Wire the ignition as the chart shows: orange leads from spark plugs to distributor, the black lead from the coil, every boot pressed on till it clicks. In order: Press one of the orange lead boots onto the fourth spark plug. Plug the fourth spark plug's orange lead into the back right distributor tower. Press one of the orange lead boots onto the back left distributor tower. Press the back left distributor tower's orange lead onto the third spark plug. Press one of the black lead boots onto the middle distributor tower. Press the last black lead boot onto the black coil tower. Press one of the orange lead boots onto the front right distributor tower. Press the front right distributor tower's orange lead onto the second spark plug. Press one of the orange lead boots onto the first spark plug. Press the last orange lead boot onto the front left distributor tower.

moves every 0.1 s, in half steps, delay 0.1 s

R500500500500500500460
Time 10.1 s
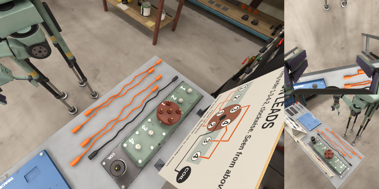C561 R377632320507600499582495557120e295611343

R510502489498508501460e503476507
R529502472496518500460e514448512
R547504458494526501460e529444496
R561504445493534499460e547464467
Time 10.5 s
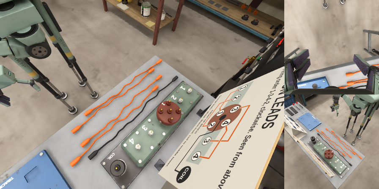C561 R383633314506600495588497546102e299603343

R570504435493536499460e560478448
R577504430491538499460e572488439
R578504429491538499460e578502434
R580504429491538499460e581498441
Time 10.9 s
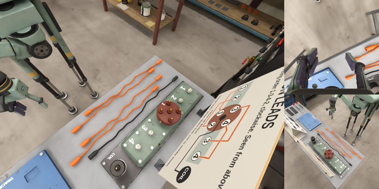C561 R399634300504599489598499520065e314600330

R582504428488538498466e585482455
R584502427488538498500e587474465
R580502429490536498500e590484466
R578504429491538499500e594508460
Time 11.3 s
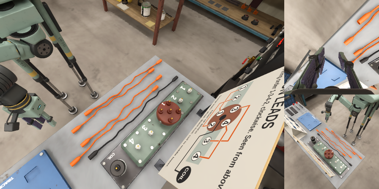C561 R418635282499598482599499489031e333596321

R574508434489538500500e592514465
R571508437489538500500e590504477
R562506443488536498500e583498486
R556508448488536498500e577500491
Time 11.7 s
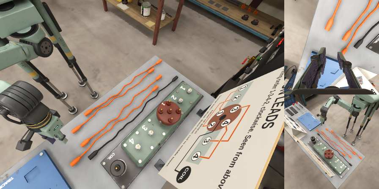C561 R433636269493597477592498462031e353598316

R548512453491538499500e571504493
R539514459491538499500e566504496
R528516468491536499500
R517516478491538499500
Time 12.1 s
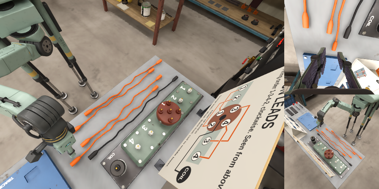C561 R440639261486596475580496440031e368599314

R508514488491528499500
hold
hold
R500498500
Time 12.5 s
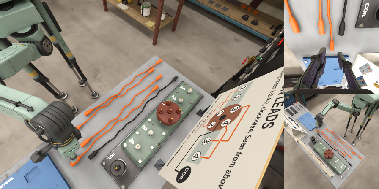C561 R441640260483595473572493431031e371600314

hold
R498516496500502500500
R497542493
R495562489e489524490
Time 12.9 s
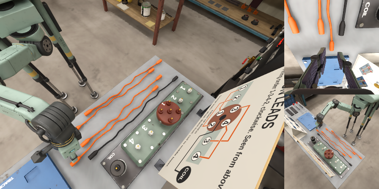C561 R440646259483595473572493431031e370601313

R492566486e486528488
R490554487e489524490
R493538488e492518492
R497522493e497508497
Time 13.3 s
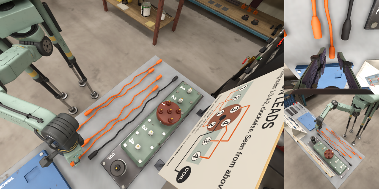C561 R439656256483595473572493431031e368607311

R499508498
hold
R500500500500502500469
hold
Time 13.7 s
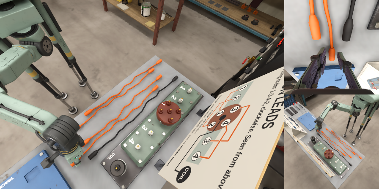C561 R439657256483595473571493430030e368607311

hold
hold
hold
hold
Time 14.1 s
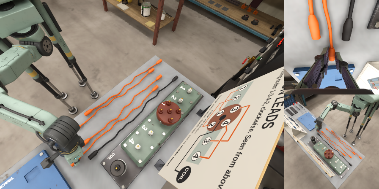C561 R439657256483595473571493430017e368607311

hold
hold
hold
hold
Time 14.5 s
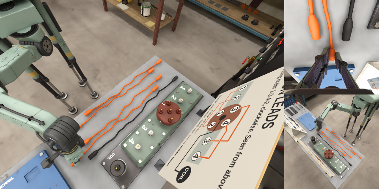C561 R439657256483595473571493430016e368607311

R503478503501504491500
R509458505502510484500
R514444507502516475500
R524444511503520471500
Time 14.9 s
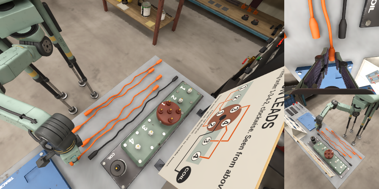C561 R440650257492596475565486425016e366605312

R535444515502522469500e487484506
R541446519502522469500e490482507
R547450523501522467500e490494502
R550456526501522467500e495518493
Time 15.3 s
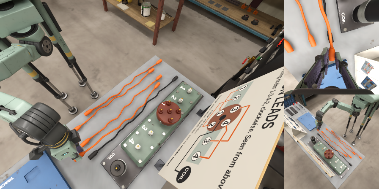C561 R449638261511596476547473416016e363602313

R555458526502522469500e500516496
R558460528501522467500
R559462527501522467500
R559468525503520466500
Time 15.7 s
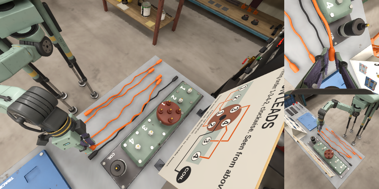C561 R461629267529592473524466409016e364605312

R559474525503520466500
R558476523501522467500e497500499
R556478519502522469500e498500501
R554482518502520469500e499506498
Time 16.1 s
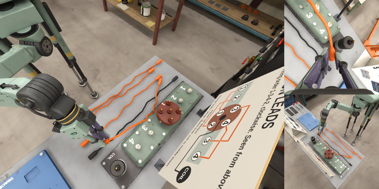C561 R474624272546583468500464407016e364605312

R552488515501520467500
R549492514501522467500
R546496511501522467500
R543500508501520467500
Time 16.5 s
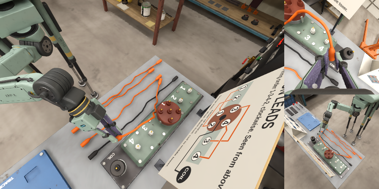C561 R485622275558571460477468408016e364608311

R539502505501520467500
R536504502501522467500e500516496
R532508499502522469500e500518496
R529510496502520469500e503528492
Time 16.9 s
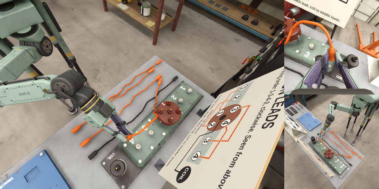C561 R493623275566556450455477414016e365612310

R525514493501520467500e507534491
R522516491503522466500
R519518489501522467500
R517516488502522469500
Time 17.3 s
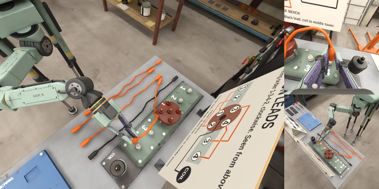C561 R498626273569540440438491422016e367621307

R516518487501516476500
R515518485500510485500
R509512490501506491500
hold
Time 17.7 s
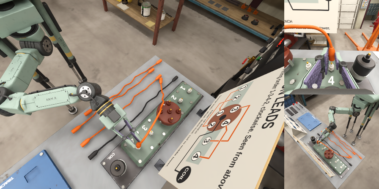C561 R501630270569531434431500428016e370628307

hold
R500498500
hold
hold
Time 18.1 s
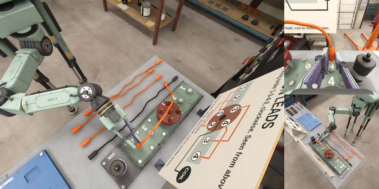C561 R501629270568531434431500428016e370628307

hold
R499502503
R497508503501500502500
R497518503e496500500
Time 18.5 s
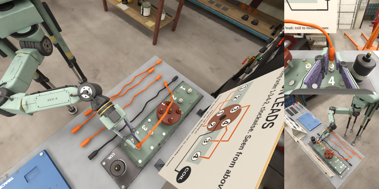C561 R501630271568532434431500428016e370629307

R498526501
R500526500
R500526500
R500530500503500501500
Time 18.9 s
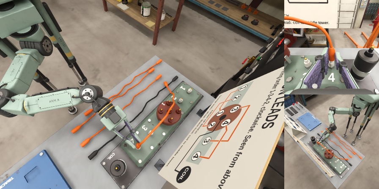C561 R500636271568532434431500428016e370631306

R499532498503502503500
R501532497
R501530497504500505500
R501516497503500503500e500496500
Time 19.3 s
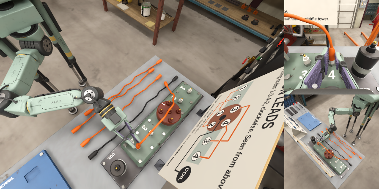C561 R500638271568531434430500428016e370634306

R501506497503500501500e498488501
R501504497e500494500
hold
hold
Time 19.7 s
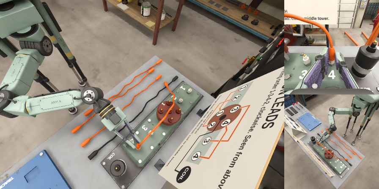C561 R500638271568532434430500428016e369632306

hold
R501498497500500500500
R501494497
hold
hold
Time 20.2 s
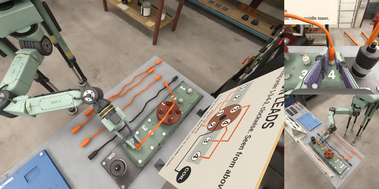C561 R500638271568532434431500428016e369632306

R501494497497500499515
R501494497497500499511
hold
R500498500
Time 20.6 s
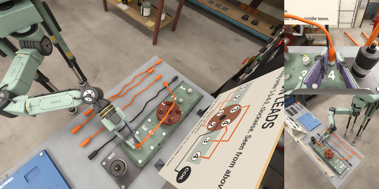C561 R500637271568532434431500428023e369632306

hold
hold
R498500501
R489496509
R480490524
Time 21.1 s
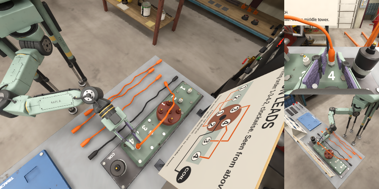C561 R499637272568532434430500428027e369632306

R478486551504502500500e485486500
R484486574509504501504e501478502
R501490589519506505500e535476505
R521496600529510507500e562470508
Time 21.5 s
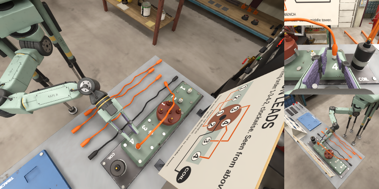C561 R496634286566537435429505430031e369629306

R535504602534512507500e584472514
R544506603534512507500e596480520
R551508604532510508500e601484526
R554510601529510507500e598488532
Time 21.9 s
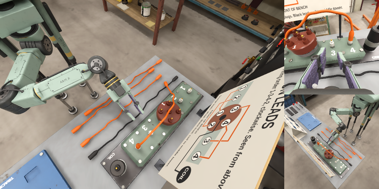C561 R504635306560553440423516438031e389624311

R555512598529510507500e597488539
R556512596527508506500e592492543
R560514594527508506500e590500548
R563516595529510507500e589500555
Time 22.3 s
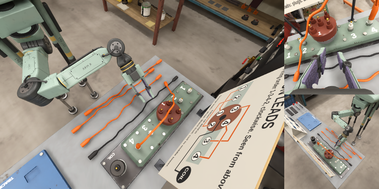C561 R516637327553568449418524447031e410622320

R563520591531510506500e584504560
R564520588533510506500e580506564
R561522581534510507500e571508565
R554522570535510507500e561510561
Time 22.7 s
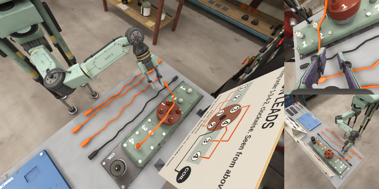C561 R530642346545581463413530461031e427623334

R542524552537512506500
R530524529533512506500
R516514513520506502500
hold
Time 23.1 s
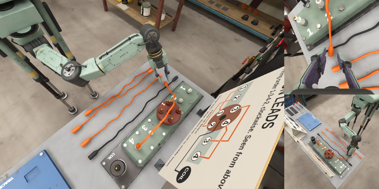C561 R538647356538591481409533477031e435625342

hold
R499500498500500500500
hold
R504510498
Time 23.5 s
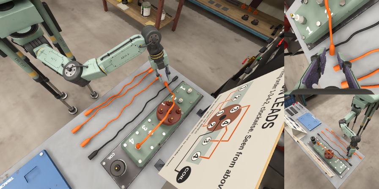C561 R538647356538591482409534477031e435626342

R508524494502498499500
R514536492504498500500
R516538491
R515534494500498500500
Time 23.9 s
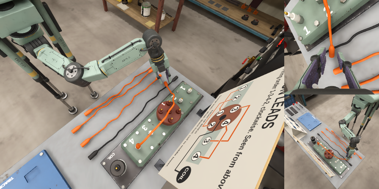C561 R540652355538591485409534477031e436629342

R509524496
R506514498
hold
hold
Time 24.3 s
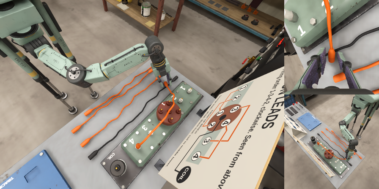C561 R542657354538591484409534476031e436631343

R500500500500500500469
hold
hold
hold
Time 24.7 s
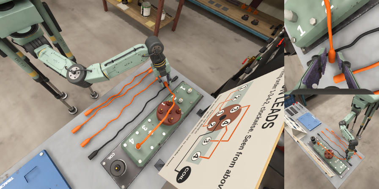C561 R542657354538591484409534476021e436631343

hold
hold
hold
hold
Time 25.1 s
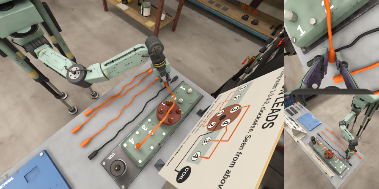C561 R542657354538591484409534476018e436631343

hold
hold
R499476498497498497500
R497450493494494496500e494472496
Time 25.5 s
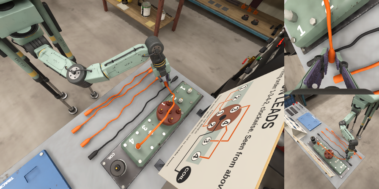C561 R542655354539591484410535475018e436631343

R494426481490486491500e482460484
R492412466484478487500
R488406451481474486500
R484412442481474486500
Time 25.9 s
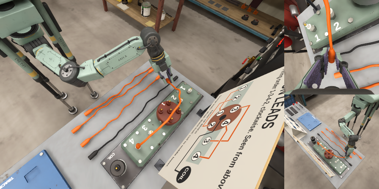C561 R540637347549585481417538458018e431622338

R483416429480474485500
R482424423480474485500e451478458
R481428415480474483500e446482456
R481438415480474485500e450492460
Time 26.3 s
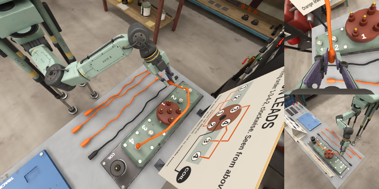C561 R536620330562576480432539437018e421618329

R484446413480474485500e452502464
R485454415480472483500e459508465
R486464417478472483500e458516468
R488474422478472483500e464520472
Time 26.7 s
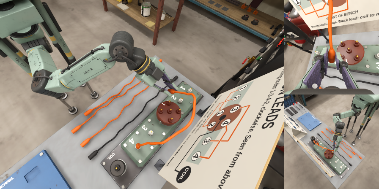C561 R533610312574565483452534419018e411619322

R492486431478474483500e467526475
R495492437478474483500
R499502448480472483500
R502508458480472483500
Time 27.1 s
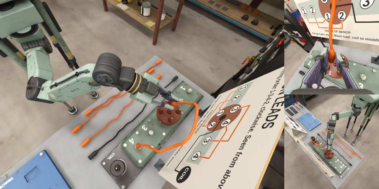C561 R532608298584553490474525407018e406625317

R503516466478472483500
R505518476478472483500
R508522483478472483500
R509528490480472483500
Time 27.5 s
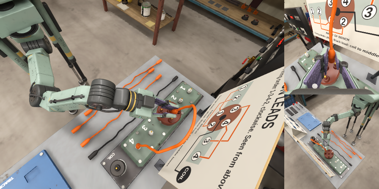C561 R533612293591541501496511401018e404634316

R507528497483476486500
R506526499486482488500
R504514500491492495500
R502504499497498499500
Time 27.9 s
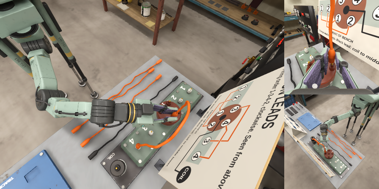C561 R534617292594534510510500401018e405641316

hold
hold
hold
R499512498498500496500
R497524497496498495500
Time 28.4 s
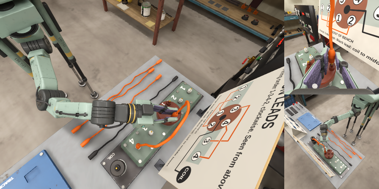C561 R534617292594534510510500401018e404642316

R498530496
R500524500e492512497
R501526502501500502500
R499534498500500504500
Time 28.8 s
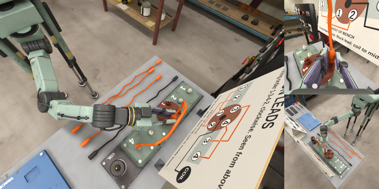C561 R534622292594532510511498401018e403646315

R502534499
hold
R502516499
R499506498502500504500
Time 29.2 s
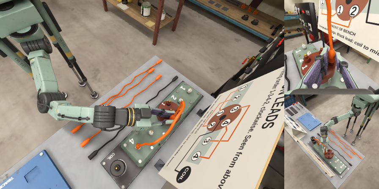C561 R534624292594532510511498401018e403648315

R499504498501500502500
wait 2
R500498500500500500500
R500494500
hold
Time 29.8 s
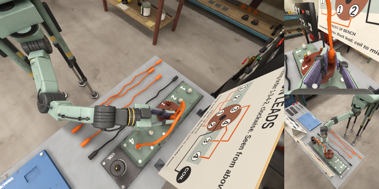C561 R534624292594532510511498401018e403647316

hold
R499494498499500498515
R499494498499500498509
hold
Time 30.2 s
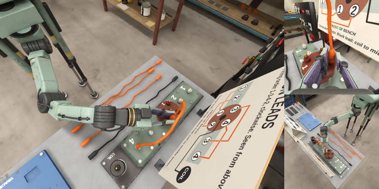C561 R534623292594532510511498401022e403647315

hold
hold
hold
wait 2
R487496499
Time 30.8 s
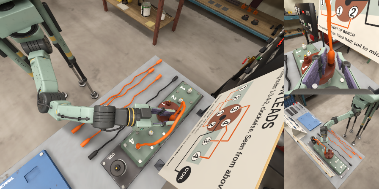C561 R534623291594532510511498401027e403647316

R469488498
R446470501
R435456511503502501504e447496479
R444462517512510503500e455488480
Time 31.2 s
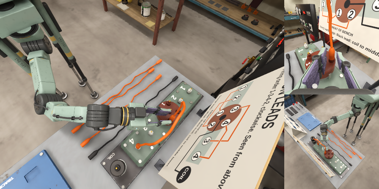C561 R525619292594532509510498401027e395648312

R460478524521518508500
R476490525524522511500
R481494528526524510500
R485498530528524510500
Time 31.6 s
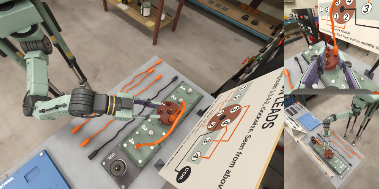C561 R517614297593537501496513401031e389645310

R488502533529524512500
R493506534527524512500
R494508537526524510500
R498510540526524510500e504478500
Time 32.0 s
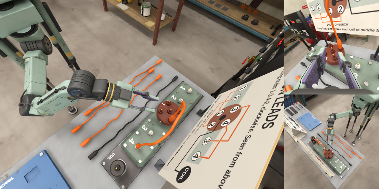C561 R515615304589545492476532408031e389642310

R498512542527524512500e510476502
R499514544527524512500
R502518545527524512500
R504522546527524512500
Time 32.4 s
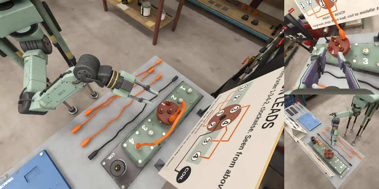C561 R515618313583554486457547423031e393638311

R504518546526524510500
R505520548526524510500
R508524549526526510500
R511526550526524510500
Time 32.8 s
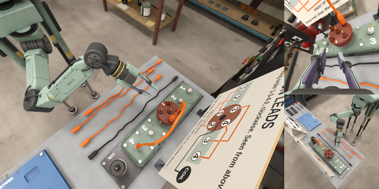C561 R516622324576563483440556443031e400636314

R511526550527524512500
R512526547527524512500e537486519
R512526549526524510500
R512526547526524510500
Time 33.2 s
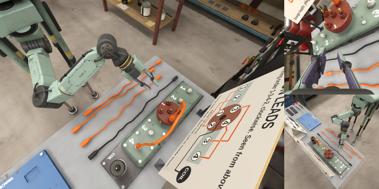C561 R518629335566573484426560470031e408634318

R512528549527526512500
R513528546527526512500
R514526544526524510500
R514528542526524510500
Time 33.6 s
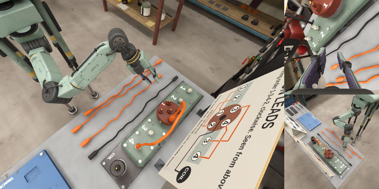C561 R521634345558581488418557494031e417635324

R513526540526524510500
R513524540526524510500
R514524538526524510500e527502523
R512524534526524510500e524504520
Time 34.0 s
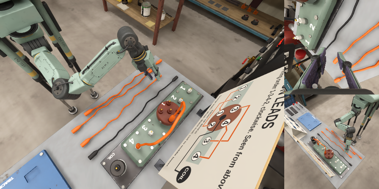C561 R524640354548588496415548523031e424636330

R512524532526526510500e524506520
R512522528528526510500
R510518524526524510500
R509518520526524510500
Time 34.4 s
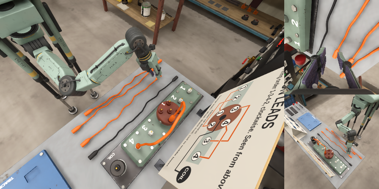C561 R527645360542591504418536545031e429638334

R507518517526524510500
R506514513526524510500
R506512508526522510500
R504506505516514506500
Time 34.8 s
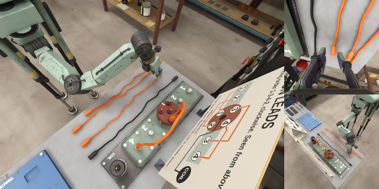C561 R528648363536592515426518565031e432641338

hold
hold
hold
R504518505500498500500
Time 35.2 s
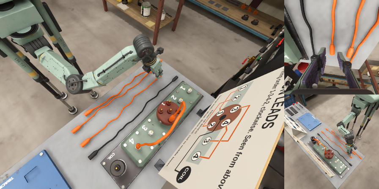C561 R528648364535592518429514569031e432641338

R508534509500496500500
R513540510
R514536507
R511528506
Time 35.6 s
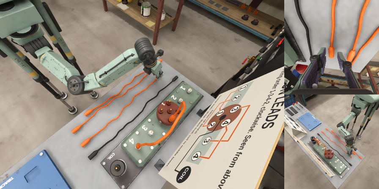C561 R531656365535592519427514567031e433645339

R507522506
R503512503e497502497
hold
hold
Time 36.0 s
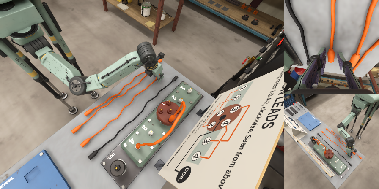C561 R532659366535592519427514567031e433646339

R500500500500500500469
R500500500
hold
hold
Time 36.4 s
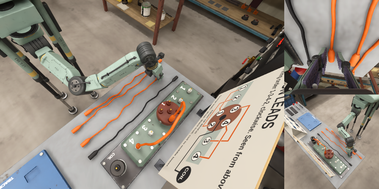C561 R532659366535592519427514567019e433646339

hold
hold
hold
hold
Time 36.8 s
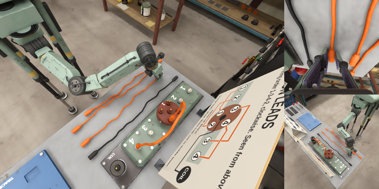C561 R532659366535592519427514567018e433646339

hold
hold
R501480497492496501500
R503458492484490503500
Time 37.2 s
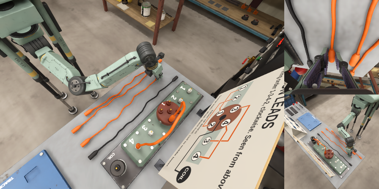C561 R532659366535592518427514567018e433644339

R504442485474486505500
R504440474468484507500
R506440467466484508500
R508444462466484506500
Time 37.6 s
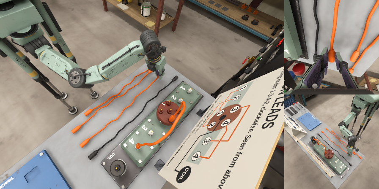C561 R533645361528596501419524553018e438630345

R510444457464482507500
R510446452464482507500
R509446446464484507500
R510450443464484507500
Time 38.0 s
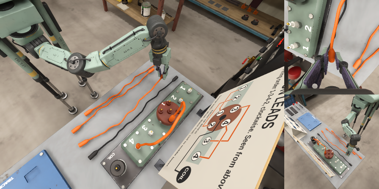C561 R535634352525595482412530537018e440616353

R510452443466482506500
R510454441466482506500
R510458441464482507500
R512462442464482507500
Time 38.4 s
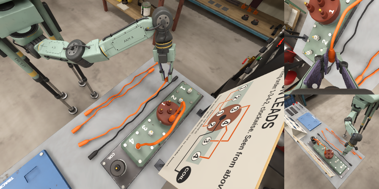C561 R536624339523589462407532517018e441608360

R513468444464482507500
R511470445464482507500
R513474449464482507500e492492492
R512478451466482506500
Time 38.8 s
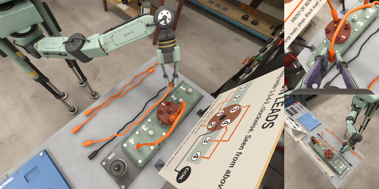C561 R539617327525578443404528496018e441605361

R511482454466482506500
R510486457466482506500
R509488461466482508500
R509492466466482508500
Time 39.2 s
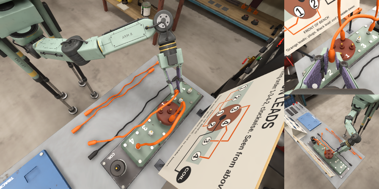C561 R541613318530563428405520477018e438606355

R508496468464482507500
R507500471466482506500
R508502473470484506500
R509506475473486507500e480502474
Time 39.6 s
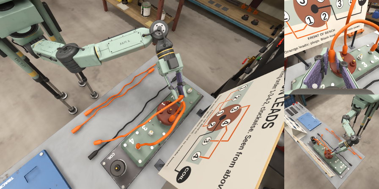C561 R543613311538545419408506461018e433609346

R509516475485492504500
R508522477
R504516485500500500500
R502506495
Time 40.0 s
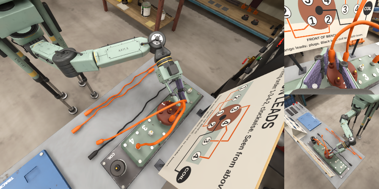C561 R545616306540538417410500456018e432610344

hold
hold
hold
R499510498
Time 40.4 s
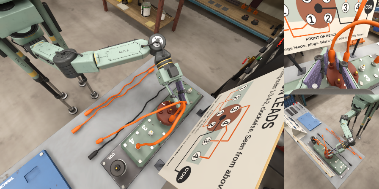C561 R545616305540538417410500456018e432610344

R499522498498498501500
R501526497
R502526499501500502500
R501530502503500503500
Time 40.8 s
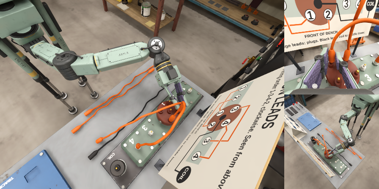C561 R545621305541537417410499456018e432613342

R499534498
R499532498505500502500
hold
R500514500503502503500
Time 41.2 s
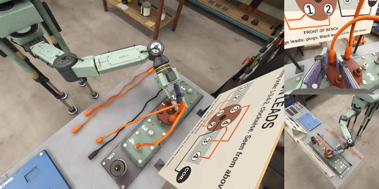C561 R545624305542537417411500455018e431614341

R500506500502502504500
R500504500
hold
hold
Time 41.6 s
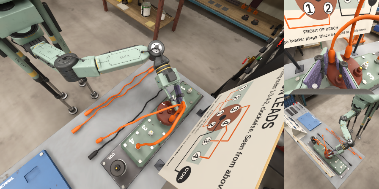C561 R545624305541537417410499456018e432614342

R498500501500500500500
R498494501
hold
hold
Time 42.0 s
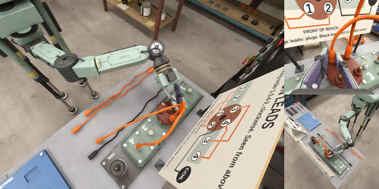C561 R545623305541538417410500456018e432614342

R498494501497500499515
R498494501497500499509e498490501
hold
R498494501500500500500
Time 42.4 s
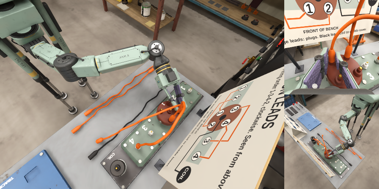C561 R545624305541537417410499456018e431613342

hold
hold
R500502500
hold
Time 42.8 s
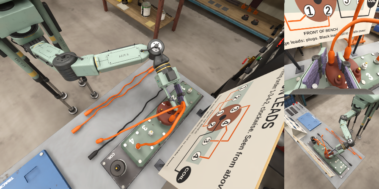C561 R545622305541537417410500456027e431613342

hold
hold
R495496513
R486486528501500502500
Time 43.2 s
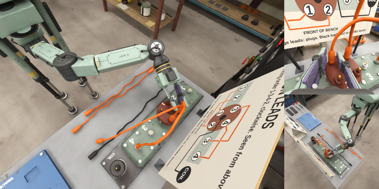C561 R544623306541537417410499456027e431613342

R470468541503492507500
R453456548505486517504
R428458540508482523500
R410472528509478527500e425478441
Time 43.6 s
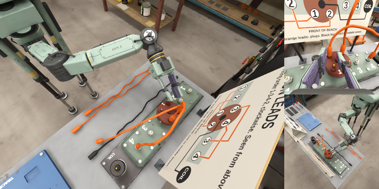C561 R534615316544544422415492447031e423606336

R397490503508478525500e416496431
R395506484510480524500e408504433
R396520471510480524500e403506437
R400526465508482523500e402514444
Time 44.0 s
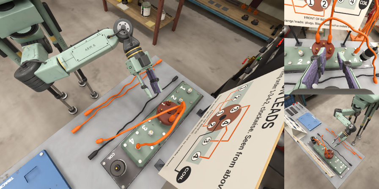C561 R512615314548557433428482433031e403606321

R405534460507484521500e406518453
R405538456508486518500e406526458
R407540451508486518500e406528464
R410544447506484519500e407532470
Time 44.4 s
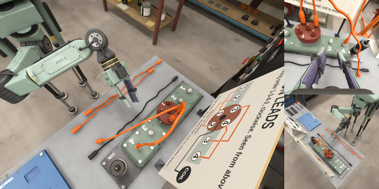C561 R491622305547566441439476424031e382611312

R414548446506484519500e410534478
R415548445509484520500e415532484
R418550446509484520500
R420552445507482521500
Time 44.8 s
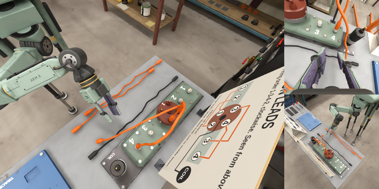C561 R472633293544575451453472416031e363619308

R426554445508480523500
R431554445508480525500e448524501
R451548456509478527500e472512501
R469538468508478525500e496504500
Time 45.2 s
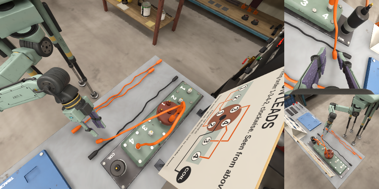C561 R458644282537585462472471408031e352625307

R487524484507486517500e506498499
Re504496500
hold
hold
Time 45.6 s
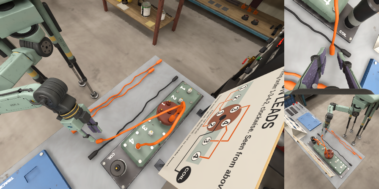C561 R457647280533588467480472406031e352625307

R505516491498500496500
R511532485499498494500
R513538484
R513534486499498498500
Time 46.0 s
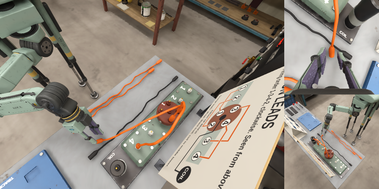C561 R459652277535588467480473406031e352629307

R511526491
R508518494
R505510496
hold
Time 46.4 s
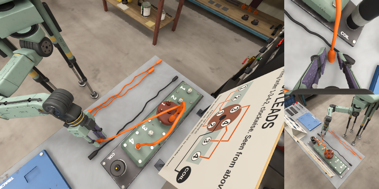C561 R460656276536587467481472406031e353632307

hold
R498500501500500500469
hold
R500500500
hold
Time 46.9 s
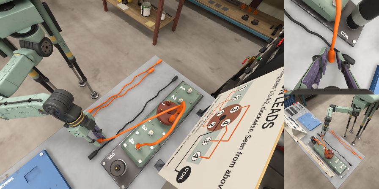C561 R460656276536587467481472406018e353632307

hold
hold
hold
hold
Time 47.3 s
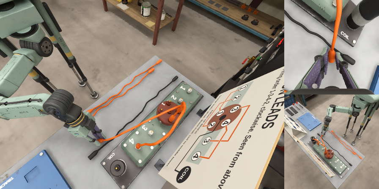C561 R460656276536587467481472406018e353632307

hold
hold
R503478503500504496500
R511454504500506489500
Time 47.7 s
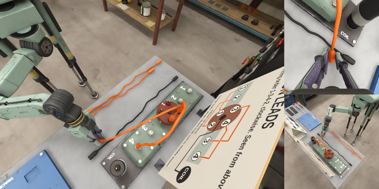C561 R461655276537587466479472406017e353631307

R531432511498512479500e509478501
R552424515495516474500e520476500
R572426521496516471500e541476500
R586436524496518469500
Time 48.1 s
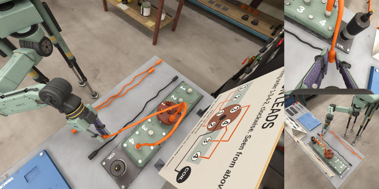C561 R471639279547579461465476410017e359626307

R595446524495518467500
R597454524495518467500
R600462520495518467500e568496506
R598474517495518467500e567498508
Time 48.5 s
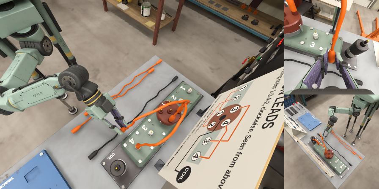C561 R492629284558565451448483416017e374625307

R590484512496518465500
R577494506494518466500
R565504500495518467500
R552514495496516471500
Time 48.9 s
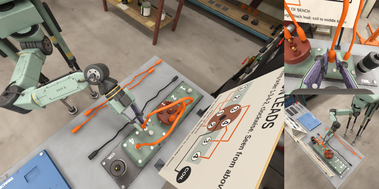C561 R509627286564548440434495425017e386628309

R538522492497510482500
R524528490
R512518493499500498500e507506501
hold
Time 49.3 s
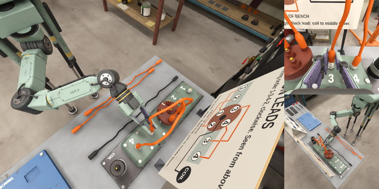C561 R516632284565542437430500428017e390633310

hold
hold
hold
R500508500499500503500
R500516500
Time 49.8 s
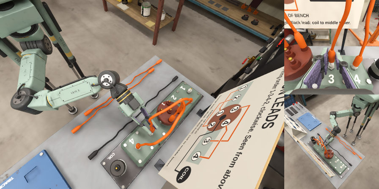C561 R516632284565542437431500428017e390633310

R502522499
R500524500501500502500
R500530500
R500534500503500503500
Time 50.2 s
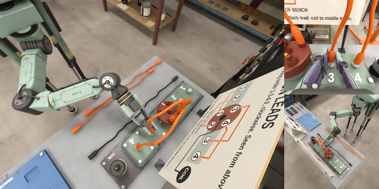C561 R516636284565542437431499428017e390636310

R500532500504500505500
R500530500e499500498
R500516500
R500506500502500504500
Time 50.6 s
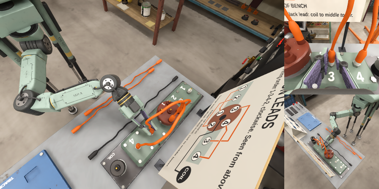C561 R516638284565542437431499428017e390636310

R498504501501500502500
hold
hold
R500500500
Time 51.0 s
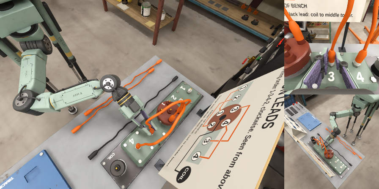C561 R516638284565542437431499428017e390636310

R500496500
R498494501500500500500
hold
hold
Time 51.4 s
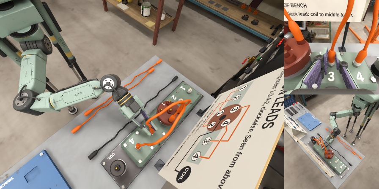C561 R516638284565542437431499428017e390636310

R498494501500500500514
R498494501500500500509
hold
hold
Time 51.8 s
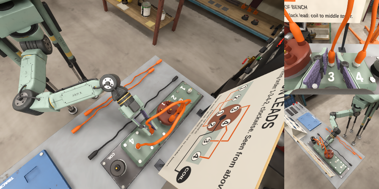C561 R516637284565542437431499428027e390636310

hold
hold
R491494510
R481488521502502499500
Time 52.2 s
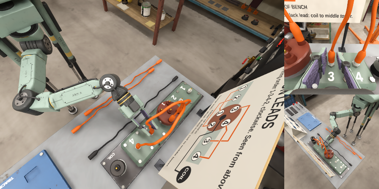C561 R515637284565542437431499428027e389636310

R471480534513510499500e493484499
R467478540525518498504
R474478550530520498500
R482482554532520497500
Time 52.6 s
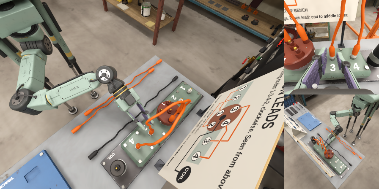C561 R509632293559550437424510436031e390633310

R492486558532522497500
R498490557532522497500e547480519
R509492561532522497500
R513494562532522497500
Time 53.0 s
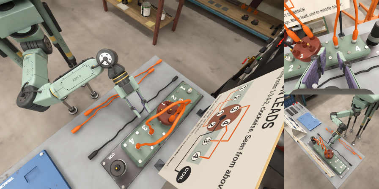C561 R508630304552562441416524451031e400629314

R521498565530520498500
R526500565530520498500
R532502565532520497500e557488536
R535504561531522496500
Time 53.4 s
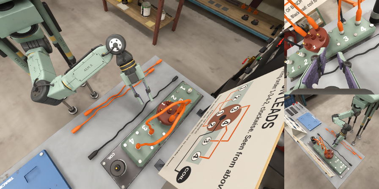C561 R513629318545574449411535471031e413628321

R539506566529522496500e558488545
R541512565530520498500e549478542
R544512562530520498500e545480544
R547510558531520496500e548492547
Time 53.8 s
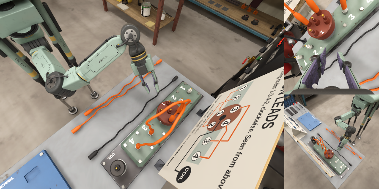C561 R521631332539583460409540495031e424624331

R549516559531520496500e547500548
R548518556531520496500
R547518554529520496500
R549520553531520496500
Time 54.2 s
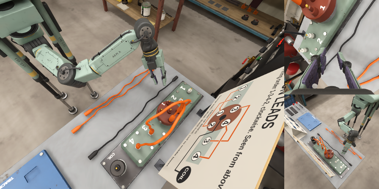C561 R532634345536590475411541519031e435624342

R547522548528520494500
R545524544528520494500
R543524538531520496500
R542526536531520496500
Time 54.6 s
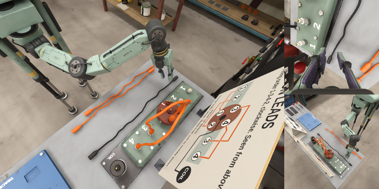C561 R542640355536593490417537541031e442625352

R537526530531520496500
R533528525531520496500
R525528518529520496500
R521526513526520495500
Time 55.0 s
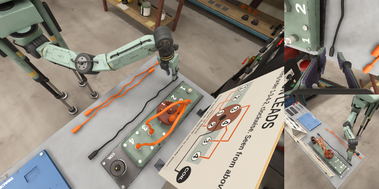C561 R550646361538592506425526561031e445627358

R512516508518512497500
hold
hold
hold
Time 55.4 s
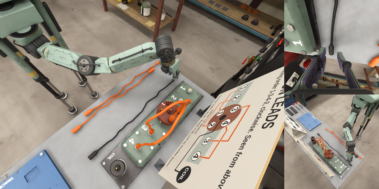C561 R552648363540591513430520569031e445629358

R507516501498500501500
R515534504
R518540507498500501500
R518536506
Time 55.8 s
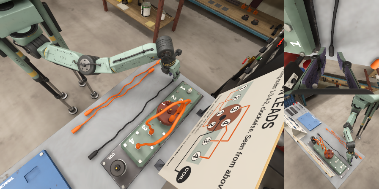C561 R554653363539591513430520569031e446631360

R512528503
R510520502
R504510500
hold
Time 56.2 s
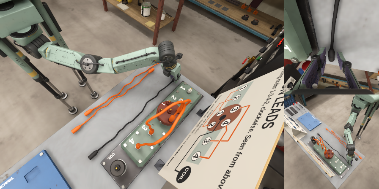C561 R556659364539591512430521569031e447632362

hold
R500500500500500500469
hold
hold
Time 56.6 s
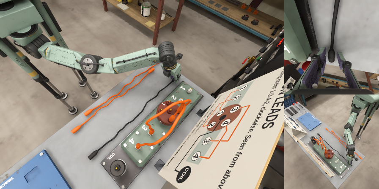C561 R556659364539591512430521569026e447632362

hold
hold
hold
hold
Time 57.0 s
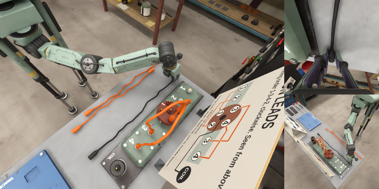C561 R556659364539591512430521569018e447632362

hold
hold
hold
R499476498496496500500
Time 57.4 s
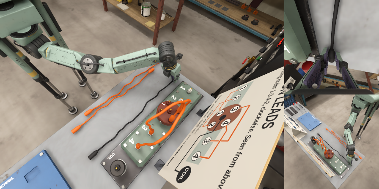C561 R556659364539591512430521569018e447632362

R498450494488492498500
R490432487480486498500
R484430478473480498500e493450499
R480426467469476498500
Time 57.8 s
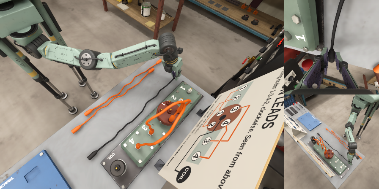C561 R555646361540592504424530558018e446623363

R475428461469476498500
R470434456471478497500
R468440451469478498500
R464444446469476498500
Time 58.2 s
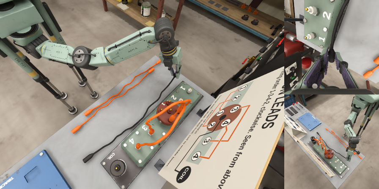C561 R548631352542590489417543534018e442618356

R463448444470476500500
R462452442470476500500
R462456442469476498500
R464462441471478497500e459492446
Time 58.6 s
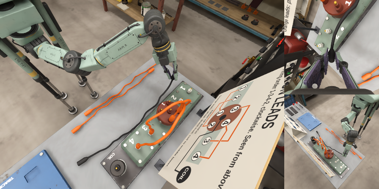C561 R540620340547585477413549508018e435616346

R465466439469478498500
R468470442469476498500
R472474445471476497500
R473478446471476497500
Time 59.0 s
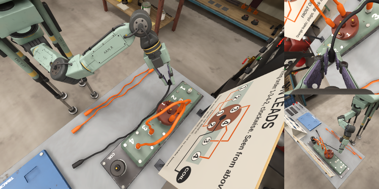C561 R533614327553578467415550481018e426616335

R476482449469476498500
R480488454469476498500e457506460
R484492457469476498500e453506461
R486494458469476498500
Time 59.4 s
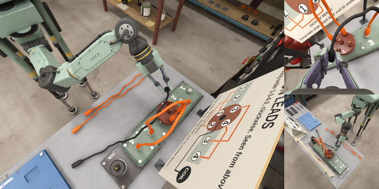C561 R528611317561568460422543455018e416617326

R491498465471478497500
R496502469471478497500
R498504470469476498500
R502506475471476497500
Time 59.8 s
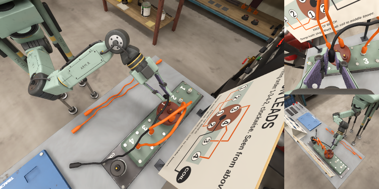C561 R527611309571556457434530431018e408621320

R506510478470476496500
R510512483468476496500
R511514485468476496500
R513516490471476497500e474518485
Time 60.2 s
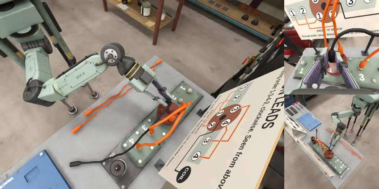C561 R529614305580544459449513415018e402627315

R516516491471478497500
R518516490478482499500
R518516492485488500500
R513510494491494499500
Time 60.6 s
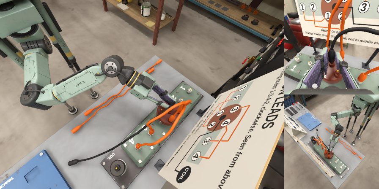C561 R533617303584538462459501409018e400630314

hold
hold
hold
hold
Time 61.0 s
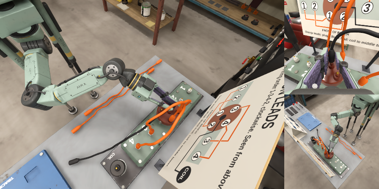C561 R533617303585537462459500409018e400631314

R500508500
R499514498
R499520498
R500522500
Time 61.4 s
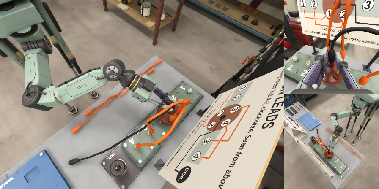C561 R533620303585537462459500409018e399633313

R500528500501500502500
R499532498502500504500e495508498
R501532497
R501528497
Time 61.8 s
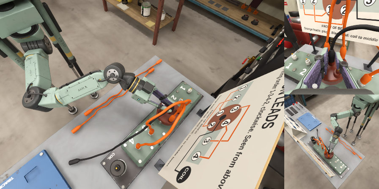C561 R533623303585536462460500408018e398635313

R502516499
R500506500502502504500
R500504500
R499504498501500502500
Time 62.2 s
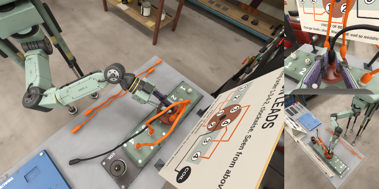C561 R533623303585537462459500409018e399635313

hold
hold
R500498500500500500500
R500494500
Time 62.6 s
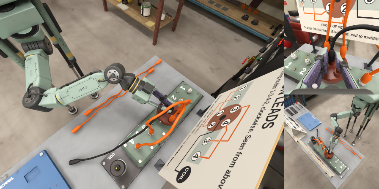C561 R533623303585537462459500409018e398635313

hold
hold
R499494498497500499514
R499494498497500499509
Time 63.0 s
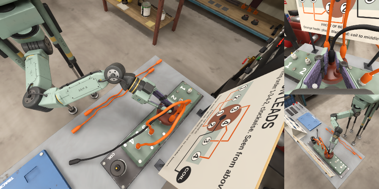C561 R533623303585537462460499409020e399634313

hold
hold
hold
hold
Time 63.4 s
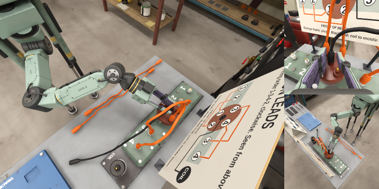C561 R533622303585536462460499409027e399634313

hold
hold
R488494507
R471488513
R444482516
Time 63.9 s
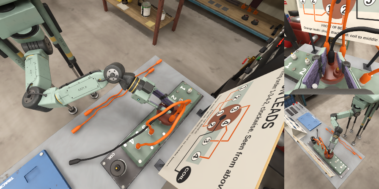C561 R532622304585536462460499409027e396634312

R421480514501500502504e437492479
R410486504501498513500
R405494493499494524500
R404504480499492533500
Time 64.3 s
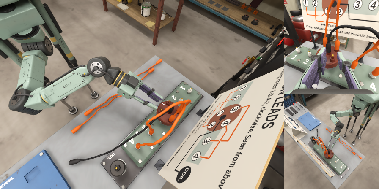C561 R514618306583541463460497408031e382631308

R402512470499492538500e436462493
R400518460498490540500e435462495
R402520455499490539500
R405526447499492538500
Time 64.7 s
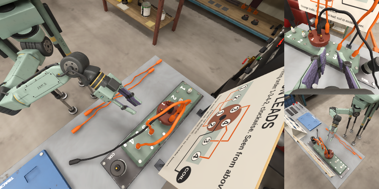C561 R493621299572561467469485406031e368625307

R406530444499492538500
R409532441499492538500e458482503
R413532439499492538500e465480504
R414534437499492538500e469486504
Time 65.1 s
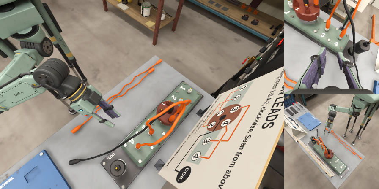C561 R473627287555578470480477405031e359622307

R415538434499492538500e480484504
R420538436499492538500e485484504
R424538439499492538500e491482504
R432538444497492538500
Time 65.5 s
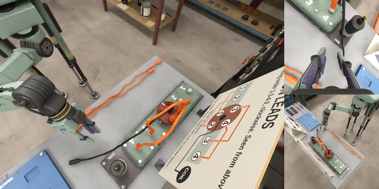C561 R455635273534590472493473404031e355619308

R440536445498492540500
R450534454497492538500
R459532461497492538500
R470526471497492538500
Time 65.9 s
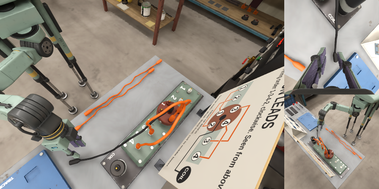C561 R443643262509596472508471404031e359617309

R481520480498494536500
R492512491498496520500
R499504498499498507500
hold
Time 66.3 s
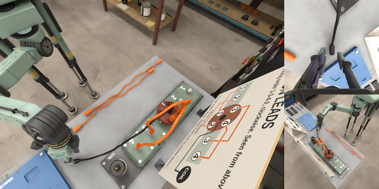C561 R439647259491595471518473405031e364615309

hold
R501518493499502503500e503500501
R500536489498502505500
R499542487
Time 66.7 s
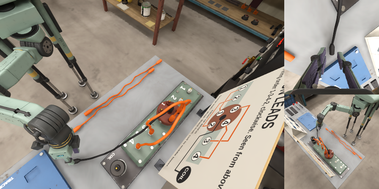C561 R439650258489595471517473405031e365615309

R497538488
R496528491
R498520494
R498510496
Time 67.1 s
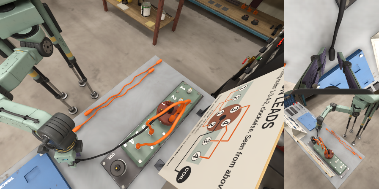C561 R438657256488595471517473405031e364619308

hold
R500500500
R501500502500500500469
hold
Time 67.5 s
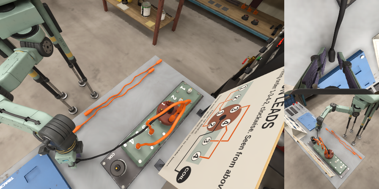C561 R438658255488595470517473405031e364619308

R500500500
hold
hold
hold
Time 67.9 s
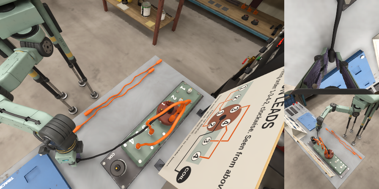C561 R438658255488595470517473405018e364619308

hold
hold
hold
hold
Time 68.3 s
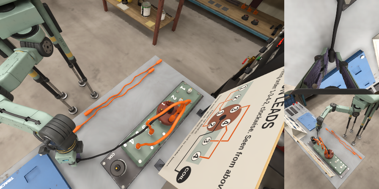C561 R438658255488595471517473405018e364619308

R502478499499502494500
R506452499500504485500
R515428500501506476500e485478506
R526416500499508468500e490474507
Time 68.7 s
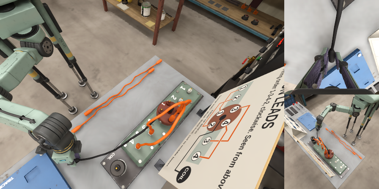C561 R440649255497596471512471405018e363616309

R537408499499510463500e496476506
R546414500501510462500e504482505
R555418501499510463500e513482505
R558424499499510463500e515488504
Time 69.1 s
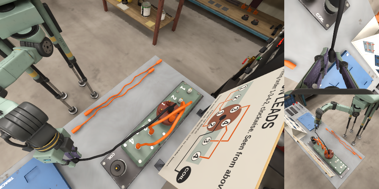C561 R448632255518594471498470404018e364612310

R560430498499510461500e513496501
R560438498499510461500e511500500
R560450498499510461500e504508498
R557460495499510461500e500514496
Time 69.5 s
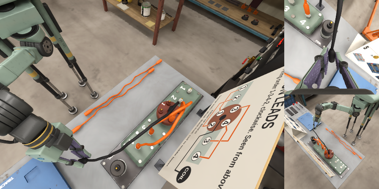C561 R461617255541585468483473405018e367611310

R552470495501510461500
R550482494501510461500
R543492494499510461500
R537502495499510461500
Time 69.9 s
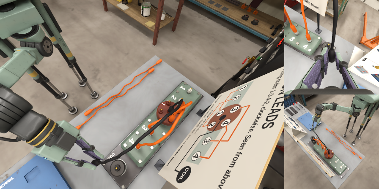C561 R472611254561571464468480407018e366618308

R532510493499510461500
R527518491499508461500
R522524491499508461500e469570494
R517528493499510463500
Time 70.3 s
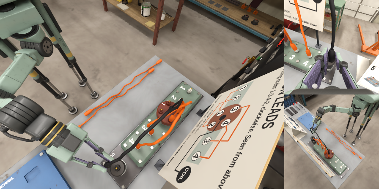C561 R479614252576550458457490410018e360632306

R515528494501508471500
R513526494501504478500
R509516496499502487500
hold
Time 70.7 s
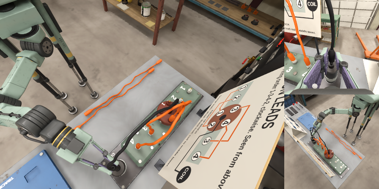C561 R482620251582535455452500412018e358643306

hold
hold
R499508498503500501500
R498516496505502502500
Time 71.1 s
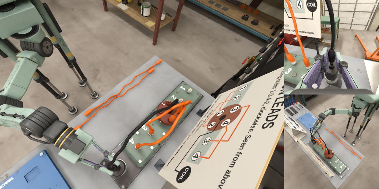C561 R482620251582534454451500413018e358643306

R499520498
R500522500503500501500
R502528499503500501500
R502534499502500504500
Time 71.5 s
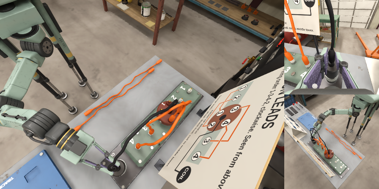C561 R482624250582535455451501413018e358646306

R501534497502500506500
hold
R499516498503500503500
R499506498503500501500
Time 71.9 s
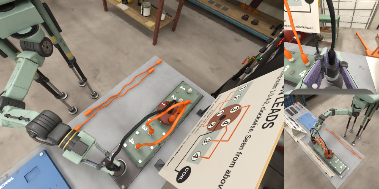C561 R482626251582535454451501413017e358647307

R499504498e497490499
hold
hold
R499500498
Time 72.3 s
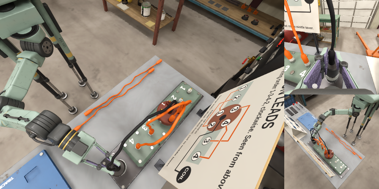C561 R482626250582535455451502413017e357646307

R499494498500500500500
hold
hold
R499494498497502499515
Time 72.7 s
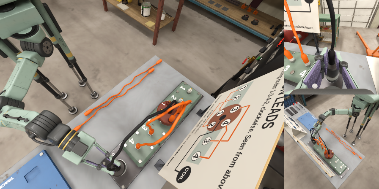C561 R482626250582536455451502413017e357646306

R499494498497502499509
R500498500499500498500
hold
hold
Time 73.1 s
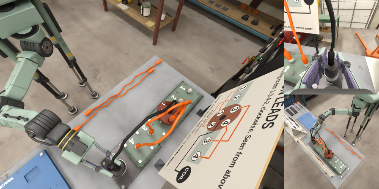C561 R482625250582535455451501413027e357646306

hold
R486494508
R471490514499498503500
R456484523497492514500
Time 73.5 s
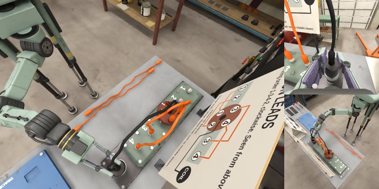C561 R480624251582535455451501413027e355646307

R449484533498484527504
R447486538496480532500
R447492538495478535500
R449498539495478535500e472450506
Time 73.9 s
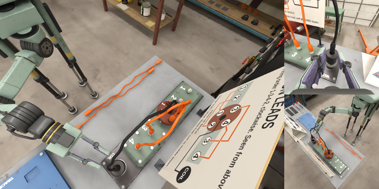C561 R469621259579549462462490408031e348638307

R451504538497478534500
R452508540497478534500
R456514539497478534500
R460516539497478534500
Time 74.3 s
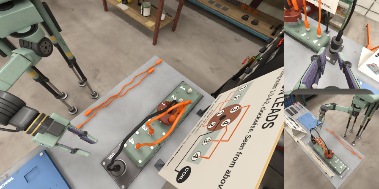C561 R458622267570566472481480404031e344630308

R461518541495478535500
R463522540495478535500e494468507
R466524537497478534500e499466507
R467526536497478534500
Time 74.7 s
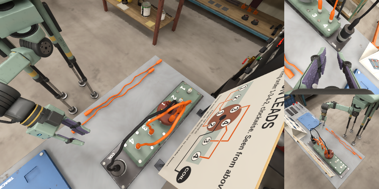C561 R450627275555581480502475403031e342623310

R469528535495478535500
R471530534495478535500
R472530532495480535500
R476532530495480535500
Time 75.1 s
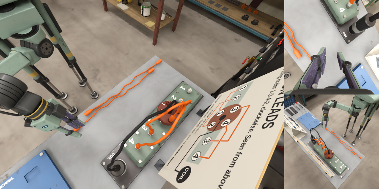C561 R443633283536592484524474406031e344619310

R479532527497480534500e516478502
R480530524497478534500e518464506
R481528521496478532500e514452512
R482528519496480532500e517458510
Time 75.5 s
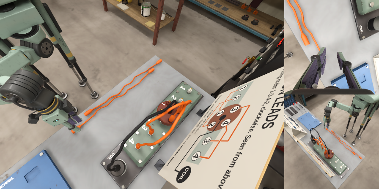C561 R438640289512598485546481414031e347612311

R485528515494480533500
R488526512494480533500
R489524509496480532500
R492520506496480532500
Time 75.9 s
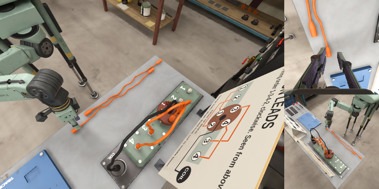C561 R435646292490598482563492422031e354607312

R494516502496480530500
R496510502497488519500
R497502499499496507500
hold
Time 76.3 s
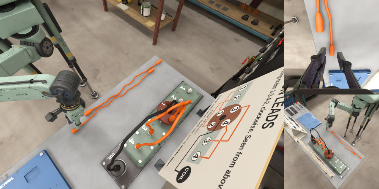C561 R434648292478595478570500429031e359606312

hold
R497520497
R492536492500502500500e489514496
R491542489e488512497
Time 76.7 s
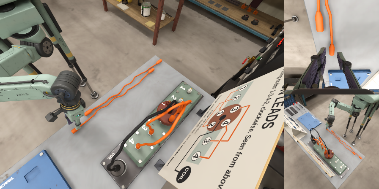C561 R434651292478595478570500429031e358608311

R492538491
R493528494
R496522495
hold
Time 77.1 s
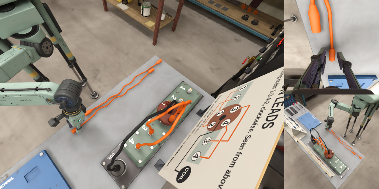C561 R432658290478595478570500428031e356610311

hold
R500502500502500499469
hold
hold
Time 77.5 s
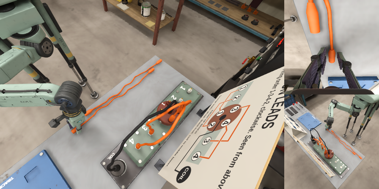C561 R432659290478595479570500428027e356611311

hold
hold
hold
hold
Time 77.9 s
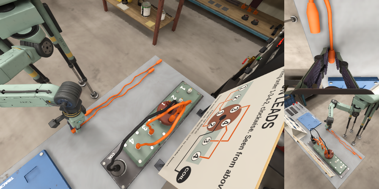C561 R432659290478595479570501428018e356611311

hold
hold
hold
R505480502499506492500
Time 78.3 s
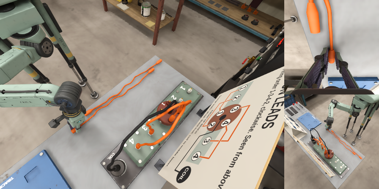C561 R432659290478595479570500428018e356611311

R511458504499512483500
R522444510499516477500
R537442515499520472500e496484506
R550440520502522469500e502482506
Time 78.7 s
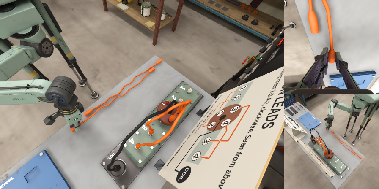C561 R435650291489597480562491422017e354608312

R559440525501522467500e511486504
R566444528499522468500e519488503
R574446529499522468500e526486504
R581446531501522467500e532486504
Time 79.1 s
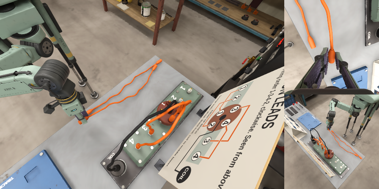C561 R449637297509598480544478413017e358605313

R585448531501520467500e534490503
R587452530499520468500e537488504
R588456528498522466500
R587460526500522465500e549514497
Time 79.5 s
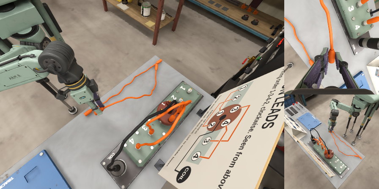C561 R467626303528593477523470407017e367602313

R590462522500522465500e553518497
R589468520499522468500
R586470518499522468500
R582474515498522466500
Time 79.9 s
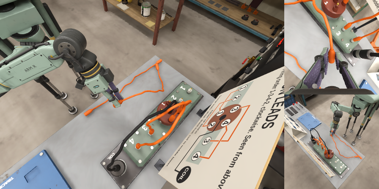C561 R487618308545584471500467405017e378604314

R580480509500522465500
R572486506498522466500e529502507
R568488501498522466500e525500507
R565490498498522466500
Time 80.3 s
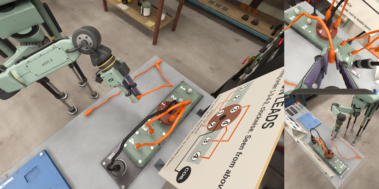C561 R503614310559571462476470408017e386604316

R557496495499522468500
R551502491499522468500
R545504489498522466500
R538506488498522466500
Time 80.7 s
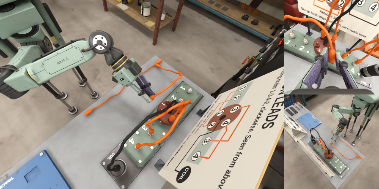C561 R516613309567556451455479413017e392607316

R534510488499522468500
R527512486499522468500
R522512486499522468500e517524499
R516516487500518474500e515520500
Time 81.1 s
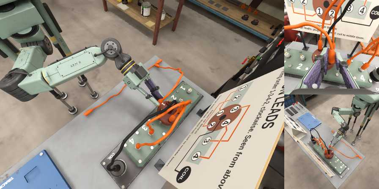C561 R523615306570538439437492423017e397613316

R512516488500512480500
R506512493
R501506497501502497500
hold
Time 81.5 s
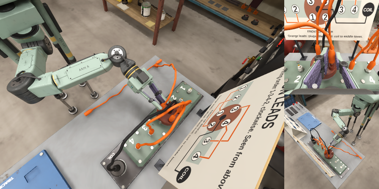C561 R525618304569530434431500428017e398616316

hold
hold
R501506497501500502500
R501514497
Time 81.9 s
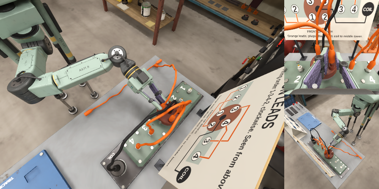C561 R525618304569531434431500428017e399616316

R500520500501500502500
R500522500501502502500
R500528500502502504500
R499534498e499508498
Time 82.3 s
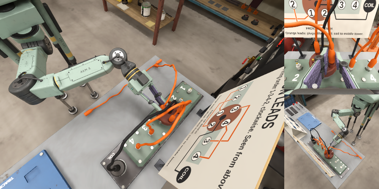C561 R525622304568532434430499428018e399618316

R499532498504500505500
R501530497
R499514498503500503500
R499506498501500502500
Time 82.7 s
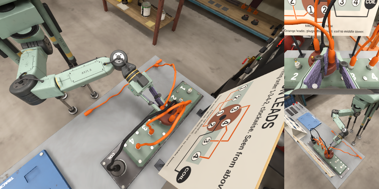C561 R525624304568532434430499428017e399618316

hold
hold
R499500498500500500500
R499494498
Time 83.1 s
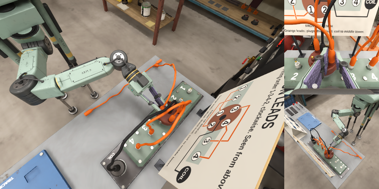C561 R525624304568532434431499428017e399618316

hold
hold
hold
R499494498499500498515
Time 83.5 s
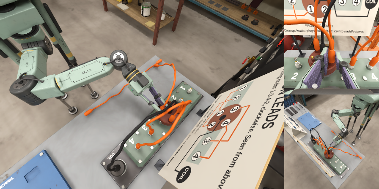C561 R525624304568532434431499428017e399618316

R499494498499500498509
hold
hold
hold
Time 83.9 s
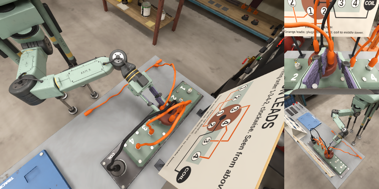C561 R525623303568532434431499428027e398618315

hold
R490496511
R478492525
R468486546501500502500e489480500
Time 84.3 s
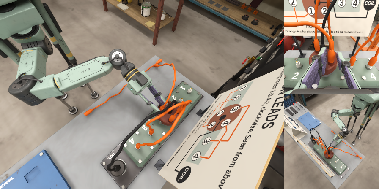C561 R523622306568531434431499428027e397618315

R466488567506500504504e493476503
R472496577517498510500e506480508
R482502584528496514500e519482514
R491510591532496519500
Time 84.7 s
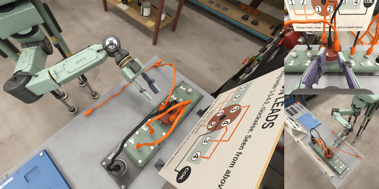C561 R516621322567543440432504427031e398613317

R497514599534496518500
R501520604534496518500
R505524607534494518500e555500531
R510528609532494519500e556502535
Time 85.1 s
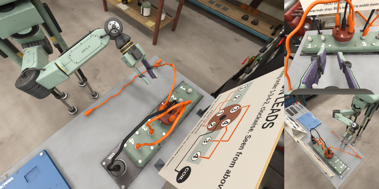C561 R516625344562564455434513426031e408613322

R513530606532494519500e559510536
R516534598532494519500e557514536
R517536595533496516500e553518536
R519538590533496516500e550526535
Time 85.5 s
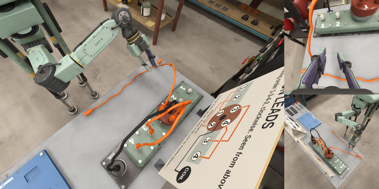C561 R520632366553581475434522428031e420616330

R520542583534494518500e547530534
R522544571534494518500
R520546557531494517500
R517544540530494515500
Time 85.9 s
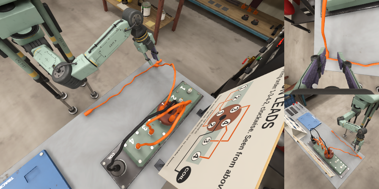C561 R524641382542591498433530432031e430623337

R516540528527496512500
R510524513517498508500
hold
hold
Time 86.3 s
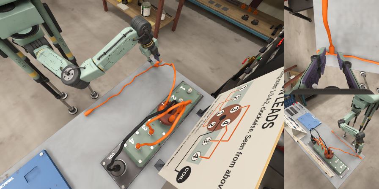C561 R526647386536593511432534435031e433628339

hold
hold
R504510505489508496500
R508522509480516493500
R514534507482512494500
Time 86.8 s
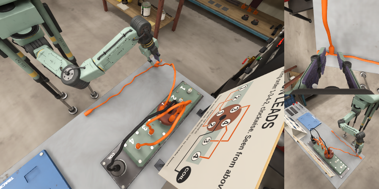C561 R527648386538592505431532436031e433627340

R517540504490506498500e505506507
R515536500
R511522500
R506512499
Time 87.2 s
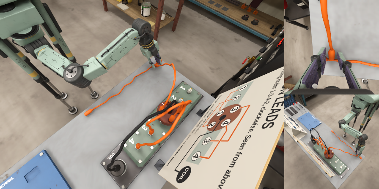C561 R530656387539592497428529437031e435629341

hold
hold
R500500500500500500469
hold
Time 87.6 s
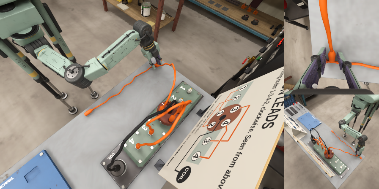C561 R531657387539592497428529437030e435629341

hold
hold
hold
hold
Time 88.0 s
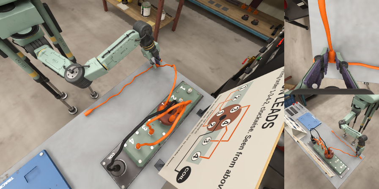C561 R531657387539592497428529437018e435629342

hold
hold
hold
hold
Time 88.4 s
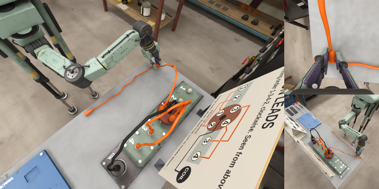C561 R531657387539592497428529437017e435629342

R500480496497502497500
R502456490491502495500
R506432473482502494500
R513418455475504491500e497436514
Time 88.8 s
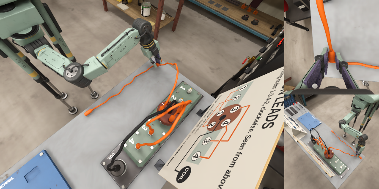C561 R531650385542591493428528436017e435624343

R519420437474504490500e490442507
R524424424474504490500e490450507
R528434414476504491500e488460503
R531442410475504491500e492466506
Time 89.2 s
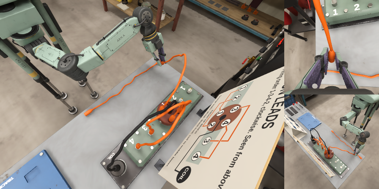C561 R535633371547585475428520434017e433613344

R533450403474504490500e489474500
R533460403473504488500e493482499
R535470400470504487500e494490496
R539480398468506487500e495496498
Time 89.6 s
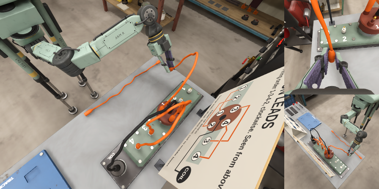C561 R542623350552575458427513433017e432608345

R540496405466506486500e498506494
R536512417466504486500e501516491
R533528429468504487500e502522490
R527538447476504491500
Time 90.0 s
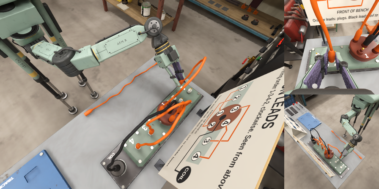C561 R550623330555558440425503434017e432611344

R520542465487502495500
R512538482
R505524491
hold
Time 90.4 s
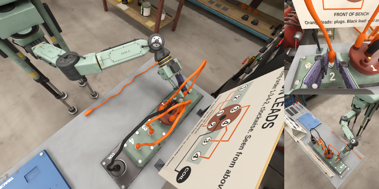C561 R554631324556550434424500435017e433615343

hold
hold
hold
R500508500499500498500
R500518500498498496500
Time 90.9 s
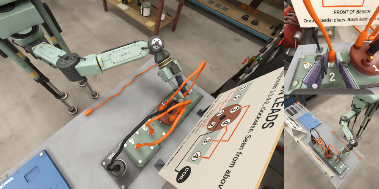C561 R554631324556550434424500435017e433616343

R502522499
R502522499502500499500
R501528502503500503500
R500532500503500503500
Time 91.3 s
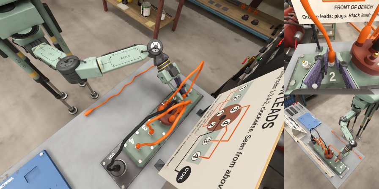C561 R554636323557549435425501434017e432618341

R500532500
R500530500
R500516500502500504500
R500506500e499492503
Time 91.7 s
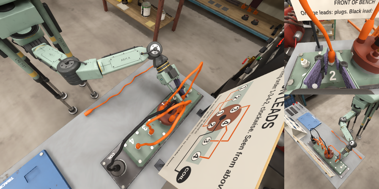C561 R554638323558549435425501434017e432620341

R500504500501500502500
hold
hold
R500498500
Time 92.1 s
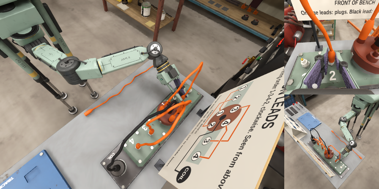C561 R554638323558549434425500434017e432618341

R500494500
hold
R498494501499500498500
hold
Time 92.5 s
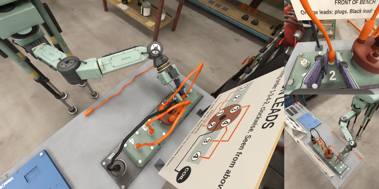C561 R554638323557549435425501434017e432618341

hold
hold
R500494500500500500515
R500494500500500500510
hold
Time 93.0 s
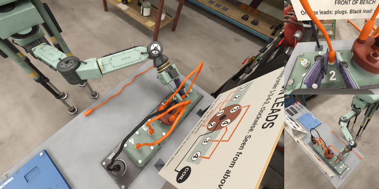C561 R554636323558549435425501434023e432618341

hold
hold
hold
hold
R491494510
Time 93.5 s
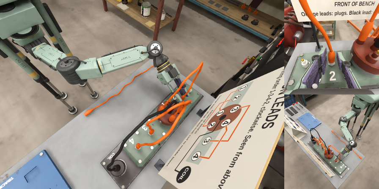C561 R554637323558549435425501434027e432618341

R482486523502502499500
R471476534511512500500
R466476543522520499504
R464478553529524501500e511476526
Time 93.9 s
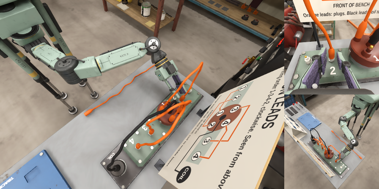C561 R550633329554552434421504438027e432615342

R466482552530526500500
R469486555530526500500
R473492553529526501500
R475496554529526501500
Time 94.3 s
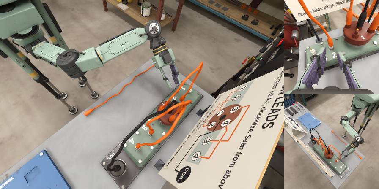C561 R542630340543566439412517456031e435612348

R476498556529526501500
R479502557529526501500e517492534
R481506558529524501500
R483510557529524501500
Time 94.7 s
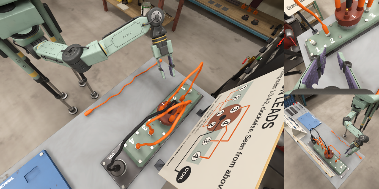C561 R537629354531580448405524481031e439611355

R484512555529526501500
R488514553529526501500
R489514555529524501500
R490516552529524501500
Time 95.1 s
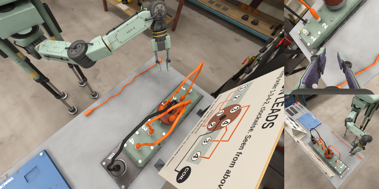C561 R534632364523589460403526502031e443613361

R492520551530526500500
R493522551528524499500
R494520546528524499500e503502503
R496520545529524501500e498498501
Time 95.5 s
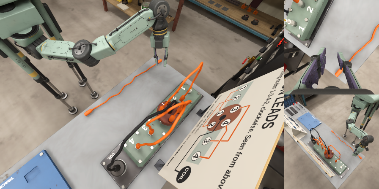C561 R533636376518596476406523525031e444615363

R496520541529524501500e502508499
R498524540529524501500e503520497
R499524538530526500500
R501520532530526498500
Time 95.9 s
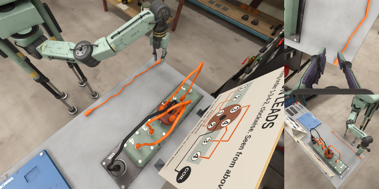C561 R532641385514599494413515547031e445619363

R501520528528524499500
R502520525529524501500
R502520521530524500500
R503518516530524500500
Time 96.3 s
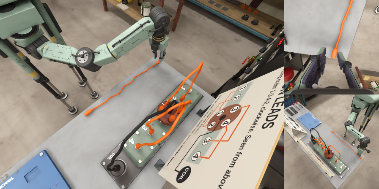C561 R532645391515598513423504564031e445626359

R502514510526522500500
R501508506517514499500
hold
hold
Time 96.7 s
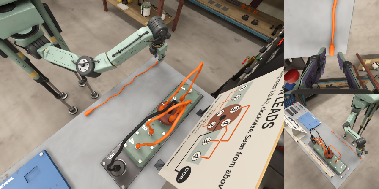C561 R532648393518595526432493573031e444631355

R501500502500500500500
R501504502
R504518505
R508534509
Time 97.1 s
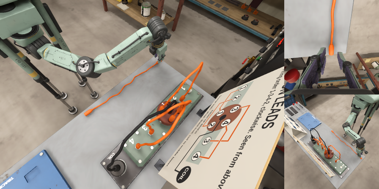C561 R533649393518595526433493574031e444632356

R510540513
R507538512
R506528508e499510498
R504520505500502500500
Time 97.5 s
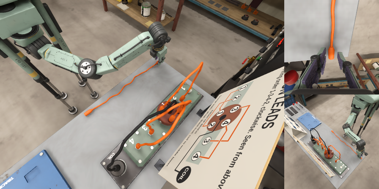C561 R535657396518595526432493573031e444636356

R501510502
hold
hold
R500500500500500500469
hold
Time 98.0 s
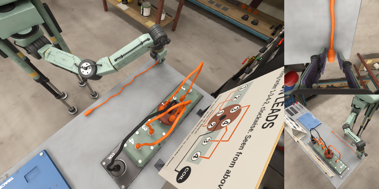C561 R535658396518595526433493574031e444636356

hold
hold
hold
hold
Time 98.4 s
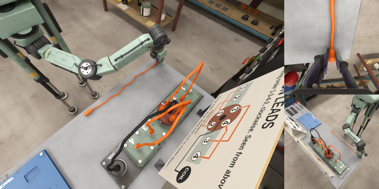C561 R535658396518595526433493574018e444636356

hold
hold
hold
hold
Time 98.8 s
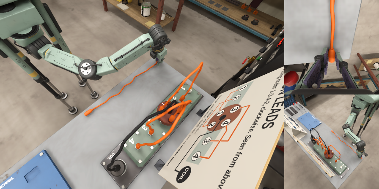C561 R535658396518595526433493574018e444636356

R501482497494494501500
R503464497485488500500
R506454493476484499500
R507454486470480500500
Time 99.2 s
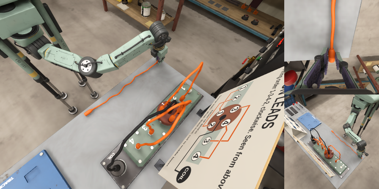C561 R535653396517597520429498570018e446629361

R507456482468478501500
R508456479468478501500
R510460478468478501500
R510462474468478501500
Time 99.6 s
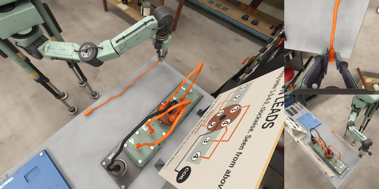C561 R537644391515599500418512556018e448618372

R512464471468478501500
R513466470467478499500
R514470468467476499500
R515470465468476501500
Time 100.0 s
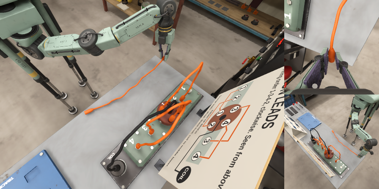C561 R540636385516596479410523537018e448611380

R515472465468478501500
R515476465468478501500
R517478464468478501500
R517480464470478500500
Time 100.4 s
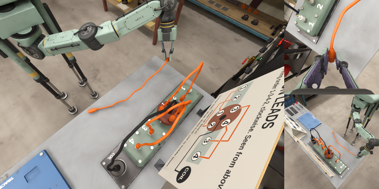C561 R543631377520589460405528515018e448609384

R517484464470478500500
R517486462470478500500e492496466
R517488464470478500500
R517488464470478500500
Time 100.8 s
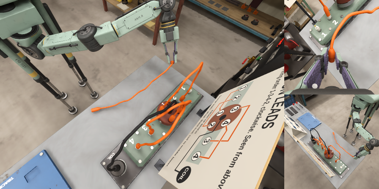C561 R547627369528578444405529492018e447608379

R520492465470476500500
R520494465468476501500
R519498468470478500500
R519500468470478500500
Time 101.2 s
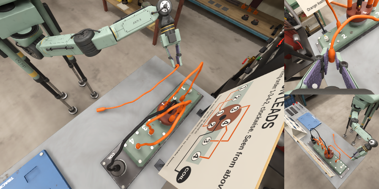C561 R551626362539564433408524469018e445609370

R519500468470478500500
R519502468468478501500e484498463
R519504472470478500500
R519504472470478502500
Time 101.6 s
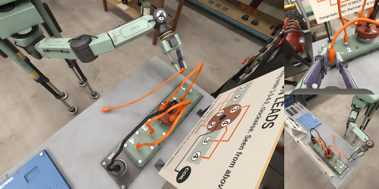C561 R555626355550547427415514450018e442609362

R519508472470478502500
R520512472472478501500
R532516458480484500500
R542518445e510520502
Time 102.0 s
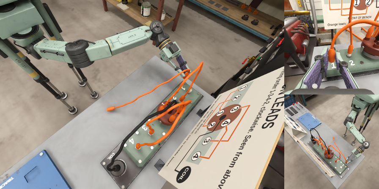C561 R560628349561532428424501435018e440612356

R539520449
R528514468
R514508483
hold
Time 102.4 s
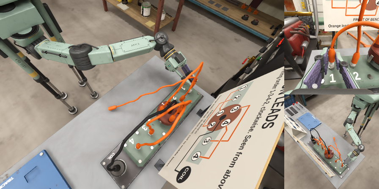C561 R567632339562531428424500435018e442616358

hold
hold
hold
R500508500499500503500
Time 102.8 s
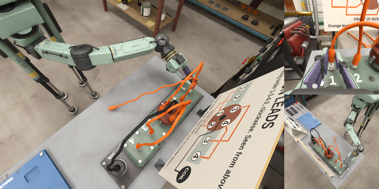C561 R567632339562531428425500434018e442616358

R500516500497500503500
R500520500497500503500
R500522500
R500528500503500503500
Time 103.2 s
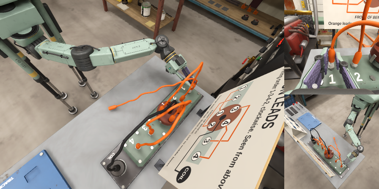C561 R567635339562531428425498434018e442617358

R501534497
R501534497
R501532497
R499516498
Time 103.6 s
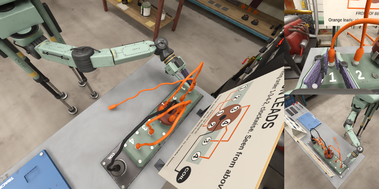C561 R567638339562530428425498434018e443619357

R499508498502500504500e498492501
R500506500
hold
hold
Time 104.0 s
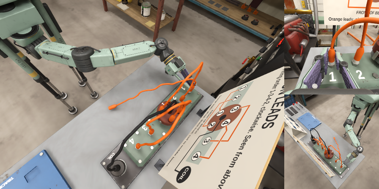C561 R567638339562531428425498434018e443618358

R499500498500500500500
R499496498
R499494498
hold
hold
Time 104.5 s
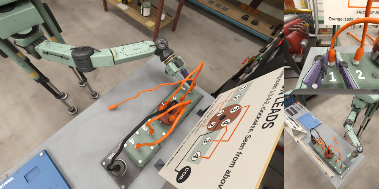C561 R567638339562531428425498434018e442618357

R500494500497500499515
R500494500497500499509
hold
hold
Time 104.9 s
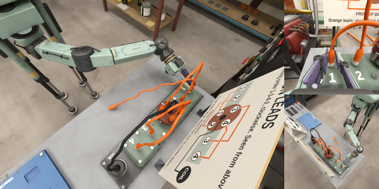C561 R567637339562530428425498434027e442617357

R500504500
hold
hold
R490496511
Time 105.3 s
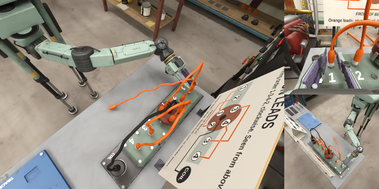C561 R567637339562530428425498434027e442618357

R478490525501500502500
R457482538503494512500
R435478545504488524504e462450462
R413480540503484532500e451454447
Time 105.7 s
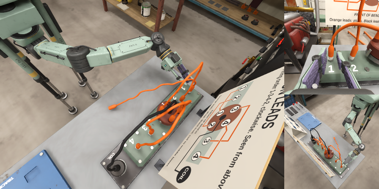C561 R558634346563537431429492430028e437611352

R401484527503484533500e447484433
R394488511505486533500e445500428
R391492499505486533500
R391494490503486532500
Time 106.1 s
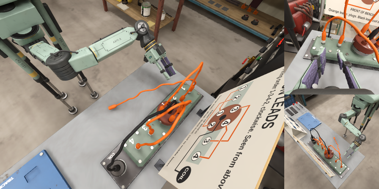C561 R536631350560553440441479422031e424608336

R390498482503486532500e424478445
R391504475504486531500e421482449
R393508468504488531500e420488451
R393508463504488529500e419494454
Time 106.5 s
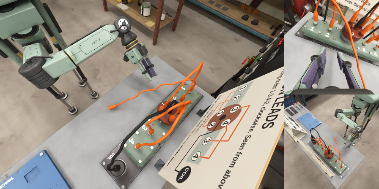C561 R509631344552568448457468415031e407604325

R395512462504488529500e419498459
R397516457504486531500e418504461
R398520455505486533500e420510465
R403524450506484534500e425514471
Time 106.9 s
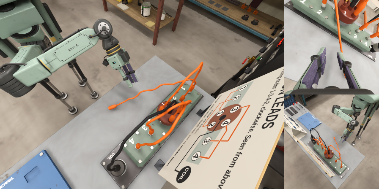C561 R489634336543578454472463411031e389605316

R406530449504484535500e429516476
R421534453504484535500e445512484
R436538458505484537500e457500492
R458542464504484535500e482496499
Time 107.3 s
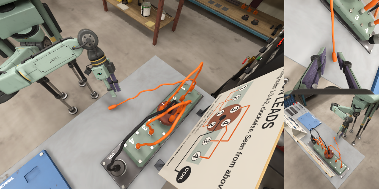C561 R472641327527588461493462408031e376608312

R476540469504484531500
R491524484503490518500
R498508494501498508500
R500500500
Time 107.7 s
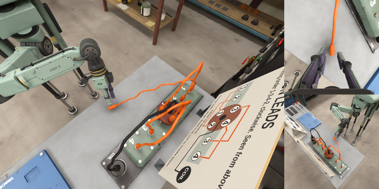C561 R469647322517592465506464407031e376608312

hold
R502504499
R504518494498502501500
R508532488499502503500
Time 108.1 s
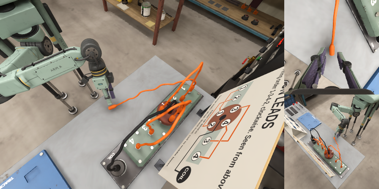C561 R469648322516592464505463407031e377609312

R509538485
R505536487e500512496
R503530488
R502520490
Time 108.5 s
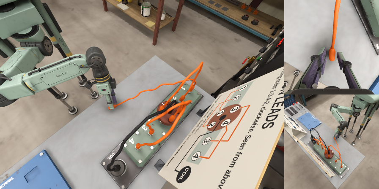C561 R471656319515592464505463407031e377612311

R500510496
hold
hold
R500500500498500501469
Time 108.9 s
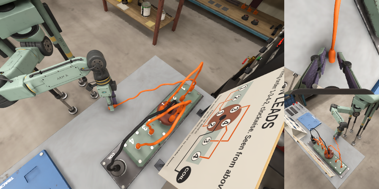C561 R471657318515592464505463407031e377613311

hold
R500500500500500500500
hold
R500500500
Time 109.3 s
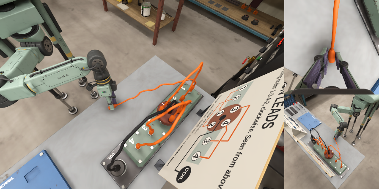C561 R471657318515592464505463407019e377613311

hold
hold
hold
hold
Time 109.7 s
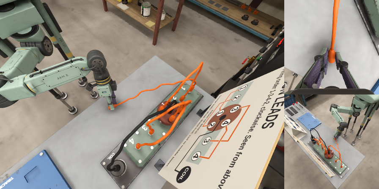C561 R471657318515592464505463407018e377613311

hold
R503478501499504494500
R508452503499508487500
R522428510498512479500e499474509
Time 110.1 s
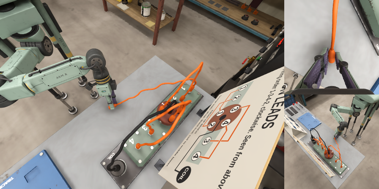C561 R472652319518591463501463407018e377611311

R539420514496514471500e507468512
R556414519497516467500e522468517
R570414520497518467500e537470519
R579422521497518467500e546474522
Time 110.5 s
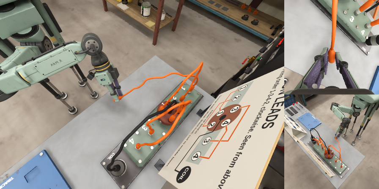C561 R483634322533585458481463409018e382604315

R586428518496516465500e558494519
R592436513496516465500e568510517
R595446507496518465500
R591456500495518463500
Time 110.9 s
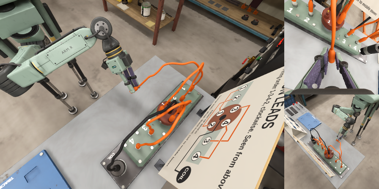C561 R502620325547574451460468414018e396603319

R591462494495518463500e557516521
R585474485496516465500e557532517
R579484481494516466500
R569494477493518464500
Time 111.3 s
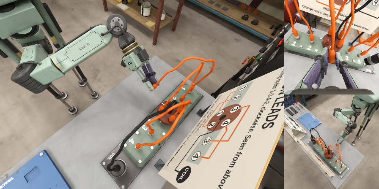C561 R521614323557559442442478421018e408608324

R560502472495518463500
R548510471496516465500
R539516470497516467500
R528522475496514471500
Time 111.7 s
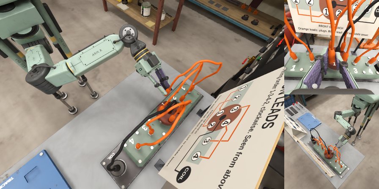C561 R532615317561541433428493431018e414614325

R519524479497510477500e507524497
R510514489497506488500e502510499
hold
hold
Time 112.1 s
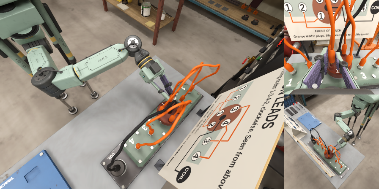C561 R535618314562534429424500435018e415617325

hold
R498510496503500501500
R500518496
R501522497
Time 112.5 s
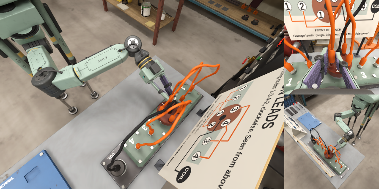C561 R535620313561535429424500435018e415618325

R500522500502500499500
R500528500503500501500
R499534498504502505500
R499532498
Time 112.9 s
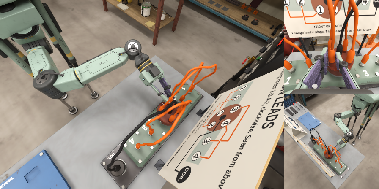C561 R535623314562534429424501434018e415621324

R499530498
R499514498502500504500e497496499
R499506498501500502500e497494499
Re497498499
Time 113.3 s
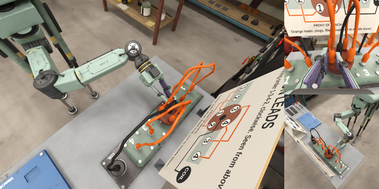C561 R535624314562534429425501434018e415621324

hold
R499504498
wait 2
R499500498
R499496498
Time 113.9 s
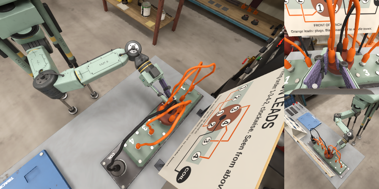C561 R535624314562535429425501434018e415620324

R499494498500500500500
hold
hold
R499494498497502499515
R499494498497502499509
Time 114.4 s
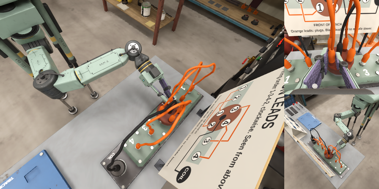C561 R535624314561535429424501435018e415620324

hold
hold
hold
hold
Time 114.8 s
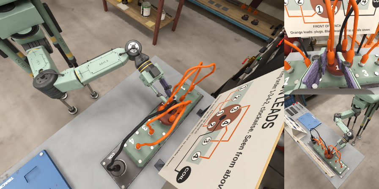C561 R535623313561534429424501435027e415620324

R494498507
R486494517
R473486529
R464478542e485480496
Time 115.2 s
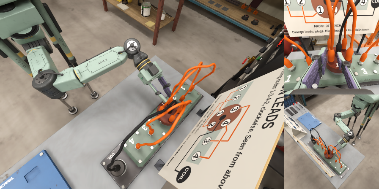C561 R532622317561534429424501435027e414619323

R458472549500500500533e483474496
R457466551e487474499
R461468545
R467472536
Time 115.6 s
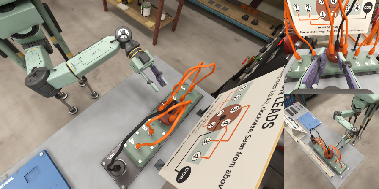C561 R522615327562534429425501434037e410614323

R479482522
R492492508
hold
hold
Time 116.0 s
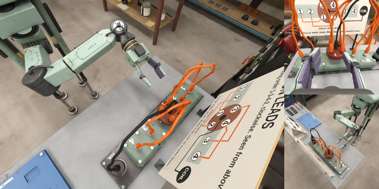C561 R520613330562534429424501435060e410613323

hold
hold
hold
hold
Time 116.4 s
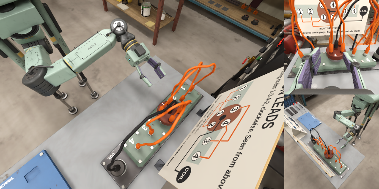C561 R520613330561534429424501435060e410613323

hold
hold
hold
hold
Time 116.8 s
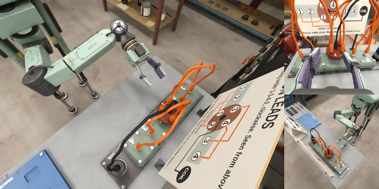C561 R520613330561534429424501435060e410613323

done
